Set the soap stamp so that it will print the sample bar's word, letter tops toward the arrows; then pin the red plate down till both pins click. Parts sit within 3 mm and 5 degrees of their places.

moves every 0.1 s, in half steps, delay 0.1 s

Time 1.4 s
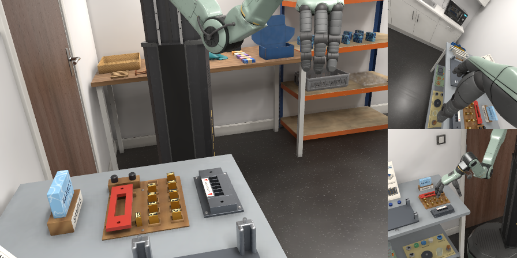C522 R563536420500600500475500403115t519487648i527625649m505626650r484626645e520533499

hold
Rm500498500
Ri497500500m500477498r500488501
Ri495500500m501448482r500451492
Ri493500499m502437455r502431465
Rm502456451r503443438
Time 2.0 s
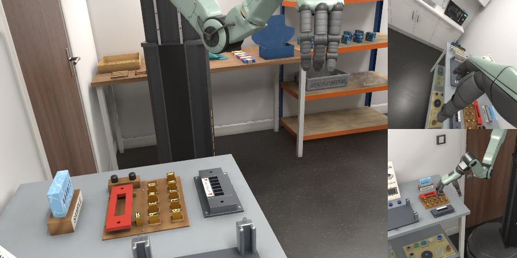C522 R563536420500600500475500403097t519487648i523624649m506583638r483589642e520533499

Rm502482466r504475447
Rm501496487r501495472
Rm500498492
Ri500501500m500500494
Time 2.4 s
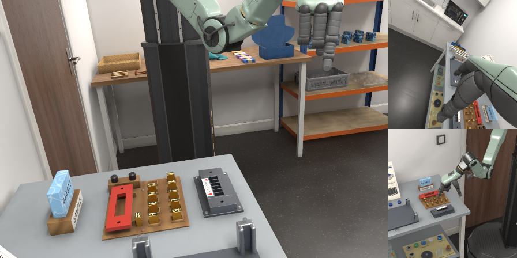C522 R563536420500600500475500403081t520487647i520621650m508553595r487548581e520533499

R492504499500494500500t500503501i500497500m500500496
R482512497501486503500t500507501i500493500
R461526490501468503500t500510501i500491500
R439538485502450505500t500511500i500491500
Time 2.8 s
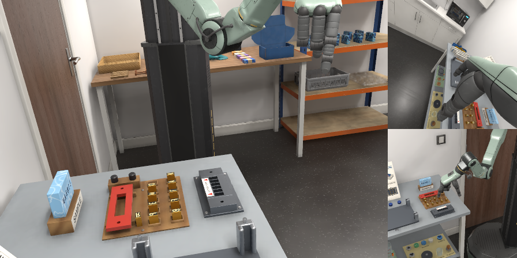C522 R561538420499600500484500401072t520492649i520615650m508553590r487548580e515536500

R421550481501438507500t500510500i500491500
R413554480501430507500t500510500i500490500
R412556482501430507500t500510500i500489500
R416554483499432506500t500511500i500489500
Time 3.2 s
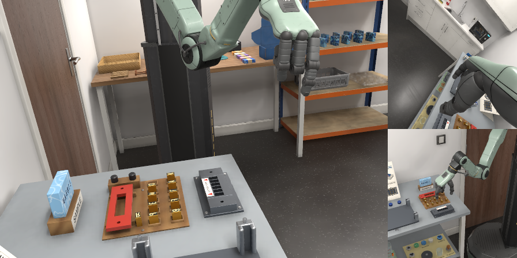C522 R543550416493600500532502405052t520506649i520602650m508553590r487548580e497546501

R420552483498434506500t500511500i500489500
R422550484498436506500t500510500i500490500
R422550484498438506500t500510500i500490500
R421550486496438505500t499510500i500490500
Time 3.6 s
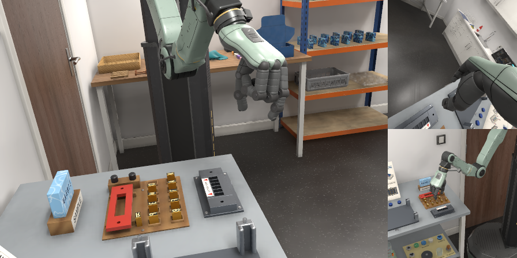C522 R525561412489599493574503433032t520519649i520589650m508553589r487548580e482550501

R424548484496440505500t500510500i500495500
R424548484496440505500t500501499i500497499
R424546484494440504500t502517496i503480495m500500498r500501497
R424546484492440503500t500501500i500498500m500500501r500500499
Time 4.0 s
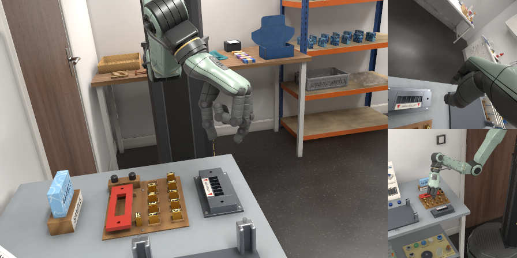C522 R508572408491598485596504474019t520528648i520580649m508552589r487548580e472549497

R426548485492440503500t499501501m500500501
R426546485495442502500t500505499i500497499m500500499
R439536489495452502500t500500501i500503501m500500499r500500501
R460524491495468502500i499504501m500500501
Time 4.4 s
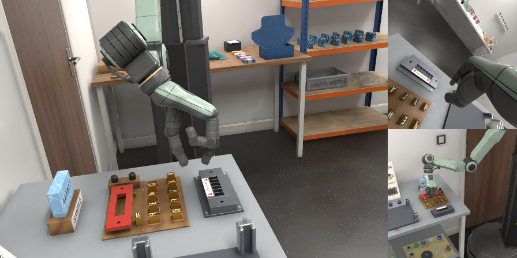C522 R492582405499597477598505518008t520536647i521573648m508552589r487548579e465544490

R478514495497482501500m500500501
Rt500499500
hold
R500498500i500501500
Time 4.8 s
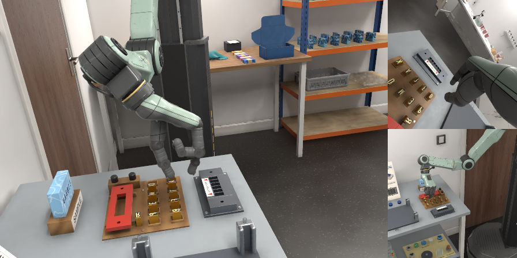C522 R488585404502597476595506529014t520533649i520579650m508553590r487548580e464542488

hold
R492500508500502500500
R481500518498506499500
R459500534495514496500
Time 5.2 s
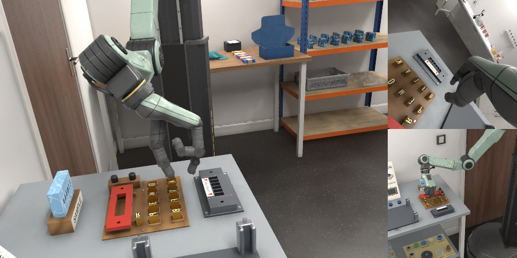C522 R486585405501597475596506528014t520533649i520580650m508553590r487548580e463544491

R435500555492520492500
R426506564491522492500
R430516561491522492500
R450532544493516495500
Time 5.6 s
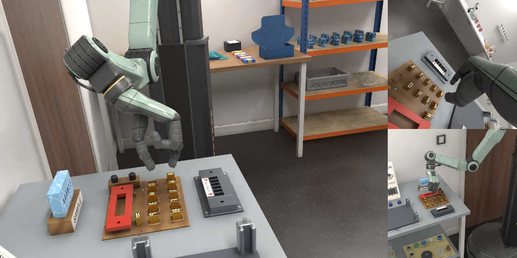C522 R473585417502595469599502513014t520533649i520580650m508553590r487548580e457555508

R474550524497510497500
R491562507500504500500
R497566501
R500552500
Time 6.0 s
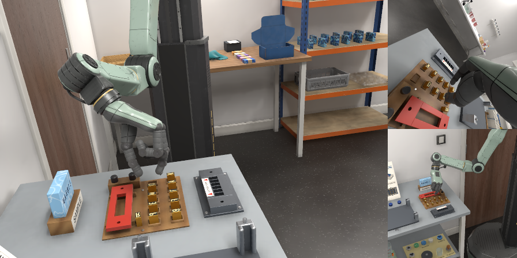C522 R468597421502594467600500507014t520533649i520580650m508553590r487548580e457559515

R499532502
R499516502
hold
hold
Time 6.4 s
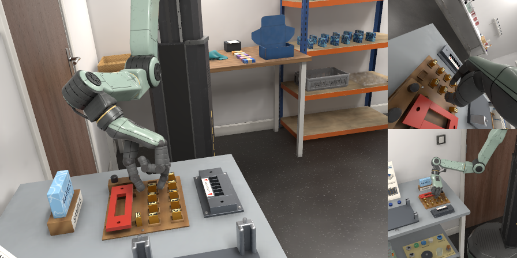C522 R467603421502594467600500507014t520533649i520580650m508553590r487548580e457559516

R500500500
R500504500
R500510500500498500500
R500514500
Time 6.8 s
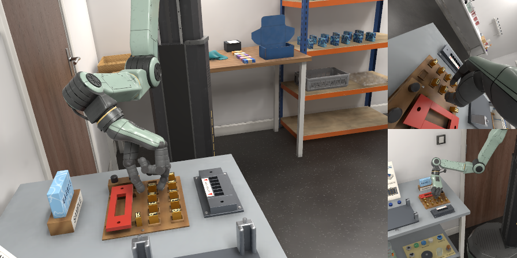C522 R467604421502594467600500507014t520533649i520580650m508553590r487548580e457559516

R500516500500498500500
R500518500
R500518500
hold
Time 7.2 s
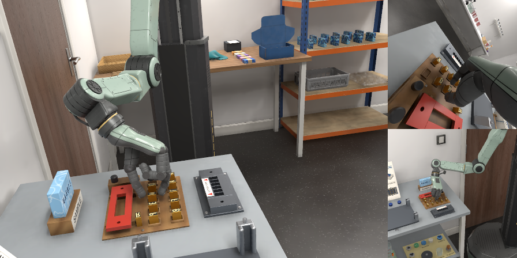C522 R467608421503594467600500508014t520533649i520580650m508553590r487548580e457559516

R500502500
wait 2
Rt500503500i500497500
Rt500505500i500495500
hold
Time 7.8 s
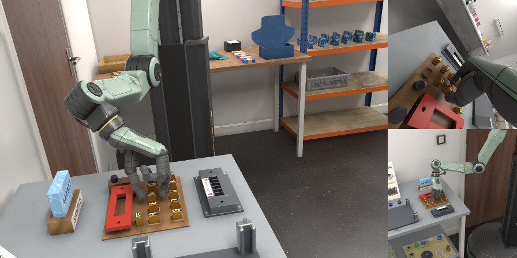C522 R467609421502594467600500508010t520535649i521577650m508552589r487548580e457559516

Rt500504500i501495500
Rt500504500i501495500
Rt499500500i500499500
Rt500505498i500495498m500500499r500500499
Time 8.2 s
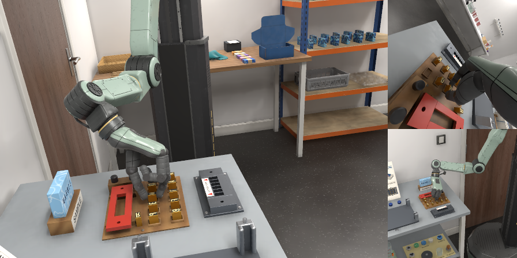C522 R467609421502594467600500508006t520538649i521574651m508552589r487548580e457559516

Rt501510497i501491497m500500496r500500496
Rt502513496i502488496
Rm500500496r500500496
R500492500m500500496r500500497
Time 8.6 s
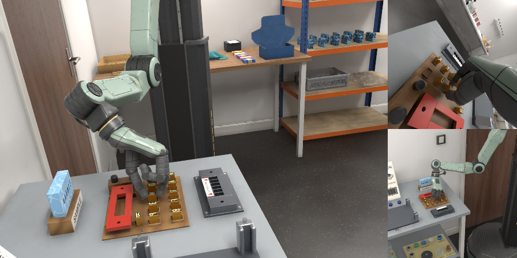C522 R467609421502594467600500508004t520539648i521573650m508553585r487548576e457559516

R500478500m500500496r500500497
R502464501m500500496r500500497
R507454503m500500496r500501497
R524460510m500500496r500501497
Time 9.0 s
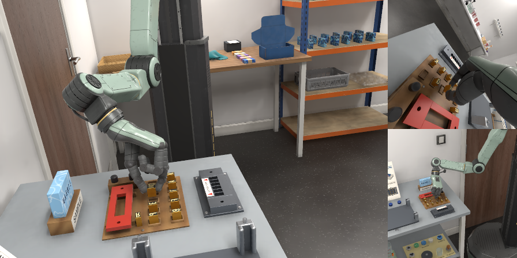C522 R468601422502594466600500508005t520539648i521573650m508553580r487549572e457559516

R547478518
R572494529m500501497r500501498
R593498536
R603500540500498500500
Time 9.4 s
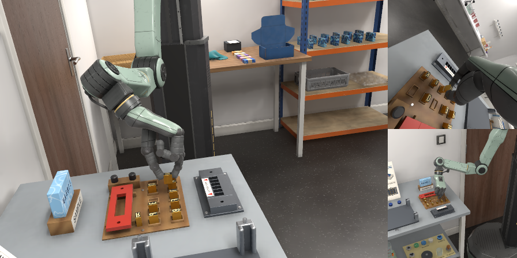C522 R483599427502594467600501508005t520539648i521573650m508554576r487550569e463562522

R603500540r499502499
R587502536499498497500
R563502525
R539504515
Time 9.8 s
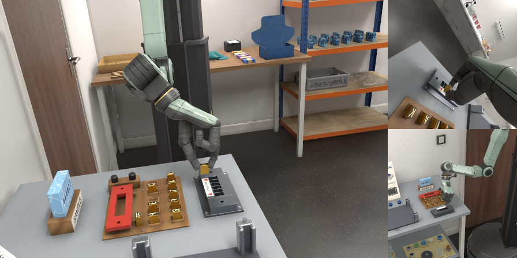C522 R502599435502594466600501509005t520539648i521573650m508554576r486552568e468564529

R517508507
hold
R500502500
hold
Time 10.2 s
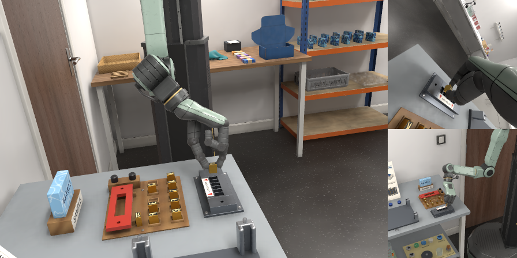C522 R505600436503594466600500509005t520539648i521573650m508554576r486552568e468564530

hold
hold
R500504500500504500500
R500508500500506500500
R500512500
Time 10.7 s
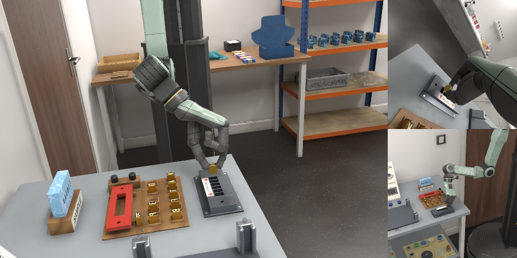C522 R505601436502594466600500507005t520539648i521573650m508554576r486552568e468564531

R500516500
R500518500
R500516500
R500514500
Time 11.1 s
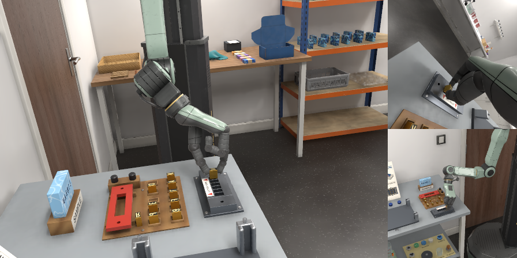C522 R505605435502594466600500507005t520539648i521573650m508554576r486552568e468565532

R499512502
hold
hold
R500502500t501509498i501491498
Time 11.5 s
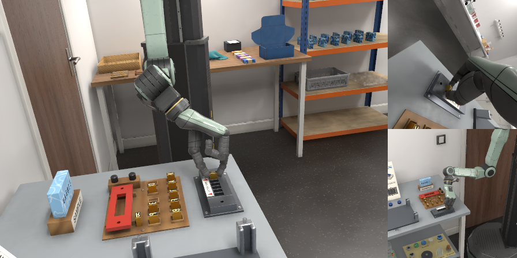C522 R505606436502594466600500507005t520539648i521573650m508554576r486552568e468565532

Rt500503499i500497499
Rt500499500i500501500
R500502500502500501500
Ri500501500
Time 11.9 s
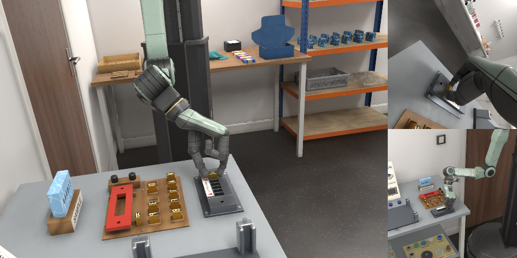C522 R504606436502594466600500507008t519537648i521573650m508554576r486552568e468565532

R500498500t500500499i500502500
R500488500t500498500i499504500
R498476499t500496500i499505500
R492472499498500499500t500497500m500499503r500499503
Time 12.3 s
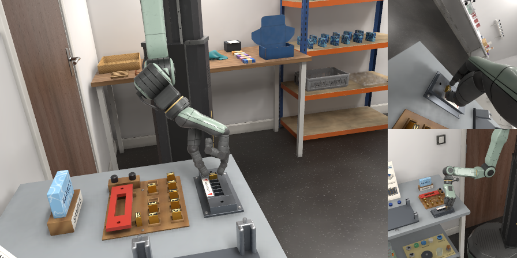C522 R504604436502594467600500507011t519535648i521577650m508554576r486552568e468564532

R477478497t500498500m500500505r500499506
R450488494500498500500m500497506r500499506
R425496492m500499508r500499506
R411500490502498501500m500501505r501498505
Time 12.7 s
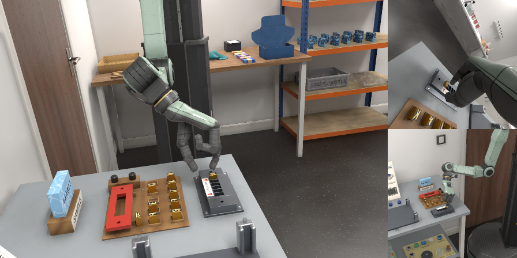C522 R494600435503594466600500508013t519533648i520580650m508551583r486550575e466564530

R411500490502498501500m500501505r501498504
R431504492r500499503
R460508496m499500503
R484510497499498502500r500500501
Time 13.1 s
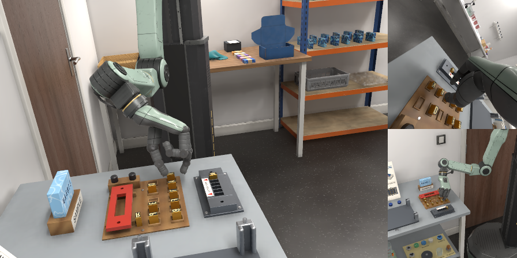C522 R479601433503594467600499509014t519533648i520580650m508552588r486549579e462563527

R496514498
Rm500500501
hold
hold
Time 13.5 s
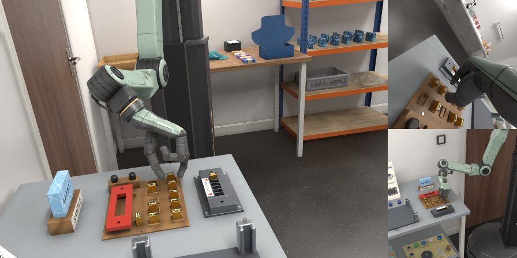C522 R479603433503594466600500510014t519533648i520580650m508552589r487548580e462563527

R499504502
R500510500
R500516500
R500518500
R500518500
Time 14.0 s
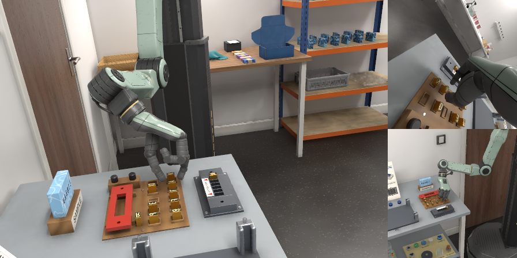C522 R479606433503594467600500510014t519533648i520580650m508552589r487548580e462563528

R500516500
R500510500
hold
hold
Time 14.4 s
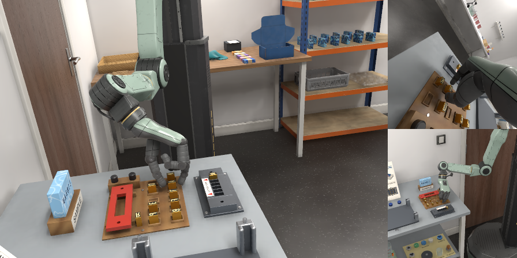C522 R479609433503594466600500510014t519533648i520580650m508552589r487548580e462563528

Ri500499500
Rt500503500i500496500
hold
Rt500503500i500496500
Rt500503500i500496500
Ri500496500
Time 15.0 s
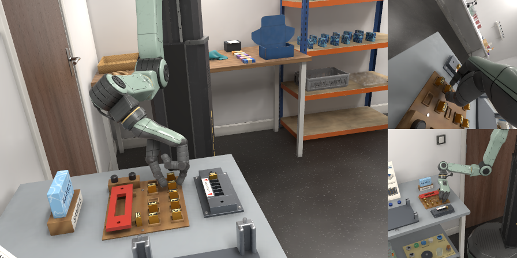C522 R479609433503594466600500510008t519536648i521576650m508552589r487548580e462563528

Rt500503500i500495500
Rt500501500i500498499
Rt501506499i501494498m500500498r500500498
Rt501511497i502489496m500500496r500500496
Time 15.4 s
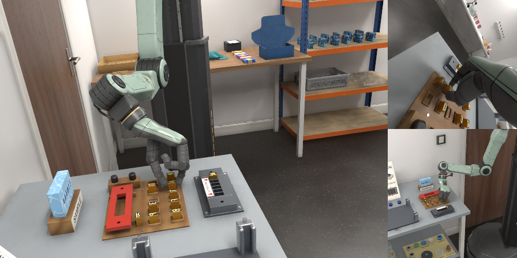C522 R479609433503594466600500510007t519537649i521573650m508552589r487548580e462563528

R500498500
R500484500t501512497i502488497m500500496r500500496
R500470500m500500496r500500497
R504460500m500500496r500500497
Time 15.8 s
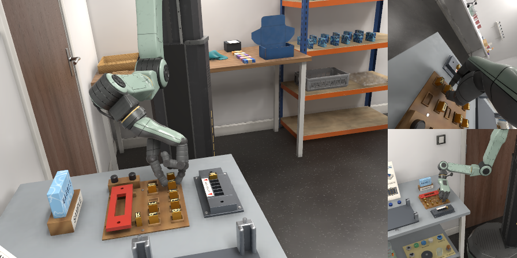C522 R479606433503594466600500510005t519538648i522572650m508553584r487549575e462563528

R513456499m500500496r500501497
R538470499
R564488499503500499500m500500496r500501497
R585498500
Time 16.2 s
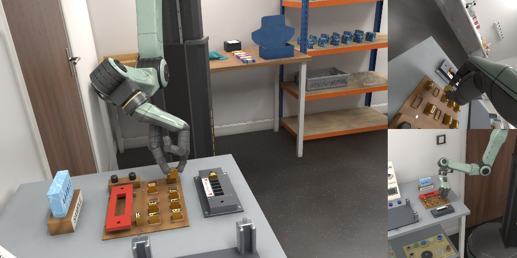C522 R484599433503594467600500510005t519538648i522572650m508553580r487550571e464563527

R595498497t502512497m500501497r500501497
R581500498
R555502498
R529506499r500501499
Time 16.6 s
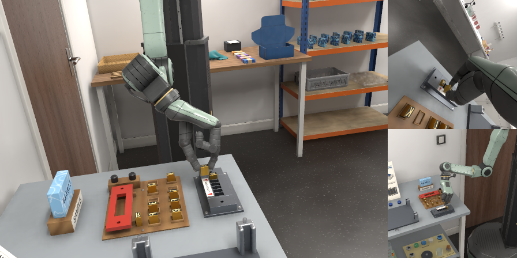C522 R503599432503595468600501510005t520538648i522572650m508554576r487551568e468563526

R508506501
R500504500
R500502500
hold
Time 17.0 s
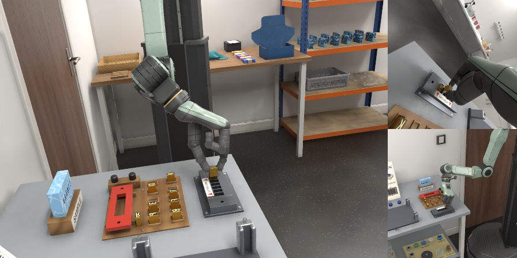C522 R505600432503594467600500510005t520538648i522572650m508554576r487551567e469563526

hold
R500504500500502500500
R500508500500506500500
R502512501
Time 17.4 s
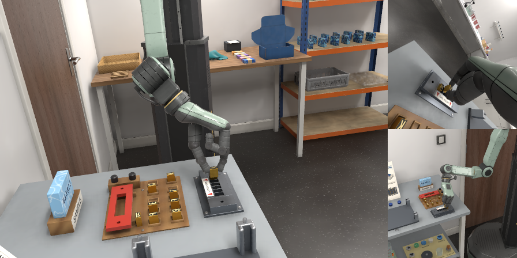C522 R505601432503594467600500507005t520538648i522572650m508554576r487551567e469563527

R502516501
R500518500
R500516500
R500512500
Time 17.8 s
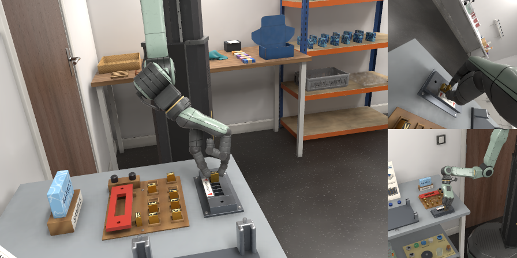C522 R505605432502594467600500507005t520538648i522572650m508554576r487551567e469564528

R500512500
hold
R500502500
hold
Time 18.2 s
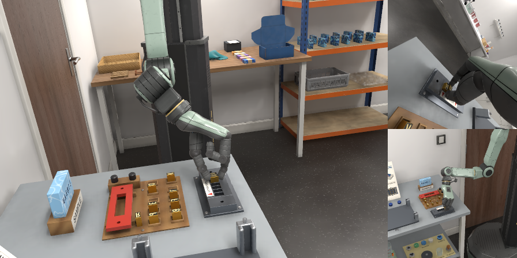C522 R505606432503594467600500507005t520538649i522572650m508554576r487551567e469564528

hold
Rt501506498i501494498
Rt500499500i500499500
Ri500501500
hold
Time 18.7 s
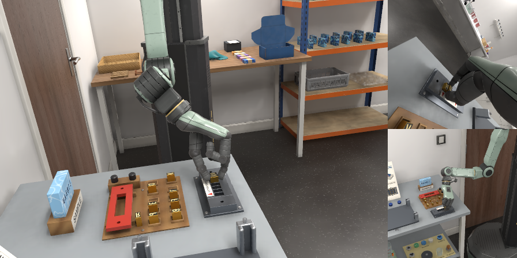C522 R505606432503594467600500507008t519536649i522572650m508554576r487551567e469564528

Rt500501500i500502500
R500500500t500499500i500502500
R502488501t500496499i499507500m500500501r500500501
R500476500t500495500i498509500m500499506r500498506
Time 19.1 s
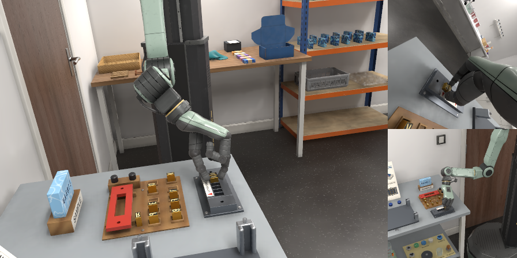C522 R505605432503594467600500507011t519534649i521575650m508554576r487551567e469564528

R493472495502506501500t500497500i499506500m500499505r500497508
R483478488507516499500t501500500i499501500m500499509r500497508
R467486475516532494500t500501500i500499500r500499506
R449496463524548491500t500501500m500500506r500500504
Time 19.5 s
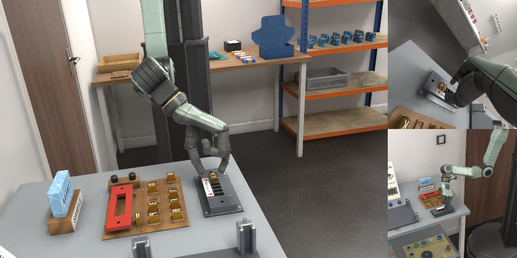C522 R501600429500596473600498493015t520532648i520581650m508552586r487548577e468563526

R431500453527560483500
R423498447527568477500
R418498447526572474500m500500501r500500501
R417500449525574474500
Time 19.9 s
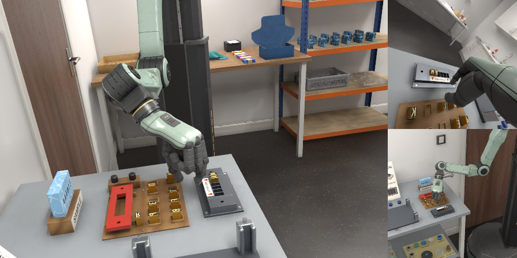C522 R485600419508599493583489445015t519532649i520581650m508552589r487548579e463561520

R419502452526572476500
R419500450527570479500
R423500451526566481500
R431502459523560482500
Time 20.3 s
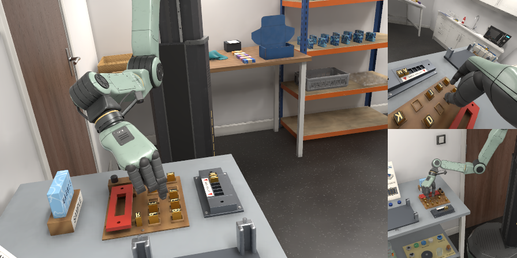C522 R468600409526596505540493409015t519532649i520580650m508552589r487548580e457558515

R451506472517544486500
R470508483510526491500
R488512493503512497500
R499514497
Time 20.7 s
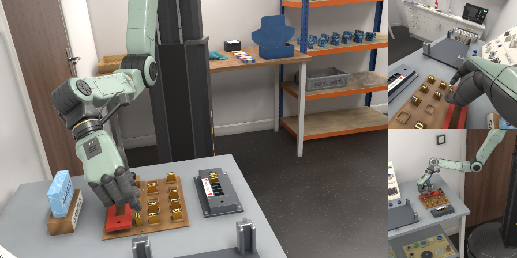C522 R461602405535593507518500402015t519532649i520580650m508552589r487548580e454557512

R502510501
hold
hold
R500506491
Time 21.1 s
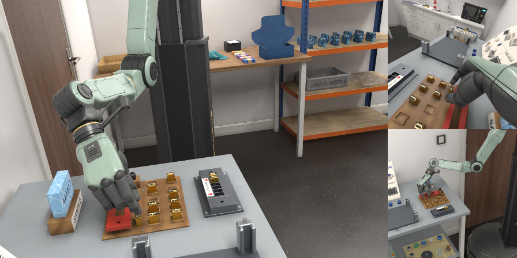C522 R461603405535593506518500402015t519532649i520580650m508552589r487548580e455557512

R501510483500502500500
R501514483
R500518489
R499518497
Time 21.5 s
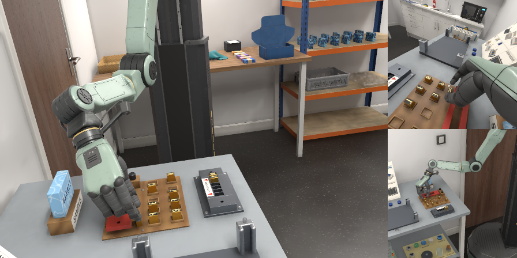C522 R461607401535593506517500402015t519532649i520580650m508552589r487548580e454556510

R500516500
R499512502
R500504500
R500500500
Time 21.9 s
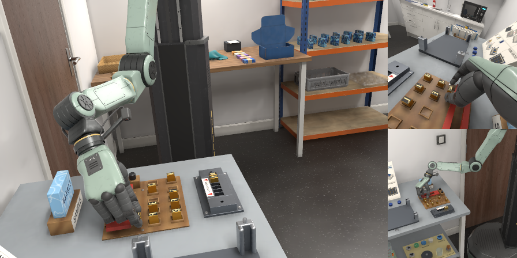C522 R461609401535593506517500401015t519532649i520580650m508552589r487548580e454556510

hold
Rt500501500i500498500
Rt500504500i500495500
Rt500504500
Rt500504500i501495500
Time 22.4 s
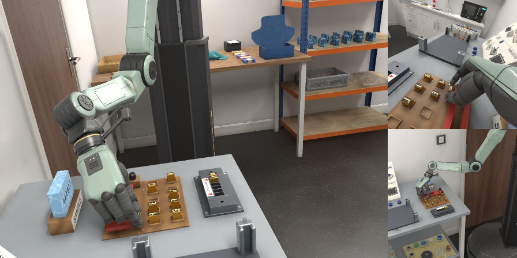C522 R461609401535593506517500401010t520535649i521577650m508552589r487548580e454556510

Rt500504500i501495500
Rt500504500i501495500
Rt500500499i500498500
Rt500505498i500494498m500500499r500500499
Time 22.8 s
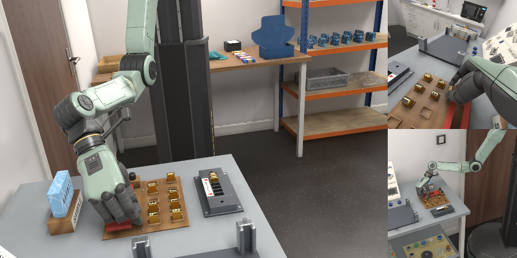C522 R461609402535593506517500401006t520537649i521574651m508552589r487548580e454556510

Rt501510497i501490496m500500496r500500496
Rt501513497i502488496
R500496500m500500496r500500496
R500484500m500500496r500500497
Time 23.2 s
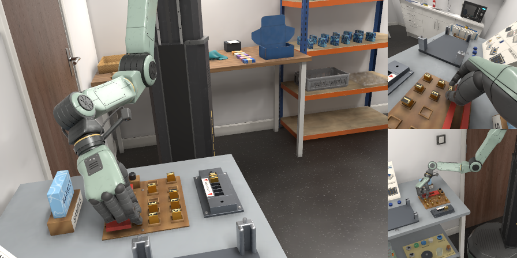C522 R461609401535593506517500401005t519538648i521572650m508552585r487548576e454556510

R500470500m500500496r500500497
R503458503500504500500m500500496r500501497
R509454508498510499500
R525470517492526499500m500500496r500501497
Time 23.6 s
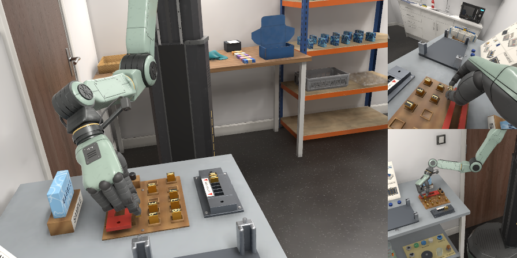C522 R462600402535593504513499401005t519538648i521572650m508552580r487549572e455557512

R537490529487542499500
R542498534487546501500m500501497r500501497
R542498529490542502500
R539500526493540501500
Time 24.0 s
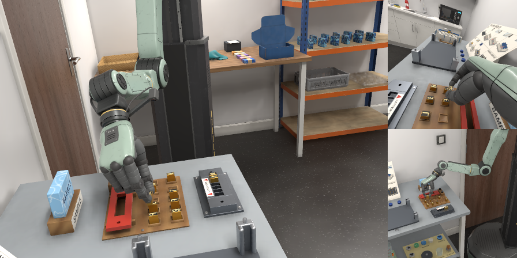C522 R470599408532593484481490402005t519538648i521572650m508553576r487550568e464564531

R537502525493540501500t502512497m500501499r500502499
R537502525494538499500
R539500526498538499500
R539500526503538499500
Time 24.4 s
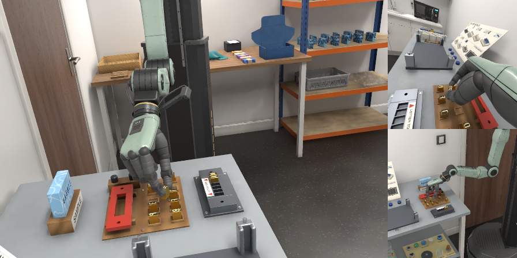C522 R478599413525593472453486413006t519539648i521572650m508554576r487552567e468566542

R538502523503540499500
R541502522503542497500
R547500527507546494500
R550500530508550491500
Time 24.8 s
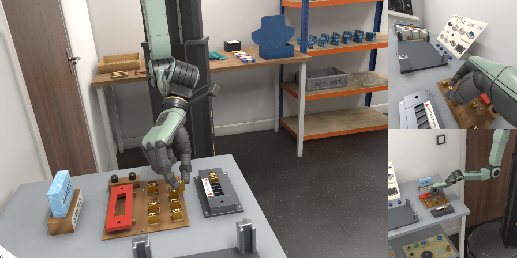C522 R487599418518593467427490432006t520539648i521572650m508554576r487552567e471566541

R554500532509554489500
R559500534509560489500
R563500536508562491500
R555502530506554496500
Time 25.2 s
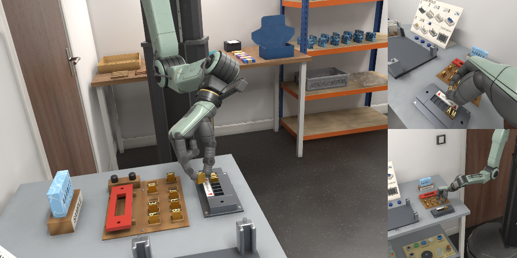C522 R500599426510593464404499471006t520539648i521572650m508554576r487552567e480564532

R541504522503540499500
R521506511503522499500
R507508505
R500504500503502499500
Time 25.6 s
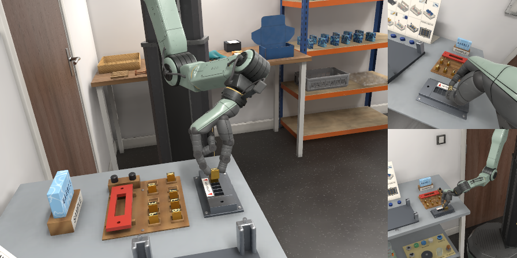C522 R505600429503593464401499490006t520539648i521572650m508554576r487552567e486561527

R500502500503500499500
hold
hold
R500504500500506500500
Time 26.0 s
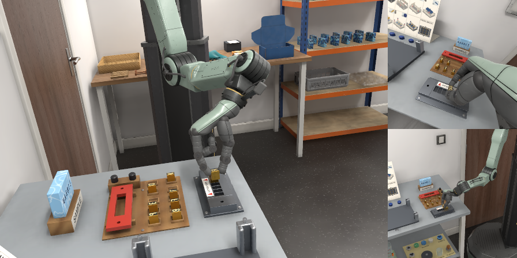C522 R505600429503594465401500490006t520539648i521572650m508554576r487552567e486561527

R500508500500512500500
R500512500
R500516500
R500516500501502498500
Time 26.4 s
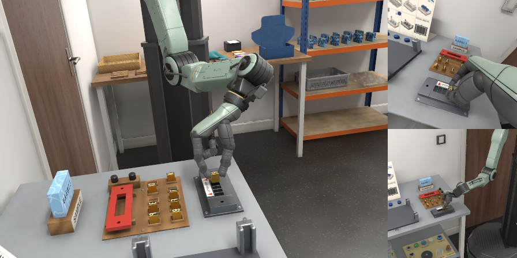C522 R505603429501594465400500495006t520539648i521572650m508554576r487552567e487561525

R500516500
R498514499500500500500
R500510500
R500504500
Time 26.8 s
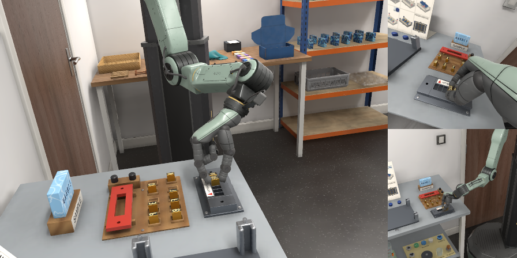C522 R505606429502594465400500496005t520539648i521572650m508554576r487552567e487561525

hold
hold
R500502500t501506498i501494498
Rt499500500i500500501
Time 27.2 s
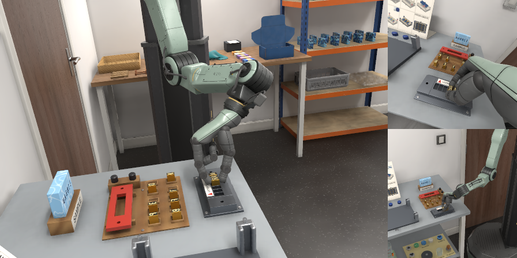C522 R505606429502594465400500496006t520539648i521573650m508554576r487552567e487561525

Rt500499500i500501500
hold
Rt500499500i500501499
R500500500t500498500
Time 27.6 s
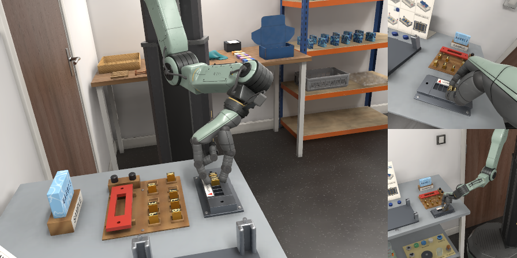C522 R505606429502594465400500496008t520538648i521575650m508554576r487552567e487561525

R500490500t500494500i499505500m500500501r500500501
R498478499t500493500i499505500m500500502r500498505
R496472494t500497500m500498508r500499506
R490476487m500499505r500499506
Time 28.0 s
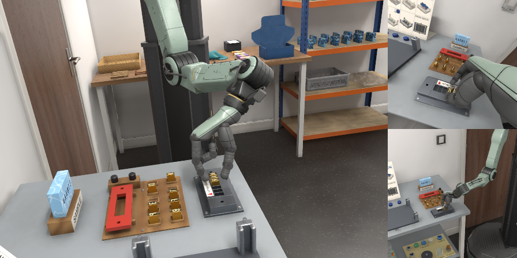C522 R505602428502594465400500496016t519531648i520580650m508553579r487551572e487561525

R478486471500498500500m500499508r500499506
R464494452500496500500m499500506r500498505
R450500435500496500500m499500506r500498504
R441500424497496501500
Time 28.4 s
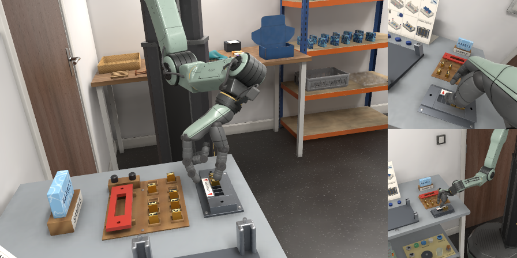C522 R497601418503594465400500494015t520532648i520580650m508552587r487549579e486559520

R443498425497496501500m500500502
R451500437500496500500
R466504457
R482508477497498501500
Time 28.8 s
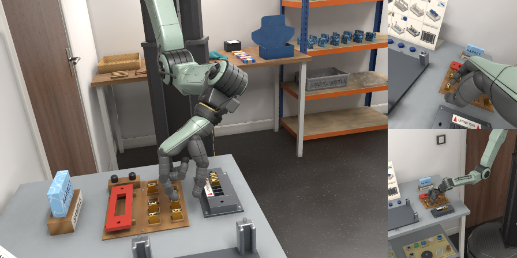C522 R487601405504594465400500491015t520532648i520580650m508552589r487548579e484556511

R493510491
R499510497
R500508500
hold
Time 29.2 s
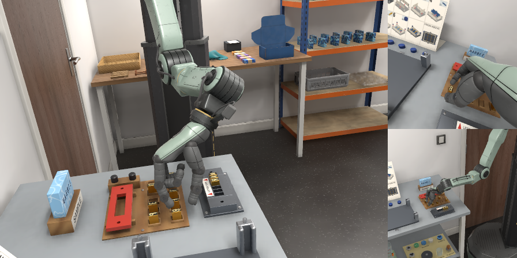C522 R486603403503593464400500490015t520532648i520580650m508552589r487548579e484556511

hold
hold
R490504502
R481508503
R482514501
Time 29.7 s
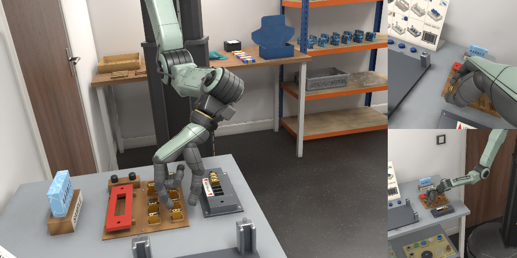C522 R484604404503593464400500490015t520532648i520580650m508552589r487548579e483556512

R489518500
R497520501
R500516500
R500510500
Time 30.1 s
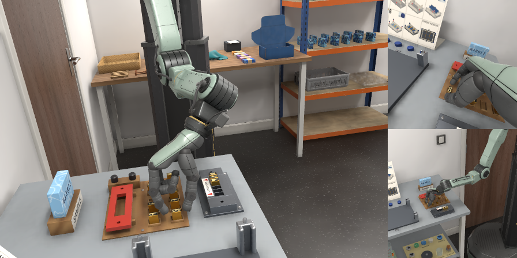C522 R482608404503593464400500490015t520532648i520580650m508552589r487548579e482557512

R500502500
hold
hold
Rt500501500i500498500
Rt500504500i500495500
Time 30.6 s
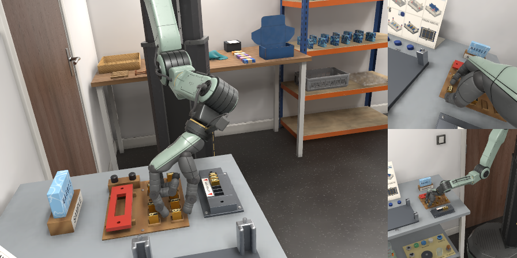C522 R482609404503593464400500490015t520532648i520580650m508552589r487548579e482557512

hold
Rt500504500i501495500
Rt500503500i501495500
Rt500503500i501495500
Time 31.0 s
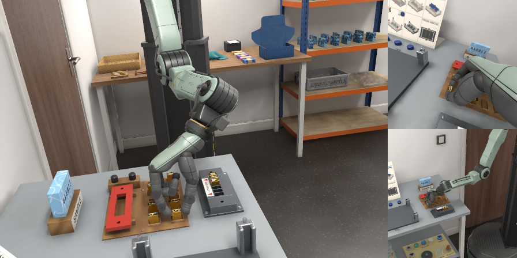C522 R482609404503593464400500490007t520537648i521574650m508552589r487548579e482557512

Rt500499500i500499500
Rt500504499i500496498m500500499
Rt501509498i501491497m500500496r500500497
Rt501513496i502488496r500500496
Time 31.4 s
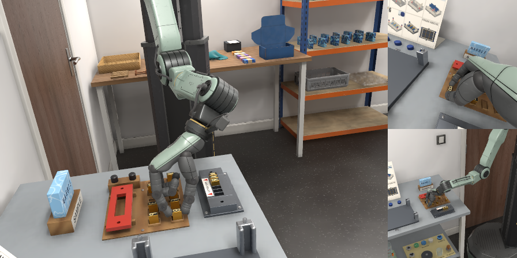C522 R482609404503593464400500490006t520537648i521572650m508552588r487548579e482557512

R500498500m500500496
R500486500t501512497m500500496r500500497
R500474500m500500496r500500497
R502462501m500500496r500500497
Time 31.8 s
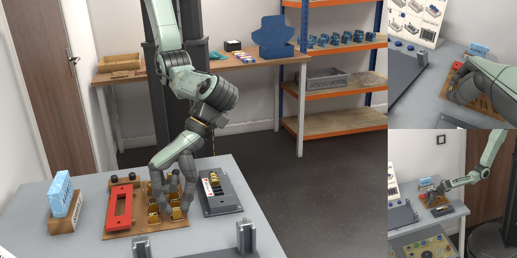C522 R482606404503593464400500490005t520538648i522572650m508553582r487548574e482557512

R507456505m500500496r500501497
R518468519m500500496r500501497
R534484532
R551494548m500501498r500501497
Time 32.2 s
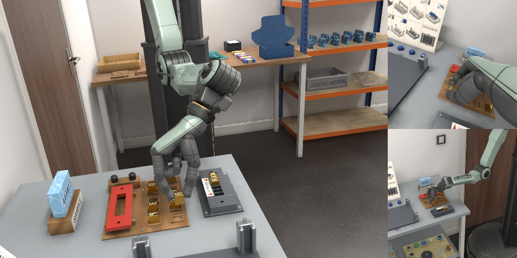C522 R487599407503593464400500490005t520538648i522572650m508553578r487549570e483557514

R565500561
R567502566
R563500560m500501499r500502499
R550502546
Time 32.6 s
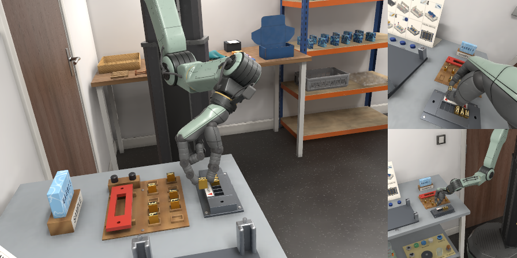C522 R501599421503593464400499491006t520538648i522572650m508554576r487551568e486560522

R532504531
R515506515
R505508504
R500506500501500498500
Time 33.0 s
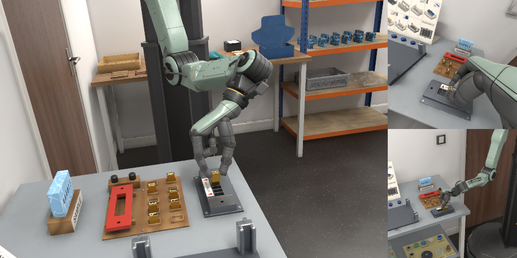C522 R506600425503593464400499491006t520538648i522572650m508554576r487552567e487560524

hold
hold
R500502500500504500500
R500506500500508500500
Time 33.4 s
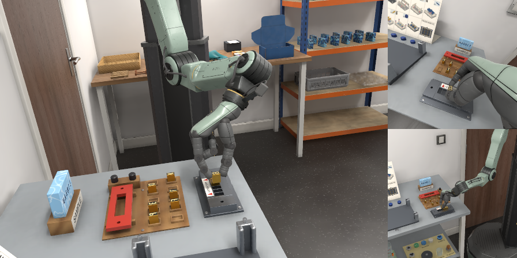C522 R506600425503593464400500492006t520538648i522572650m508554576r487552567e488560524

R500512500500506500500
R500518500
R500518500
R498516499
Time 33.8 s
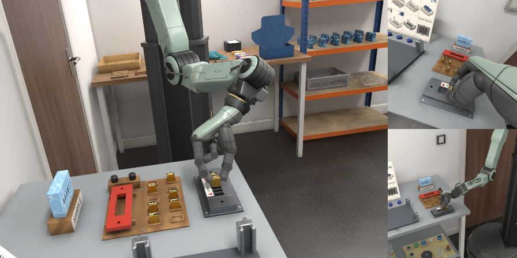C522 R506604425502593464400500495006t520538648i522572650m508554576r487552567e488560523

R498514499
R500510500
R500506500
hold
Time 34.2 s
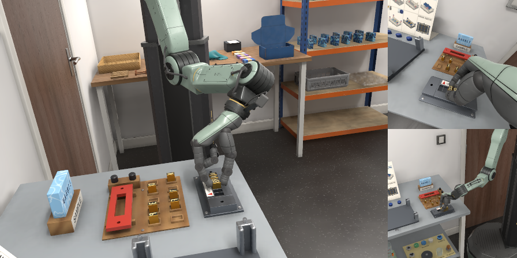C522 R506606425502593464400500495006t520538648i522572650m508554576r487552567e488560523

hold
Rt502509498i501492498
Rt500503499i500497499
R500500500502500501500t500499500i500501500
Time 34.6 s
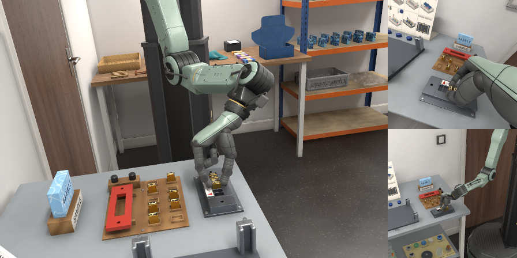C522 R505606425502593464400500494006t520538648i521573650m508554576r487552567e488560523

hold
Rt500499500
R500498500t500499500i500501500
R500488500t500496500i500503500
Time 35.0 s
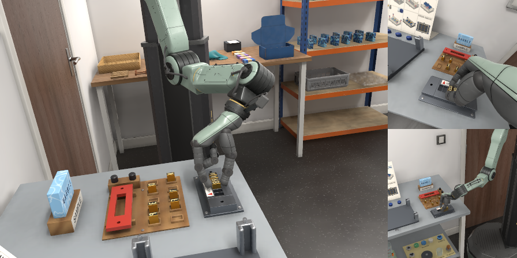C522 R505606425502594465400500495009t520536648i522574650m508554576r487552567e488560523

R497476501t500495500i499504500
R491472500503500499500t500497500m500498503r500498503
R481476498506500501500i499502500m500499504r500497507
R457486492513498501500i499502500m500499509r500497508
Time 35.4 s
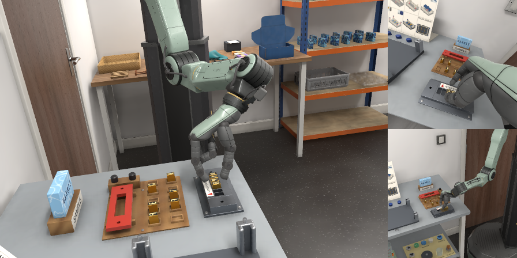C522 R503601425502594467400500494014t519532648i521579650m508553578r487550571e488560522

R432494490523496501500m500501506r500499507
R418498488528494501500m500500504r500500505
R419498487527494503500m500500503
R439502491521496502500m500500503r500500502
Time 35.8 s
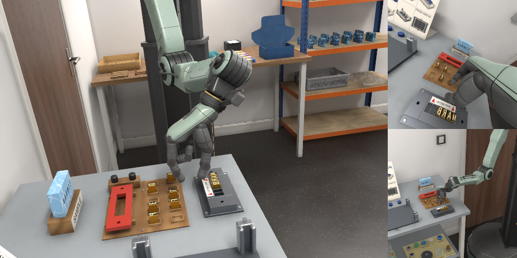C522 R487600424502599486400501490015t519532648i520580650m508553585r487549579e483559517

R465508496512498503500m500500503
R485512500506500502500m500500503
R496512500
hold
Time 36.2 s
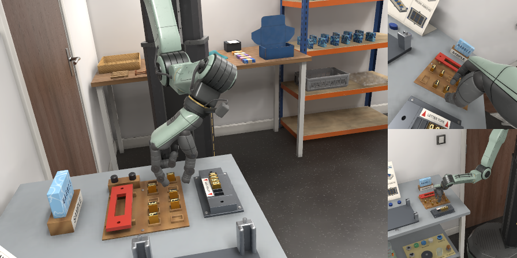C522 R482603423501600492401501490015t519532648i520580650m508553589r487549579e482558515

R500502500
hold
hold
R494504498
R489510495
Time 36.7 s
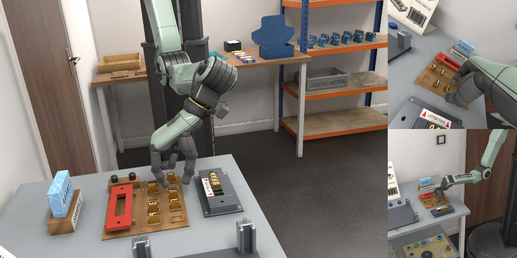C522 R482603423501600492401500490015t519532648i520580650m508553589r487549579e482558515

R490516498500498500500
R494518499
R498518499
R500516500
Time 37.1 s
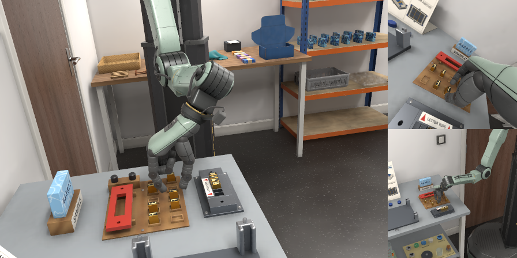C522 R480606423501600492401500489015t519532648i520580650m508553589r487549579e481558516

R499510502
R500504500
R500500500
hold
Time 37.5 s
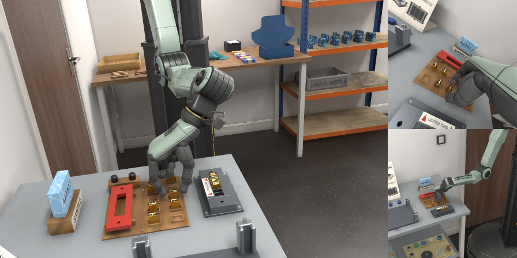C522 R480608423501600492401500489015t519532648i520580650m508553589r487549579e481559516

Rt500501500i500498500
Rt500504500i501495500
Ri501495500
Rt500504500i501494500
Rt500503500i500495500
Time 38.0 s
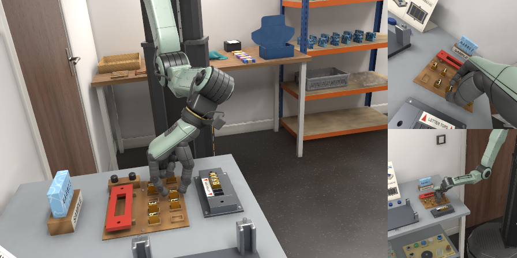C522 R480608423501600492401500489009t520536648i521575650m508553589r487549579e481559516

Rt500503500i500495500
Rt500501500i500497499
Rt500506498i501493497m500500498r500500498
Rt501511497i502488496m500500496r500500496
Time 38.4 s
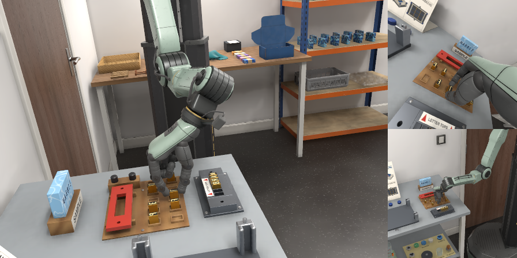C522 R480608423501600492401500489007t519537649i521573650m508553589r487549579e481559516

Rt501512496
R500498500t501512497i502488497m500500496r500500497
R500486500m500500496r500500497
R500470500i502488496m500500496r500500497
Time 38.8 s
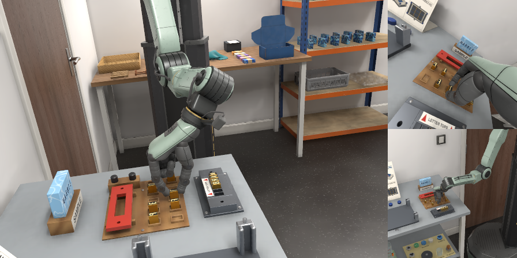C522 R480608423501600492401500489005t519538648i521572650m508553584r487549575e481559516

R502458501500498500500m500500496r500501497
R503456499499492502500m500500496r500501497
R507470499499474502500
R513488501498458504500m500500497r500501497
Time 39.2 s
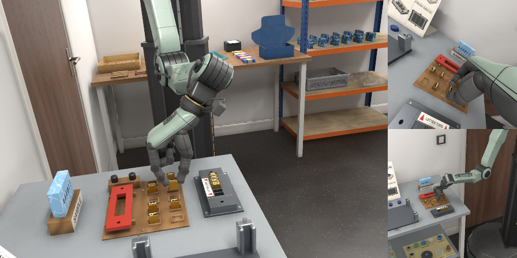C522 R480599422501600491401500483005t519538648i522571650m508553579r487550571e480559518

R517496501496440509500
R522498501492428514500
R523500501487422516500t502512497m500501499r500501499
R524502504483420514500
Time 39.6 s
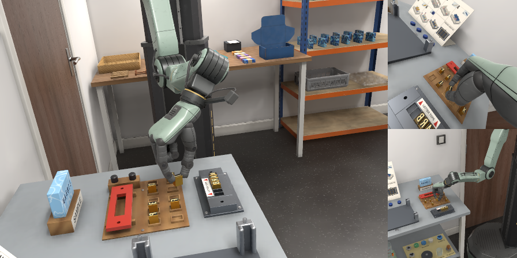C522 R484598422498599488421491439005t519538648i522571650m508553577r487551568e476564532

R522502505481424514500
R518502503478428510500
R514502502482436505500
R513500501488448502500
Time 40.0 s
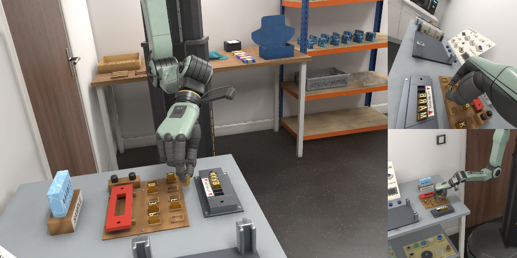C522 R489599423499596474468475409006t520538648i521571650m508554576r487551568e469567548

R512500498490454498500
R510502498492456499500
R507500499494458498500
R507500499499460497500
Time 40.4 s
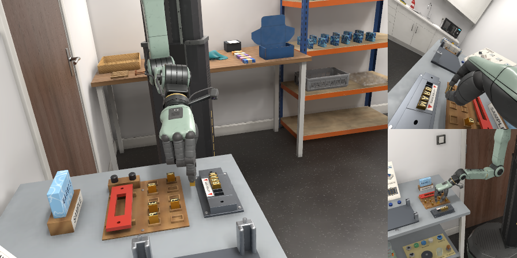C522 R492599422509595469502469405006t520538648i521571650m508554576r487551568e467567552

R508500497501460498500
R511500496503456499500
R513500495504450502500
R513500495507446503500
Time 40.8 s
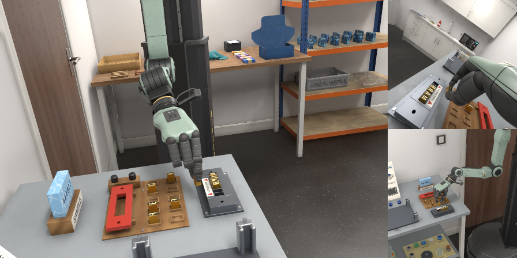C522 R495599422518595475532470410006t520538648i522571650m508554576r487551568e467567545

R517498492511440505500
R519498491515432511500
R522498490517426516500
R526498491515424520500
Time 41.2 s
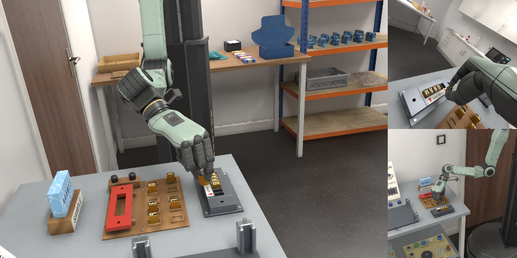C522 R499599421520598492573480434006t520538648i522571650m508554576r487551568e466562523

R528496495513424521500
R528496497509424519500
R525498498506428516500
R520500498504444511500
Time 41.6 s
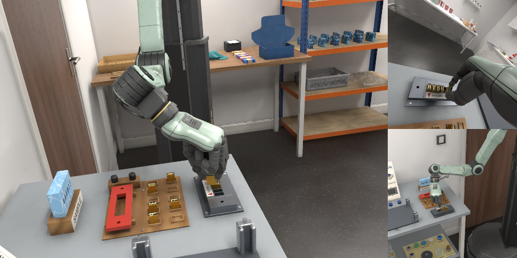C522 R504599420505600507599496485006t520538648i521571650m508554576r487551568e469550499

R513500499502462505500
R506504501501480503500
R502506501
hold
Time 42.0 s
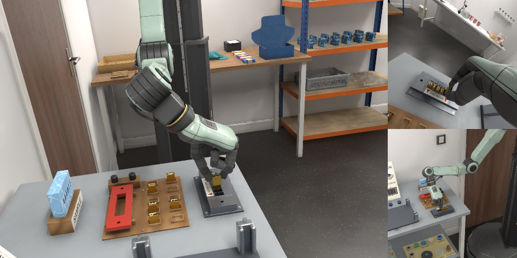C522 R507600420499600509600500510006t520538648i521571650m508554576r487551568e471546492

hold
R500500500500502500500
R502504501500506500500
R502508501500510500500
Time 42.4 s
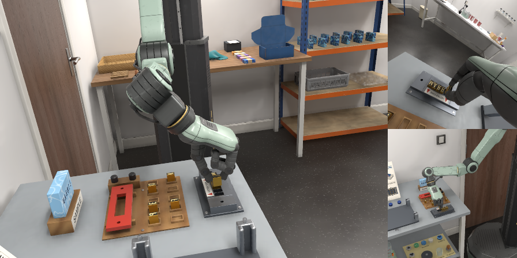C522 R507600420499600509600500509006t520538648i521571650m508554576r487551568e471546493

R502514501498508499500
R500518500
R500518500
R500516500
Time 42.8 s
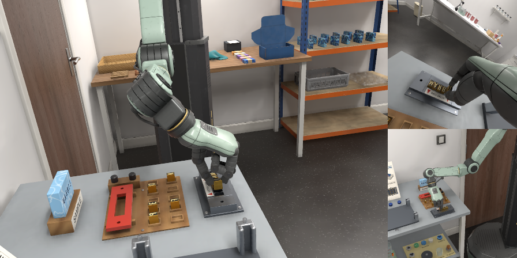C522 R507603420500600508600500504006t520538648i521571650m508554576r487551568e471547495

R500514500
R500512500
hold
R502502501
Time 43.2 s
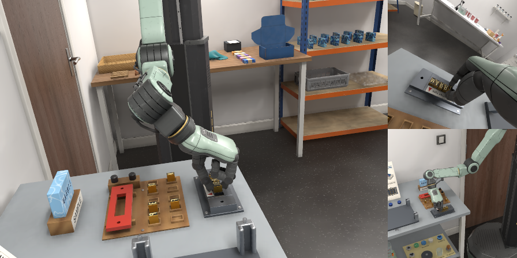C522 R507606420500600509600500504006t519537648i522571650m508554576r487551568e471547494

hold
hold
Rt502509498i501492498
Rt500503499i500497499
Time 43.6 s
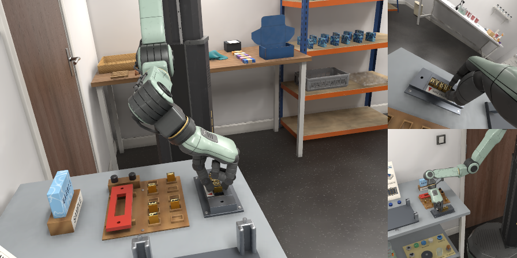C522 R507606420500600508600500504006t519537648i522571650m508554576r487551568e471547495

Rt500499500i500501500
R500500500499500502500
Ri500501500
R500496500t500499500i500501500
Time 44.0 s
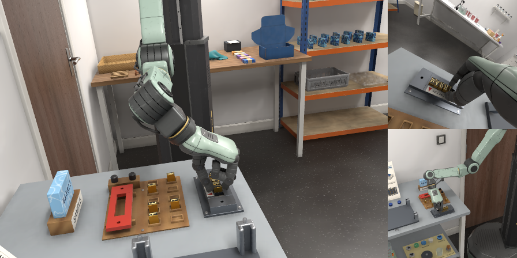C522 R507606420499600508600500504009t519536649i521573650m508554576r487551568e471548495

R500486500t500497500i499503500
R498474499t500495500i499506500m500499503r500499503
R488474497t500497500m500498505r500498507
R474478495t500499500m500499509r500497508
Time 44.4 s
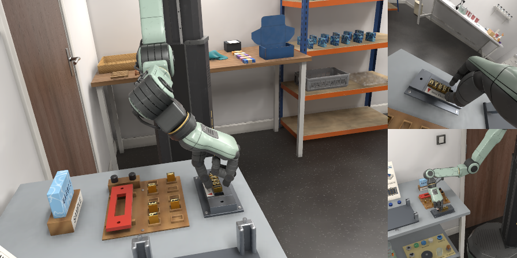C522 R507603420499600508600501504014t519532649i521577650m509553578r487551570e471547495

R448488488498498499500m499501506r500499506
R421496481496498498500m499500503r500499505
R400500474494498499500m500500503r500500503
R392500473494496499500m500500503r500500502
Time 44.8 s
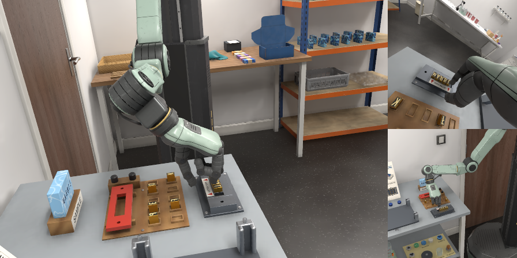C522 R493600417500600506600500505015t519532649i520580650m508553585r487548578e464546492

R395500476494496499500
R403500478493496501500m500500503
R429502482
R457504488497500501500
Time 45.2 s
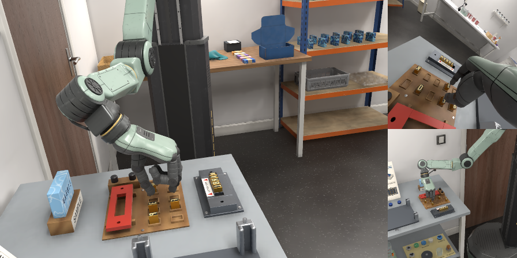C522 R470601412500600501600499508015t519532649i520580650m508552589r487548579e455541487

R480510496
R496512498
R502508501
hold
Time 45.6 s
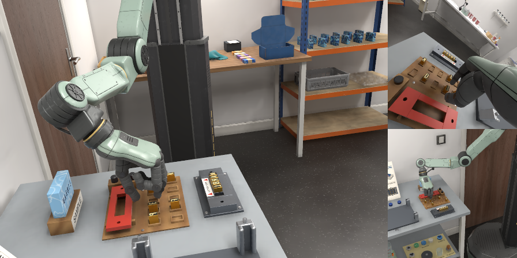C522 R467603411500600500600500508015t519532649i520580650m508552589r487548579e453540487

R500500500
R500500500
hold
R506504501500498500500
R513510501500496500500
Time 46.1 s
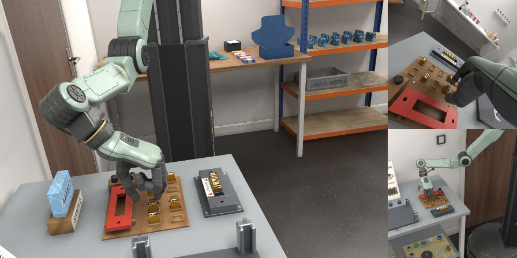C522 R467603411500600500600500508015t519532649i520580650m508552589r487548579e454540487

R511516500
R506518501
R503518499
R502518501
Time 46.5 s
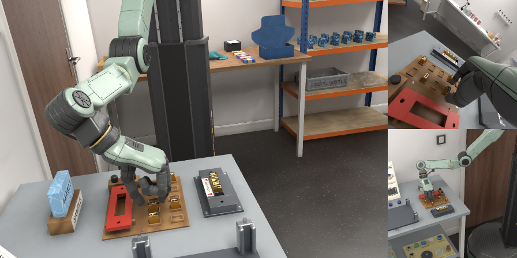C522 R469607411500600500600500510015t519532649i520580650m508552589r487548579e454540486

R500510500
hold
hold
hold
Rt500504500i500496500
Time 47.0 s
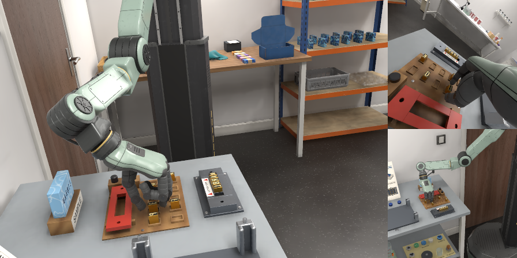C522 R469608411500600500600500510015t519532649i520580650m508552589r487548579e454540486

Rt500505500i500495500
Rt500505500i500494500
Rt500504500i501494500
Rt500504500i501494500
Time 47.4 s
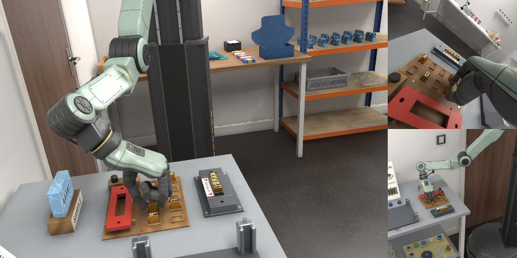C522 R469608411500600500600500510007t519537649i521574651m508552589r487548579e454540486

Rt500502499i500497499
Rt501506498i501493497m500500498r500500498
Rt501511497i502489496m500499496r500500496
R500492500t501513496i502488496
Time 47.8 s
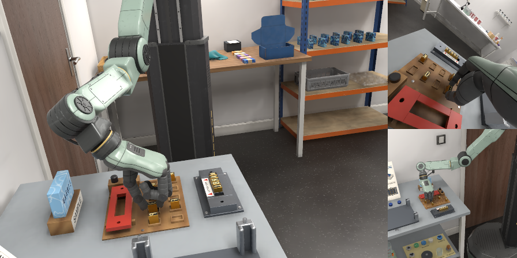C522 R469608411500600500600500510006t519537648i521572650m508552588r487549577e454540486

R500478500m500500496r500500496
R500464500m500500496r500500497
R502456501500504500500t502512497m500500496r500500497
R508462501500518500500m500500496r500501497
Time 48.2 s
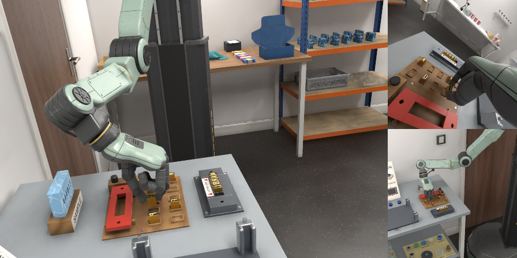C522 R469601411500600500600500508005t519538648i521572650m508552582r487549573e455541487

R514478504501534498500
R519494506501552494500m500500496r500501497
R525500507497568488500
R529502508494576484500m500501497r500501497
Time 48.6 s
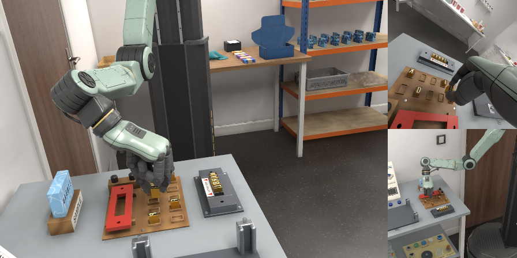C522 R473599411504600498595495470005t519538648i521572650m508552578r487550569e457551500

R528502510489576480500
R528502512485574480500
R529502513483572484500
R530502511482568486500
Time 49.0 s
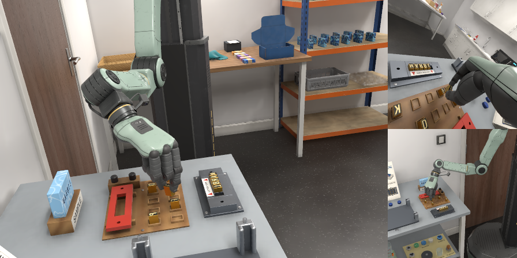C522 R480599413513598484562479425005t519538648i521572650m508553576r487551567e463563526

R526502509484558491500
R521502507489546495500
R519502506492542499500
R519502506494540499500
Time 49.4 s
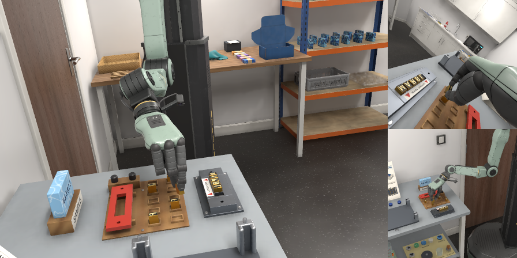C522 R485599414509595471528470409005t519538648i521572650m508553576r487551567e467566542

R520500504496540498500
R520500504500538500500
R519500502502538501500
R519500502502538501500
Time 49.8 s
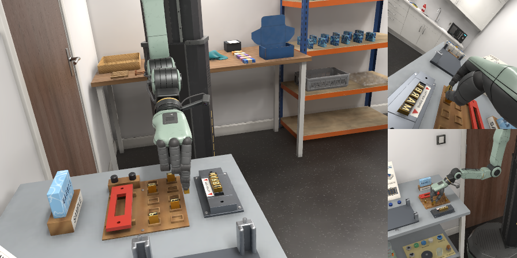C522 R489599415500595469500469405005t519538648i521572650m508553576r487551567e469567545

R520500500504542500500
R522498501510546498500
R524498500512550497500
R524500500515556496500
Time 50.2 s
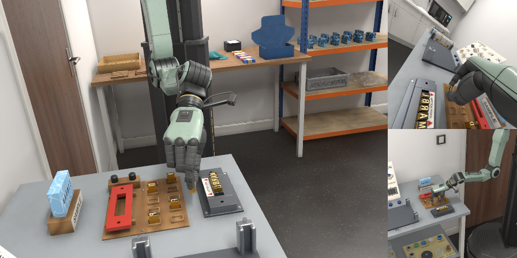C522 R493599416492597476467475409005t519538648i521572650m508553576r487551567e474565537

R527500499519564491500
R529498497521572487500
R530496500520576485500
R532498503518578484500
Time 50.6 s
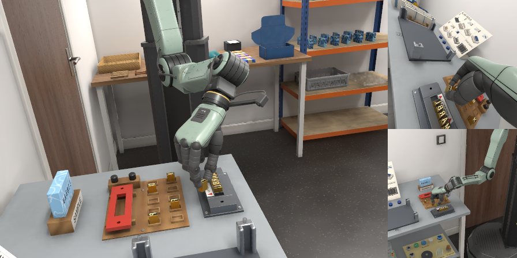C522 R500599416494600493423491437005t519538648i521572650m508553576r487551567e486559518

R531498505513578486500
R527498503507570490500
R521500502504552495500
R512502503503534499500
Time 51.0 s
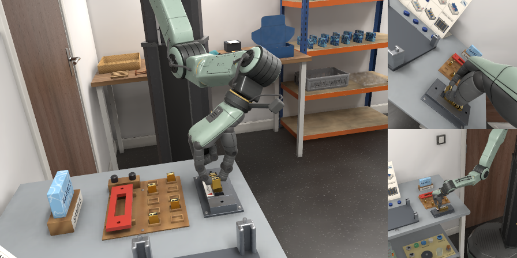C522 R506599417500600499401500483005t519538648i521572650m508553576r487551567e495548503

R506504502503516499500
R502506501
hold
hold
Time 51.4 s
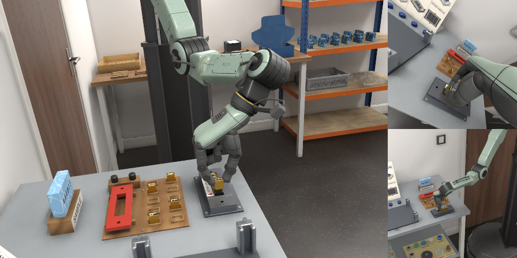C522 R507600417500600500400500490005t519538648i521572650m508553576r487551567e496546500

hold
R500504500500504500500
R497508501500506500500
R498512499
R500518500
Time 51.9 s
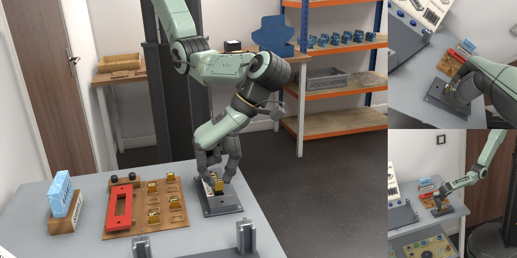C522 R507601417500600500400500493005t519538648i521572650m508553576r487551567e497546500

R500518500
R500516500
R499514502
R500510500
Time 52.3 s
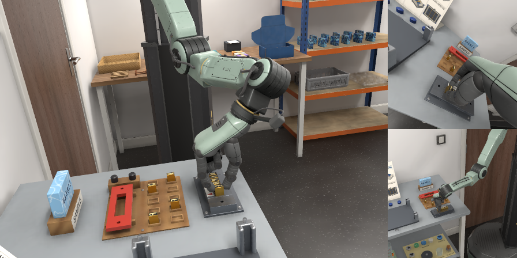C522 R507605417500600500400500493005t519538648i521572650m508553576r487551567e497546500

R500506500
hold
hold
hold
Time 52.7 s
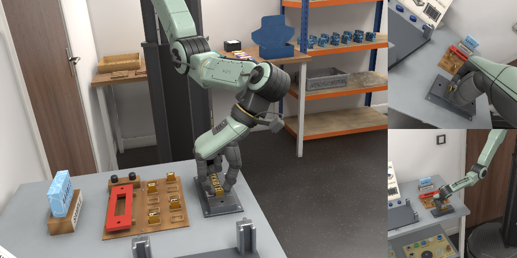C522 R507606417500600500400500493005t519538648i521572650m508553576r487551567e497546500

Rt501506499i501494499
Rt500501500i500499500
Rt500499500i500501500
hold
Rt500499500i500501500
R500498500
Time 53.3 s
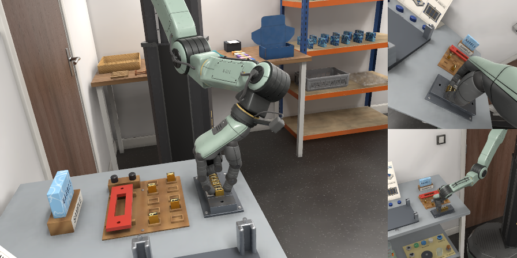C522 R507606417500600500400500493008t519536649i521574650m508553576r487551567e497546500

R500488500t500495500i499505500m500500501r500500501
R498478499t500492500i498510499m500498504r500498506
R492474499t500489500i498512500m500499508r500499506
R482476501498500499500t500489500i499512500m500500506r500499507
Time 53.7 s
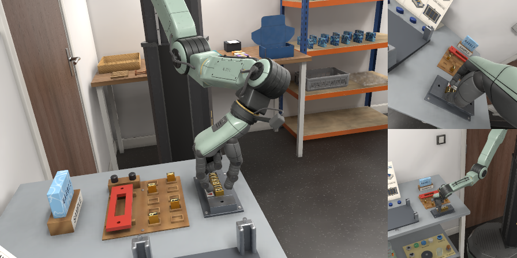C522 R506603417500600500400500493017t519530649i520581650m508552579r487549571e496546500

R461486500492500499500t501489500i500511500m500500503r500499506
R435496498487500499500t500491500i500509500m499500506r500499505
R413500499485498500500r500500503
R399500497483496499500m500501504
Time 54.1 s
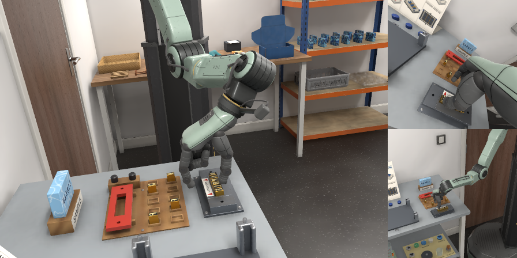C522 R495600417501600493400500492037t519517649i519595650m508552587r487548579e488553507

R392502497481496498500t500499500r500500501
R392502497479498498500
R392502499478498499500
R394502498480498500500
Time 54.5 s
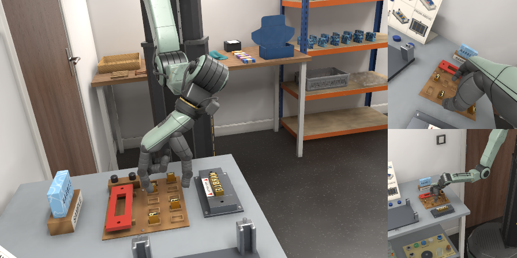C522 R472600416503598479401501489039t519516649i519596650m508553589r487548580e476560518

R405502498483498499500
R420502498485498500500
R446506498488498502500
R472510499493500501500
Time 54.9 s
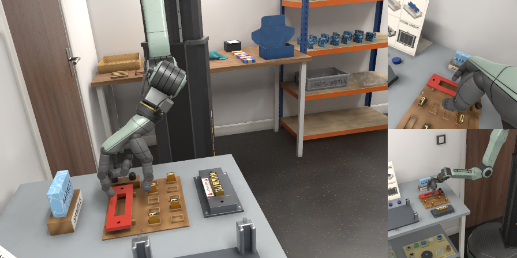C522 R452601415505595468401501487040t519516649i519596650m508553589r487548580e470563526

R489514500
R498514499
R501508498
hold
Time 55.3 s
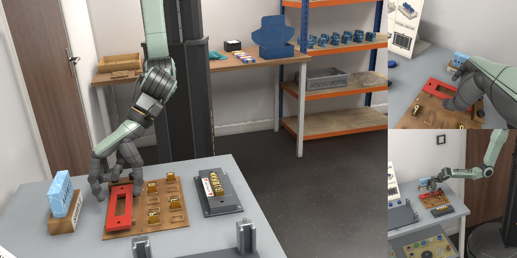C522 R450603415504594466401500487040t519516649i519596650m508553589r487548580e470563527

R500500500
hold
R500502500
R500506500
R499510502
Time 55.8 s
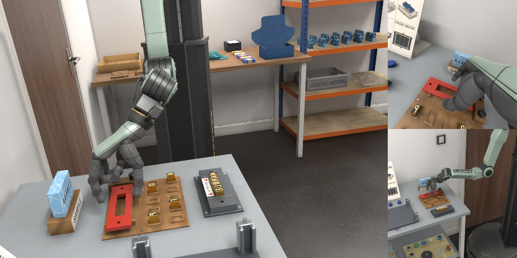C522 R450604415504594466401500487040t519516649i519596650m508553589r487548580e470563527

R501516503
R501520503
R500520500
R500518500
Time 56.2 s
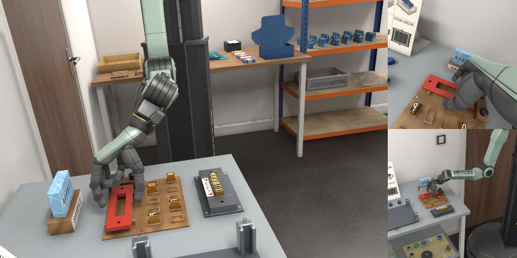C522 R450608415504594466401500487040t519516649i519596650m508553589r487548580e470564528

R500510500
R500504500
hold
hold
Rt500502500i500498500
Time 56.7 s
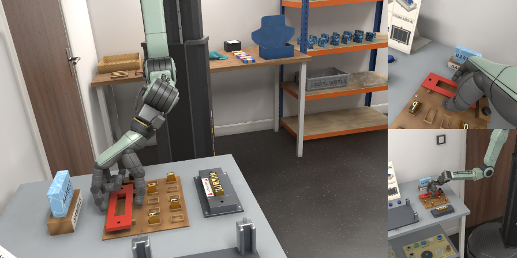C522 R450610415504594466401500487039t519516649i519596650m508553589r487548580e470564528

Rt500505500i500495500
Rt500505500i500495500
Rt500504500i500495500
Rt500504500i500494500
Rt500504500i500494500
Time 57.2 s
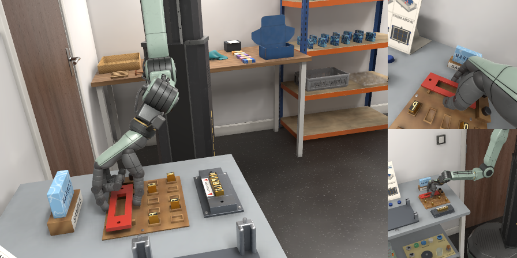C522 R450610415504594466401500487032t519521649i519590650m508553589r487548580e470564528

Rt500502500i500496500
Rt501509498i501490498m500500498r500500498
Rt502517497i503483496m500500496r500500496
Rt502519497i503481496
R500496500t502521496i503481496m500500496r500500496
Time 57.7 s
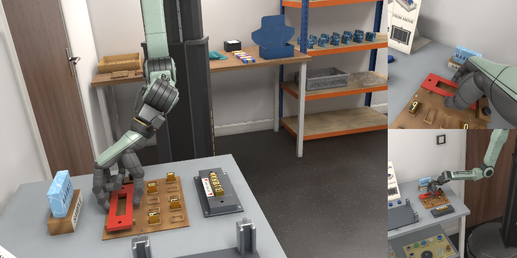C522 R450610415504594466401500487029t519522648i520587650m508553586r487548577e470564528

R500484500i502481496m500500496r500500497
R502470501m500500496r500500497
R508464501m500500496r500501497
R522466505
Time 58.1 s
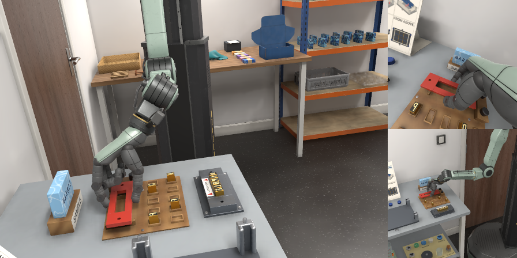C522 R450605415504594466401500487029t519522648i520587650m508553581r487548573e470563528

R550478511m500500497r500501497
R578494516m500500497r500501497
R600500521
R612500524m500501498r500501498
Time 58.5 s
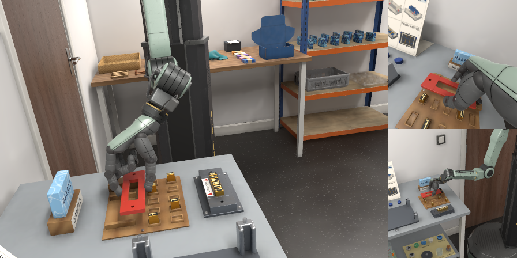C522 R463602418504594466401500487029t519522648i520587650m508553577r487550569e474563529

R615500526501500498500
R615500526
R613500525
R607502525
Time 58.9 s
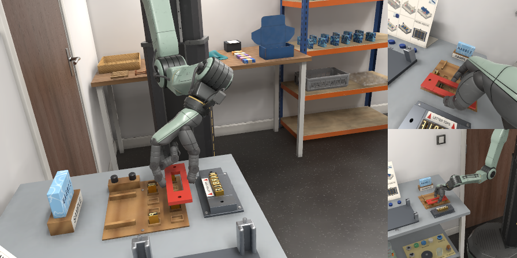C522 R489601423504594465401499488029t519522648i520587650m508554576r487551568e481562527

R583502519
R555506513
R528510506
R508512501
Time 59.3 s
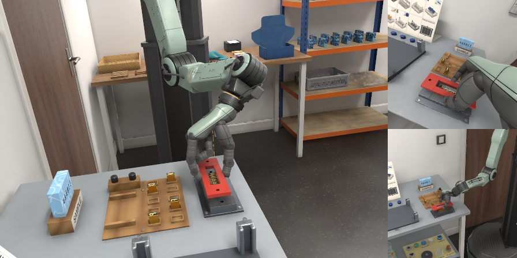C522 R505602427504594465401500488029t519522648i520587650m508554576r487551568e486561526

hold
hold
hold
R498502499
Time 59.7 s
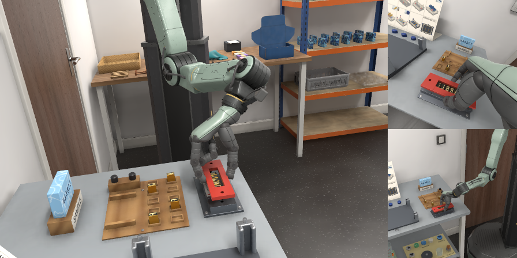C522 R506604427504594466401500488029t519522648i520587650m508554576r487551568e486561526

R496504498
R496506498
R498508499
R499508502
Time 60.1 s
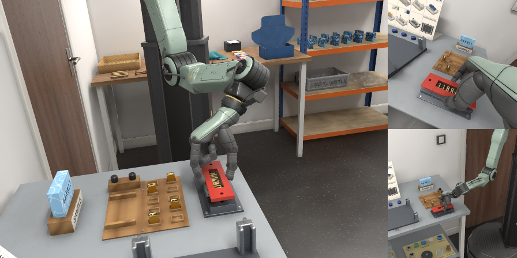C522 R505605427505594466401500487029t519522648i520587650m508554576r487551568e486561526

R499508502
R500508500
R500508500
R500506500
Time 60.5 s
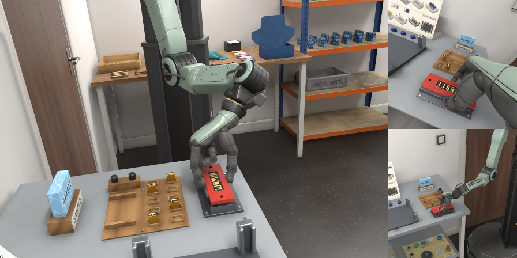C522 R505607427504594466401500488029t519522648i520587650m508554576r487551568e486561526

R500504500
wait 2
Rt500510499i501490499
Rt499500500i500499500
Rt500499500i500501500
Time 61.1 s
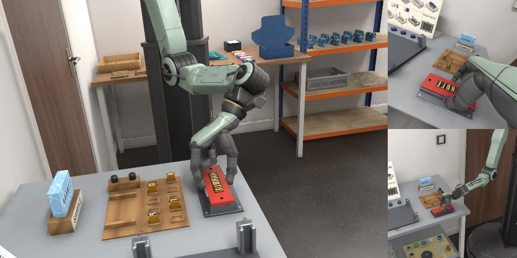C522 R505607427504594466401500488031t519521649i519589650m508554576r487551568e486561526

R500502500
Rt501500500
Rt500499500i500501500
Rt500495500i500505500m500500501r500500501
R500498500t500493500i500508500m500499506r500498506
R500488500t500496500i500507500m500500507r500499506
R500476500t501500500i500503500m500500507r500499507
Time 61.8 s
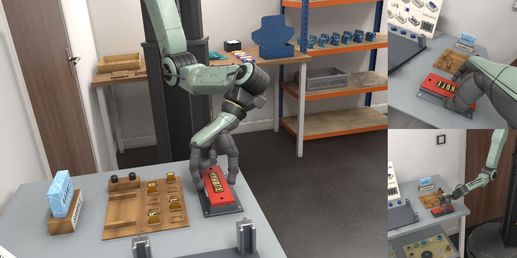C522 R505607427504594466401500488040t519515649i519596650m508553580r487549571e486561526

R500470500i500499500m500500507r500499506
R500472500t500501500i500499500m500499506r500499505
R500484500
hold
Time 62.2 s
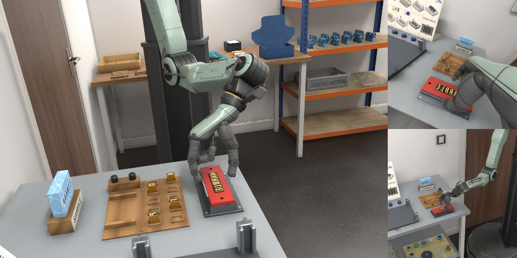C522 R505601427505594466401500487040t520516649i519597650m508553588r487548579e486561526

Rr500500501
hold
R500498500t500502500i500498500m500500501
R498494499t500505500i500495500
R496490500t500508500i500492500
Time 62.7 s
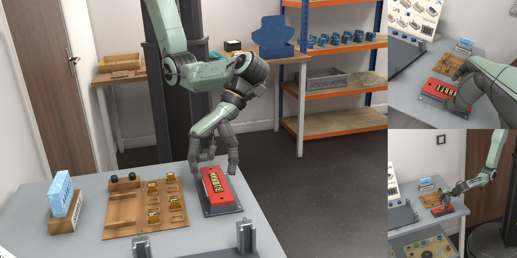C522 R505601427505594466401500487037t519518649i519595650m508552590r487548580e486561526

R482492505t500510500i500490500
R465498511t500510500i501489500
R442500518t500509500i500494500
R420500524t500502500i500494500
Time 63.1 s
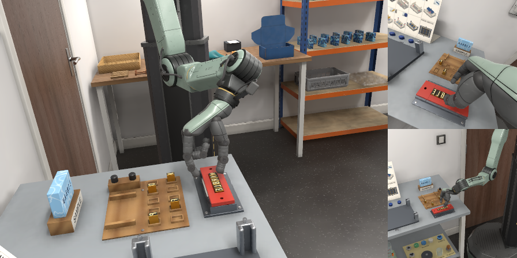C522 R497600429505594466401500487019t519529649i520583650m508552590r487548580e482563530

R405500529502498501500t500503500i500497500
R401498531i501496499m500500499
R401500531t501509498i501490498m500500497r500500498
R400502531t500501500i499500500m499500500r499500500
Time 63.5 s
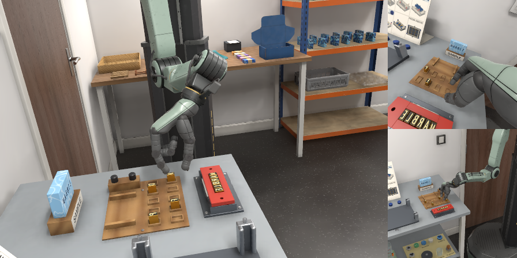C522 R476600436505594467401501486012t520534648i521576649m508552588r487548579e472566541

R405500529501502503500i500503501r500500501
R415500526i499505501m500500502r500500501
R437500519502500501500t500499500
R460500513
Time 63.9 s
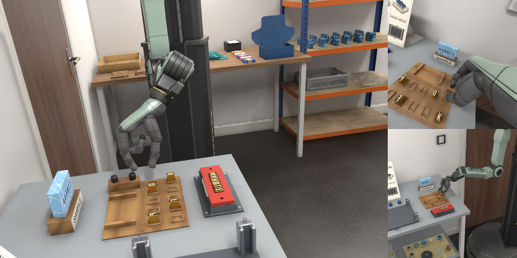C522 R457600442505595468401501486014t519533649i520579650m508552590r486548580e468567551

R482502505
R495502502
R500502500
hold
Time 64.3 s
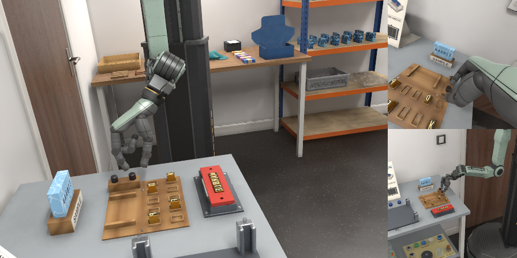C522 R455600443505595468401501486014t519533648i520579650m508552590r486548580e468567552

hold
hold
R493504497
R486510492
R488514493
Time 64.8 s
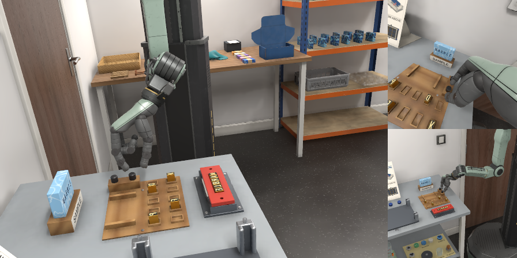C522 R454601442505595468401501486014t519533648i520579650m508552590r486548580e468567551

R493518497499500502500
R496518498
R500516500
R502510501
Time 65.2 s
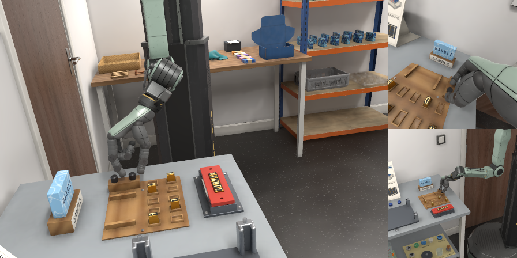C522 R452604441504595468401500486014t519533648i520579650m508552590r486548580e467567552

R500504500
hold
hold
Rt500501500i500498500
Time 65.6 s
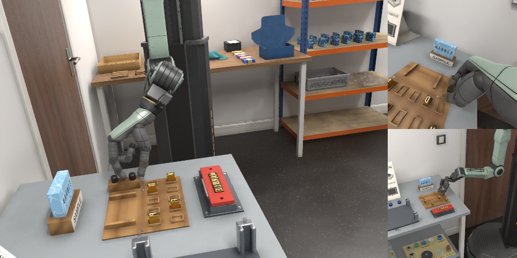C522 R452605442504595468401500486014t519533648i520579650m508552590r486548580e467567552

Rt500505500i501494500
hold
Rt500504500i501494500
Rt500503500i500494500
Rt500503500i500494500
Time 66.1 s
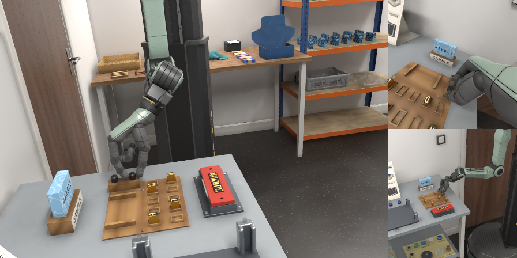C522 R452605442504595468401500486006t520537649i521573651m508552590r486548580e467567552

Ri500497498m500500499
Rt501507498i502493497m500500497r500500497
Rt501512496i502488495m500499496r500500496
Rt501512496m500500496
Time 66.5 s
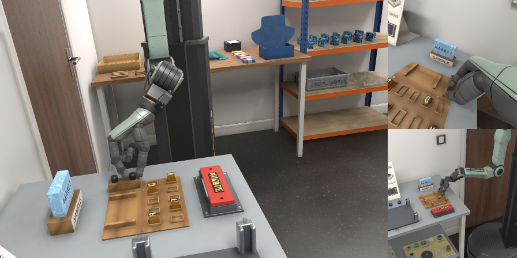C522 R452605442504595468401500486004t520538649i522571650m508552588r486548578e467567552

R500498500t501512496i502488496m500500496r500500496
R500484500m500500496
R500468500t501512497m500500496r500500497
R502460501m500500496r500501497
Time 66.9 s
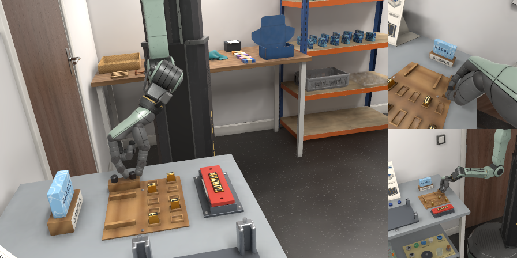C522 R452603441504595468401500486003t520539648i522570650m508552583r487548573e468567551

R506458501
R523472501m500500496r500501497
R546490500
R575498502m500501497r500501498
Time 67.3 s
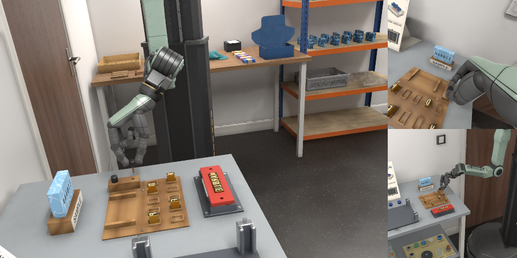C522 R456596442504595468401500486003t520539648i522570650m508552578r486550570e468567549

R601500504
R614502504m500501499r500502498
R618502503
R616502504
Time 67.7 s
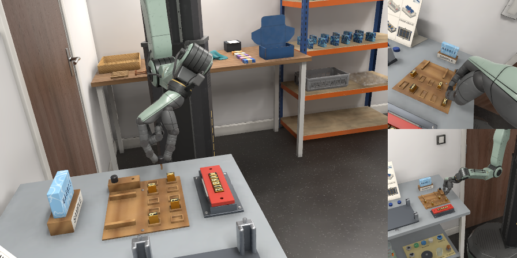C522 R479596442503594467401499487004t520539648i522570650m508554576r486551568e473566543

R609500504
R588500503
R562502503
R532508501
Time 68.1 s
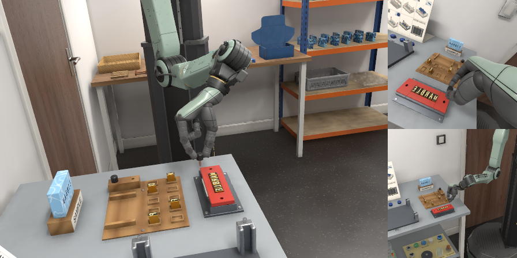C522 R500596443503594467401499487004t520539648i522570650m508554576r486552567e480565537

R511510500
hold
hold
hold
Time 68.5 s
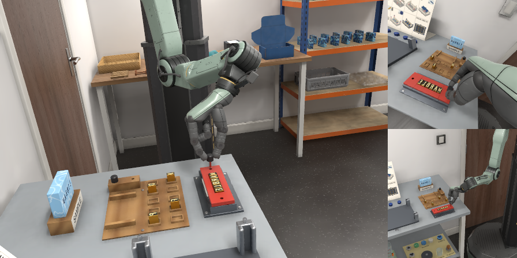C522 R503597443504595468401500487004t520539648i522570650m508554576r486552567e481565537

R498504499501500498500
R498506499
R498508499
R498510499
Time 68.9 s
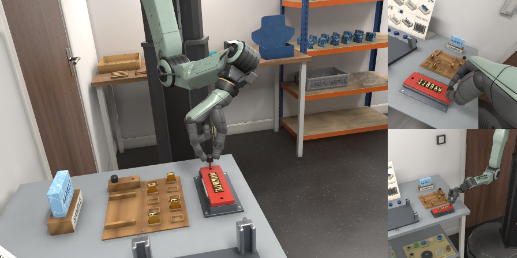C522 R503598443505595468401500487004t520539648i522570650m508554576r486552567e480565537

R499510502
R499510502
R500510500
R500510500
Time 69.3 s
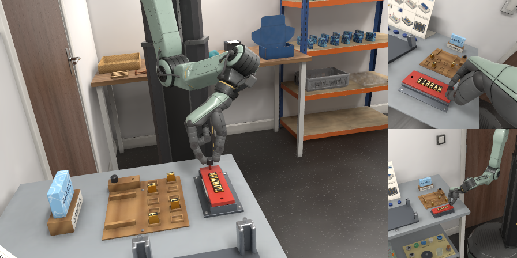C522 R503601443505595468401500487004t520539648i522570650m508554576r486552567e480565537

R500512500
R498512499
Rt502513497i501489497
R500504500
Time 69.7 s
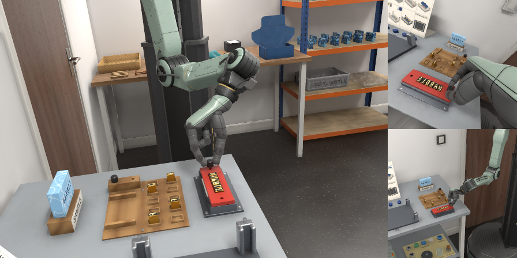C522 R503602443505595468401500487004t520539648i522570650m508554576r486552567e480565538

hold
hold
Rt501509497i501491497
R501500498t500503499i500497499
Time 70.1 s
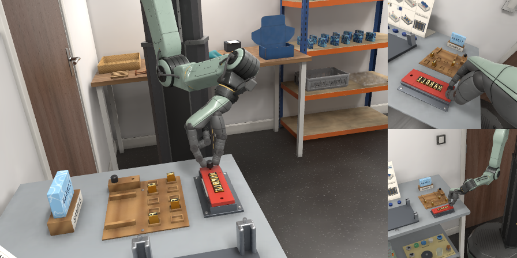C522 R503602443505595468401500487004t520540648i521571650m508554576r486552567e480565538

Rt500499500i500501500
hold
Rt500499500
R500500500502500501500t500499500i500501500
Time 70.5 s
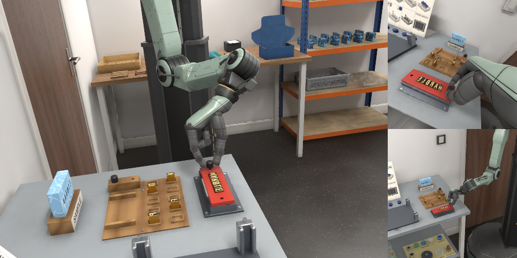C522 R503602443505595468401500487006t520538649i521573650m508554576r486552567e480565538

Rt500497500i500503500
R500498500t500496500i499504500
R499492502t500498500m500500502r500499502
R501486503498500499500r500498506
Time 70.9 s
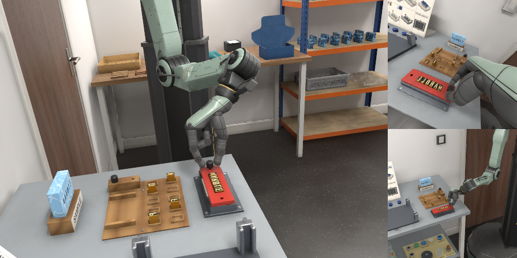C522 R503602443504595469401500487011t520535649i521576650m508554576r486552567e480565537

R501484503m500499508r500499506
R499484502m500499505r500499507
R500490500m500500509r500499506
Rr500498505
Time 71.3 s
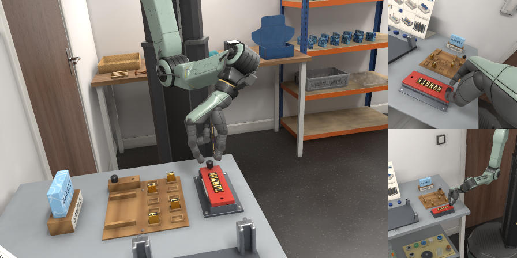C522 R503599444505595468401500487011t520535649i520577650m508552583r487550575e480565537

Rm499500506r500499503
hold
Rt500501500i501497500r500500501
Rt500505500i501493500
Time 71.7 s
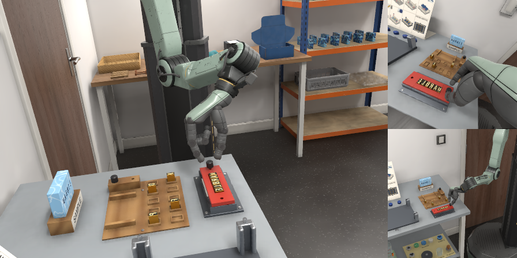C522 R503598444505595468401500487011t520535649i520577650m508552589r487548579e480565537

hold
Rt499504500i500493500
Rt499504500i500494500
Rt500504500i501493500
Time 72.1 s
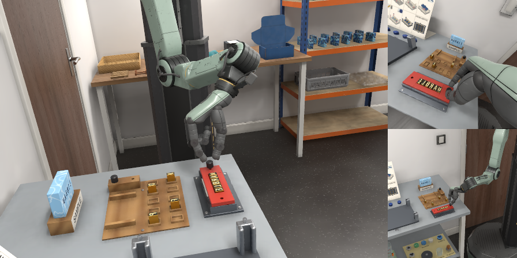C522 R503598444505595468401500487002t520540649i521569651m507552590r487548580e480565537

Rt500504500i501494499
Rt500504500
Rt500504500
R500502500t500505500
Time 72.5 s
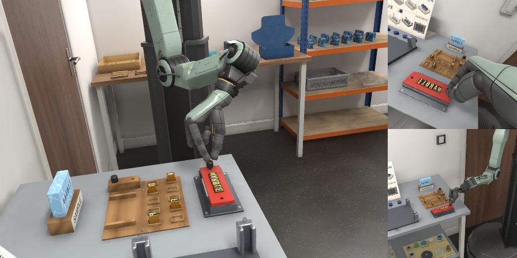C522 R503598444505595468401500487000t519545649i522562650m507552590r487548580e480565537

R500508500t500505500
R500512500t500503499i500497499
R499514502t500506498i501493498m500500498r500500498
R501518503i501492498m501500497r500500497
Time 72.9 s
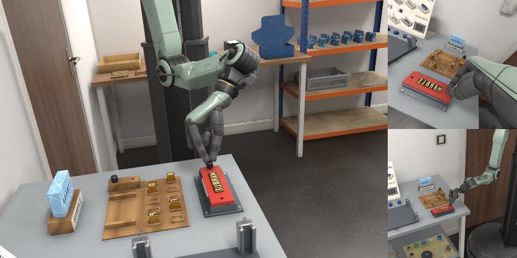C522 R503599443505595468401500487000t520548649i522564650m507552590r487548580e480565538

R502522501m501500497
R503526499502498501500m500500497r500501498
R503528499
R500532500t500507497i501492497m500500498r500501498
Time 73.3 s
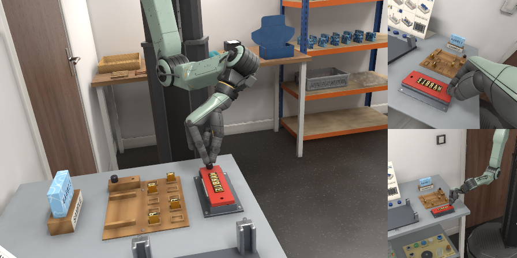C522 R503601444505594467401500486000t520547649i522562650m508553586r487549576e480565538

R498532499t501509497i502491497m500500498r500500498
R501536498t501511496r500500498
R501540498t501512496i502490496m500500498
R502540496t500513496i501489496r500500499
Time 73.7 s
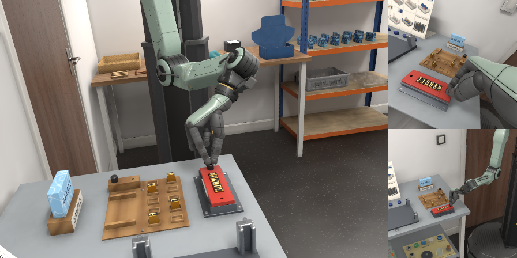C522 R503602444505594466401500486000t521546649i523561650m508553583r487549574e479565538

Rt500515495i501488495r500500498
hold
Rt501517495i503487495m500500498
R501538498r500501499
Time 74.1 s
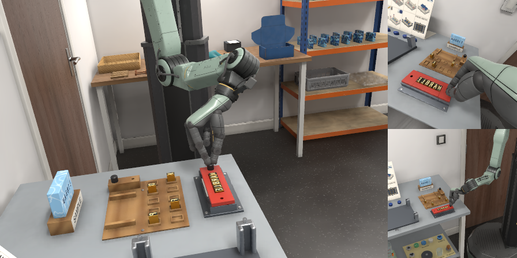C522 R503602444505594466401500486000t520546649i523561650m508553582r487549572e479565538

R502520496t500510496i501494497m500500501r500500501
R501502494t498497499i497507500m500500506r500499505
R501490494t498487500i496516500m500500508r500499507
R496482498t499485501i497518500m500500506r500499506
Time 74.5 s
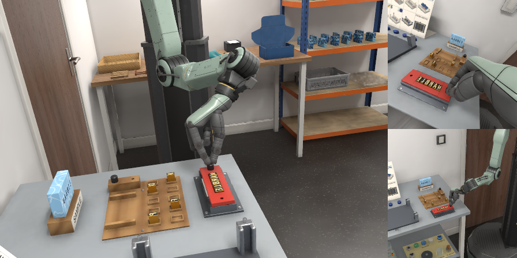C522 R503601444504595468401500486000t520546648i522564650m508552585r487549575e480565538

R480482500
R459490500t500496500i500505500m500500501
R430496496498500499500i500501500
R405500492
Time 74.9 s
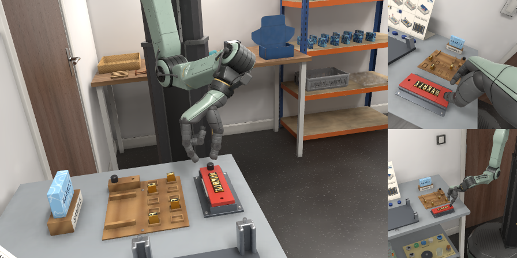C522 R496598443505595468401500486014t519533649i521580650m508552589r487548580e476566540

R390500492
R385500494497502501500
R385500494
R384500491497500503500
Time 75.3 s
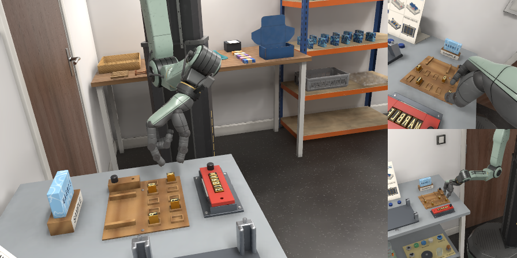C522 R472598442506594467401501486014t520532649i521580650m508552589r487548580e469567547

R388500491
R398502495497502501500
R425502496497502501500
R451504496
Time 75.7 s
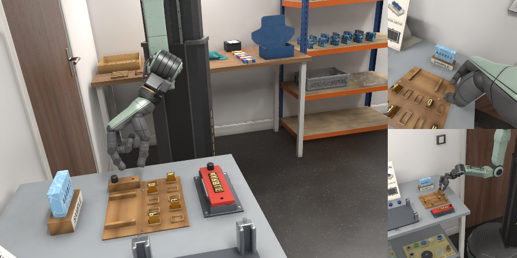C522 R449598440506594466401501486014t520532649i521580650m508552589r487548580e467567551

R477508499
R494510499
R500508500
hold
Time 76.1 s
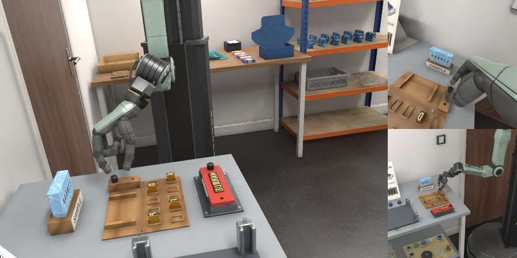C522 R444600440505594466401500486014t520532649i521580650m508552589r487548580e467567552

hold
hold
R491504500
R482510501
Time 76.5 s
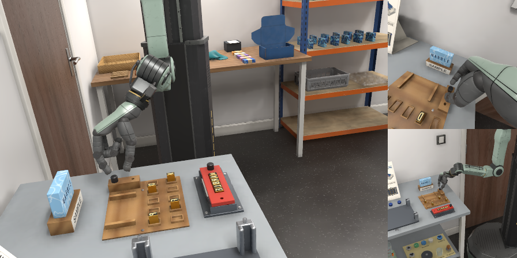C522 R444600440505594466401500486014t520532649i521580650m508552589r487548580e467567552

R485514500
R491518500
R496520500
R500518500
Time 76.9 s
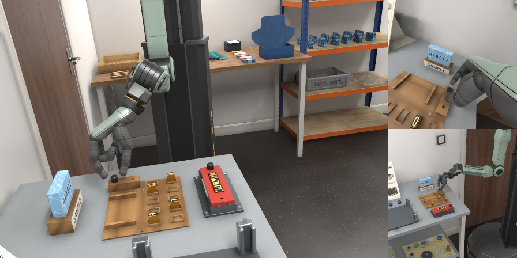C522 R441604440505594466401500486014t520532649i521580650m508552589r487548580e467567553

hold
R500502500
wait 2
Rt500504500i500498500
Rt500505500i500496500
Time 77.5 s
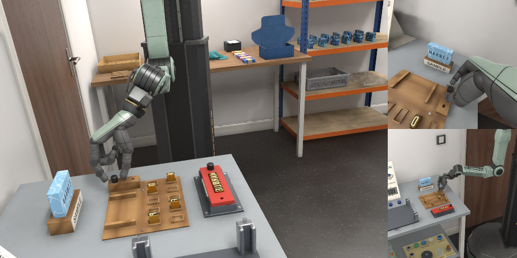C522 R441605440505594466401500486014t520533649i521580650m508552589r487548580e467567553

Rt500505500
Rt500504500i500496500
Rt500504500i501496500
Rt500504500i501496500
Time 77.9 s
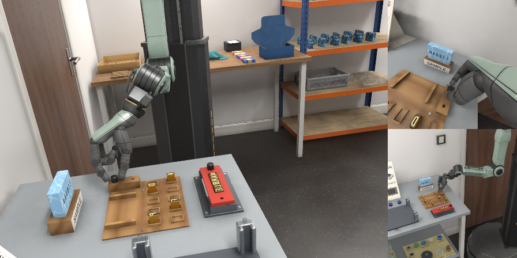C522 R441605440505594466401500486006t520539649i521575650m508552589r487548580e467567553

Rt500499500i500501500
Rt500504499i500496499m500500499r500500499
Rt501509497i501491497m500500496r500500497
Rt501512496i502488496r500500496
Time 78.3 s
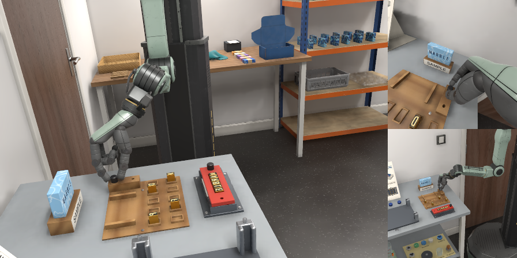C522 R441605440505594466401500486004t520540649i521574650m508553589r487548579e467567553

R500492500m500500496r500500496
R500478500t501511497m500500496r500500497
R500464500m500500496r500500497
R500458500m500500496r500501497
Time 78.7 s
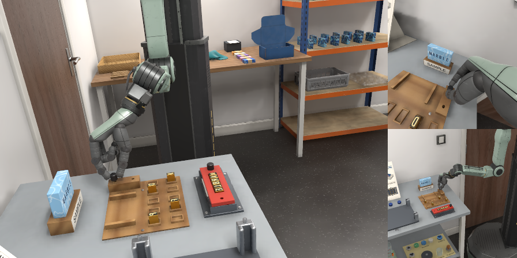C522 R441602440505594466401500486003t520541648i522573649m508553583r487548574e467567552

R511464496m500500496r500501497
R527482488m500500496r500501497
R552496477
R576500465m500501497r500501497
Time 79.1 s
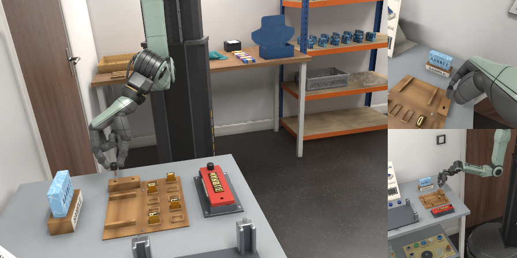C522 R445596438505594466401500487003t520541648i522573649m508553578r487549570e468567548

R594500460
R602500455
R605500454r500502499
R605500454
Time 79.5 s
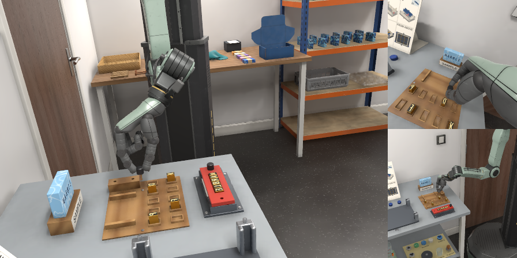C522 R466596429504594465401499487003t520541648i522573649m508554576r487550568e473565535

R605500454
R605498454
R603498453
R600500456
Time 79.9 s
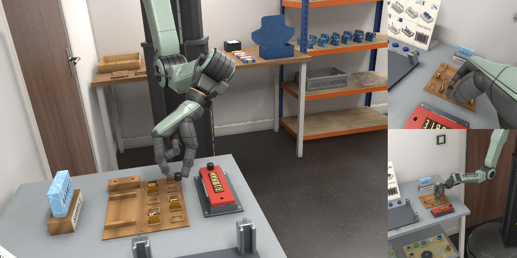C522 R490596418504594466401499487003t520541648i522573649m508554576r487552567e484560521

R586500463
R562500472
R538502484
R514506493
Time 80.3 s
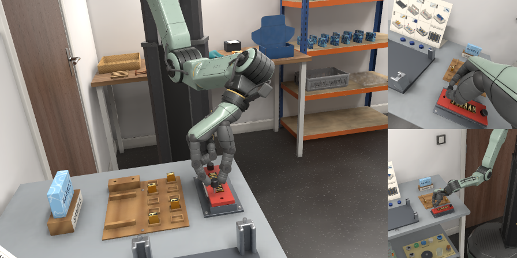C522 R507596411504594466401499487003t520541648i522573649m508554576r487552567e492554512

R503508499
hold
hold
hold
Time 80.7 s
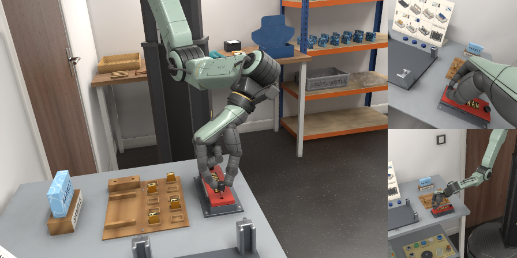C522 R508597410505594466401500487003t520541648i522573649m508554576r487552567e492554512

R499502502
R499506502
R500508500
R500510500
R500510500
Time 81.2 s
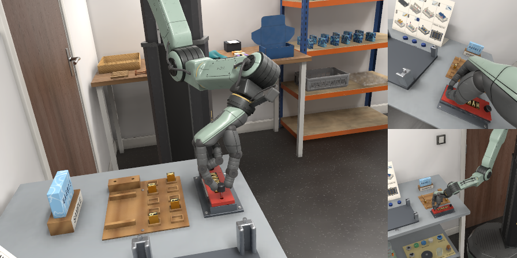C522 R508599410505594466401500486003t520541648i522573649m508554576r487552567e492554512

R500510500
R500510500
R499510502
R499512502
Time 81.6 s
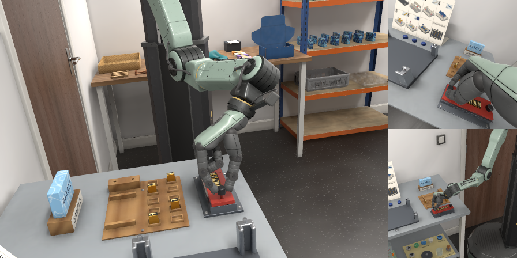C522 R508601410505594465401500486003t520541648i522572649m508554576r487552567e492554512

R500512500
R500512500
hold
hold
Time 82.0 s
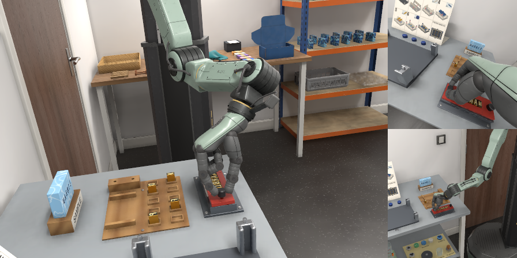C522 R508602410505594465401500487003t520541648i522572649m508554576r487552567e492555512

hold
R500500500t501506499i501495499
Rt500501500i500499500
Rt500499500i500501500
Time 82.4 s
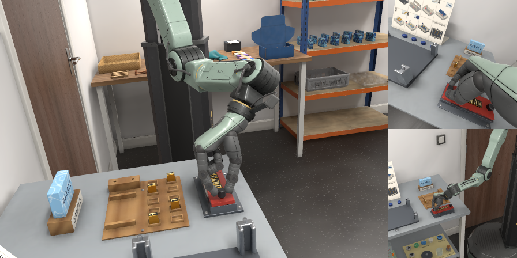C522 R508602410505594466401500487004t520540649i522573650m508554576r487552567e492555512

hold
Rt500499500i500501500
Rt500499500
Ri500501500
R498498499
R497492501
R497486503t500498500m500499503r500499502
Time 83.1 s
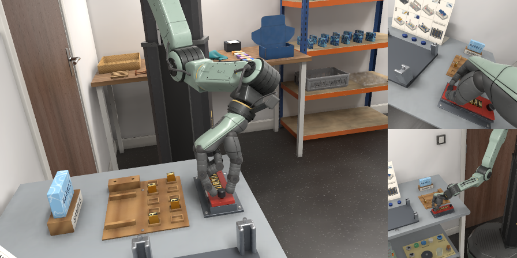C522 R508602410505594466401500486007t520538649i522575650m508554576r487552567e492555512

R497484501i500499500
R500484500t500498500i499500500m500499506r500498505
R500488500i499501500m500500505r500499506
Ri499502500r500499507
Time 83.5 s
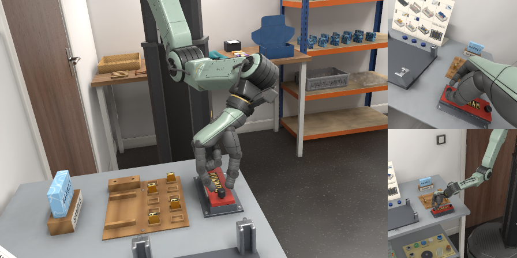C522 R507598411505594466401500486009t520536649i521575650m508552581r487550571e492555512

Rt500499500m500500503r500499506
Rr500499505
Rt500502500m500500506r500499503
Rt499505500i500497500
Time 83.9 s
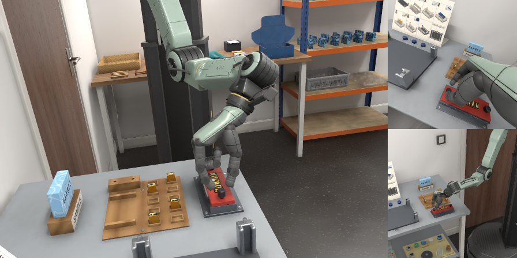C522 R507598411505594466401500486010t520535649i521577650m508552584r487549579e492555512

hold
Rt500504500i501496500
Rt500504500i500496500
Rt500504500
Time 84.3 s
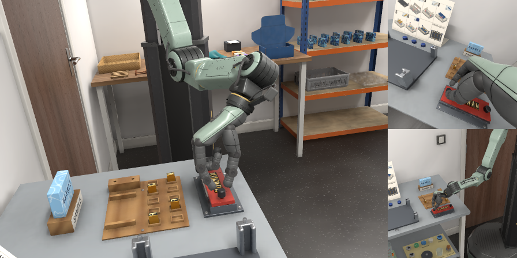C522 R507598411505594466401500486003t519541649i521574650m508553589r487548580e492555512

Rt500504500i500496500
Rt500504500i500496500
Rt500504500i500496500
Rt500504500i501496500
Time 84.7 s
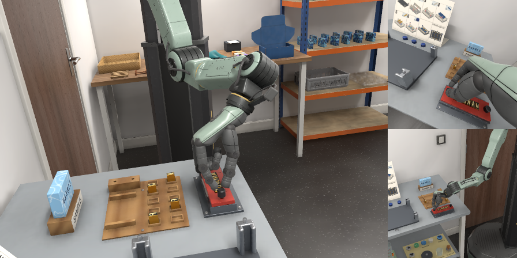C522 R507598411505594466401500486000t520546649i522569650m508553589r487548580e492555512

Rt500504500i501496500
Ri501496500
R500502500t500501500i500497500
R500504500t501508498i501493498m500500499r500500499
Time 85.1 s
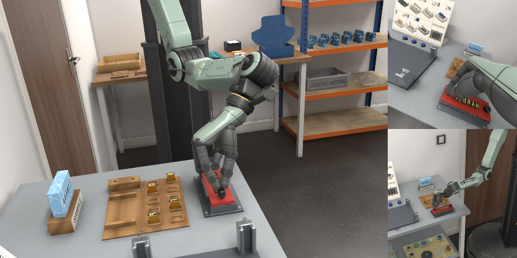C522 R507598411505594466401500486000t520549649i522565651m508553589r487548580e492555512

R500508500t501517494i502484494m500500496r500500497
R500512500t501511497i502491497r500500496
R499516502t500504499i501496499m500500496r500500496
R499520502500500500500t500508497i501492497m500500496r500500497
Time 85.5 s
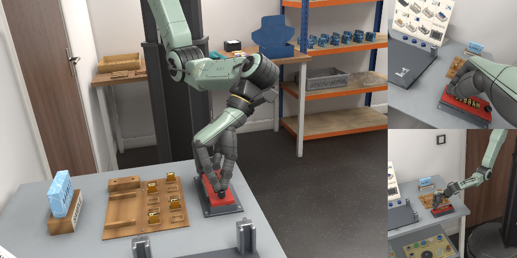C522 R508599410505594465401500486000t520550649i523564650m508553585r487549576e492555513

R497524501t501517493i502483493m500500496r500500497
R497528501t502526489i504474488m500500496r500500497
R497532501i505475489m500500496r500501497
R498528499r500501497
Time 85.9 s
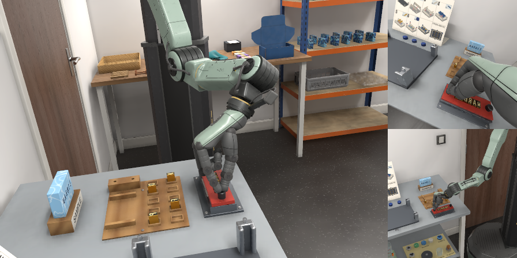C522 R508601411505593464401500486000t520551648i523564650m508553580r487549572e492555513

R499534497m500501497r500501497
R498540499
R498544499m500501498r500501498
Rr500502499
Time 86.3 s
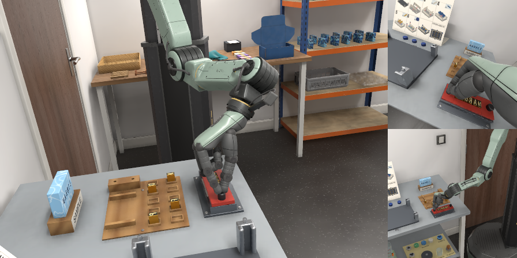C522 R508601411505593463401500486000t520551648i522564650m508554577r487550569e492555513

hold
Rr500501499
hold
R496540498t503524490
R496522498t502512495i503487494m500499503r500499503
R498502499t500489499i499508499m500499507r500497507
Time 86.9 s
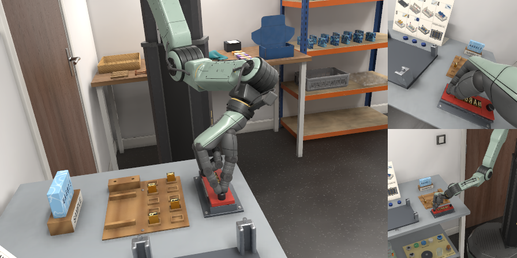C522 R508601411505593463401500486000t520551648i522564650m508554576r487552567e491555513

R499486497t499473501i497524500m500498510r500499509
R498468499t499473501i497524501m500499509r500499507
R497444503m500498505r500499506
R489432504m499500503
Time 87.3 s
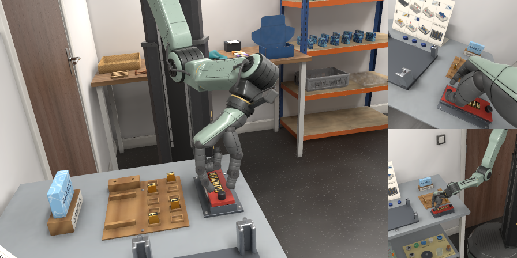C522 R507596411505594465401500486023t519526649i520586650m508552587r487549577e492555512

R466440507m499501502
R447458512
R447478512m500501501
R458492510
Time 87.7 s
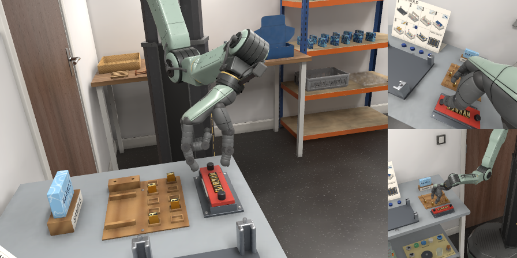C522 R499584413505594465401500486029t519523649i520589650m508552589r487548580e488557514

R478500506
hold
R500502500
hold
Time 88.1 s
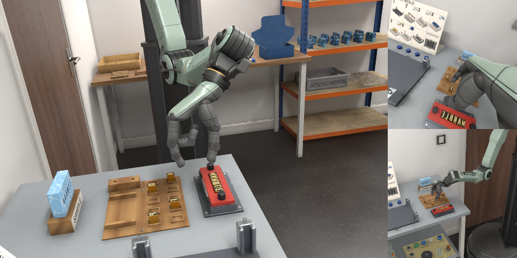C522 R495584414505594465401500486029t519523649i520589650m508552590r487548580e486557516

hold
hold
hold
hold
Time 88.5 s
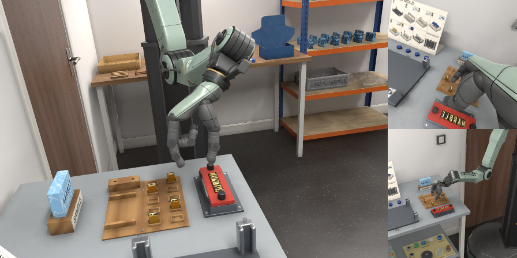C522 R495584414505594465401500486029t519523649i520589650m508552590r487548580e486557516

hold
hold
R500500500
hold
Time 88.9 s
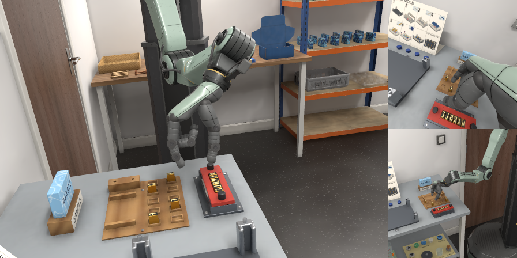C522 R495584414505594465401500486029t519523649i520589650m508552590r487548580e486557516

hold
hold
hold
hold
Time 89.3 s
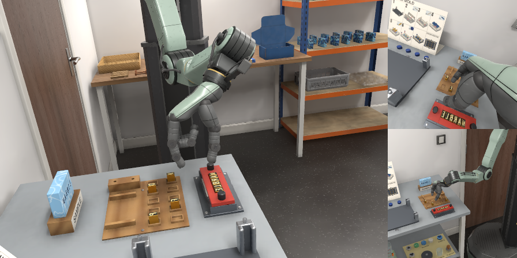C522 R495584414505594465401500486029t519523649i520589650m508552590r487548580e486557516

done
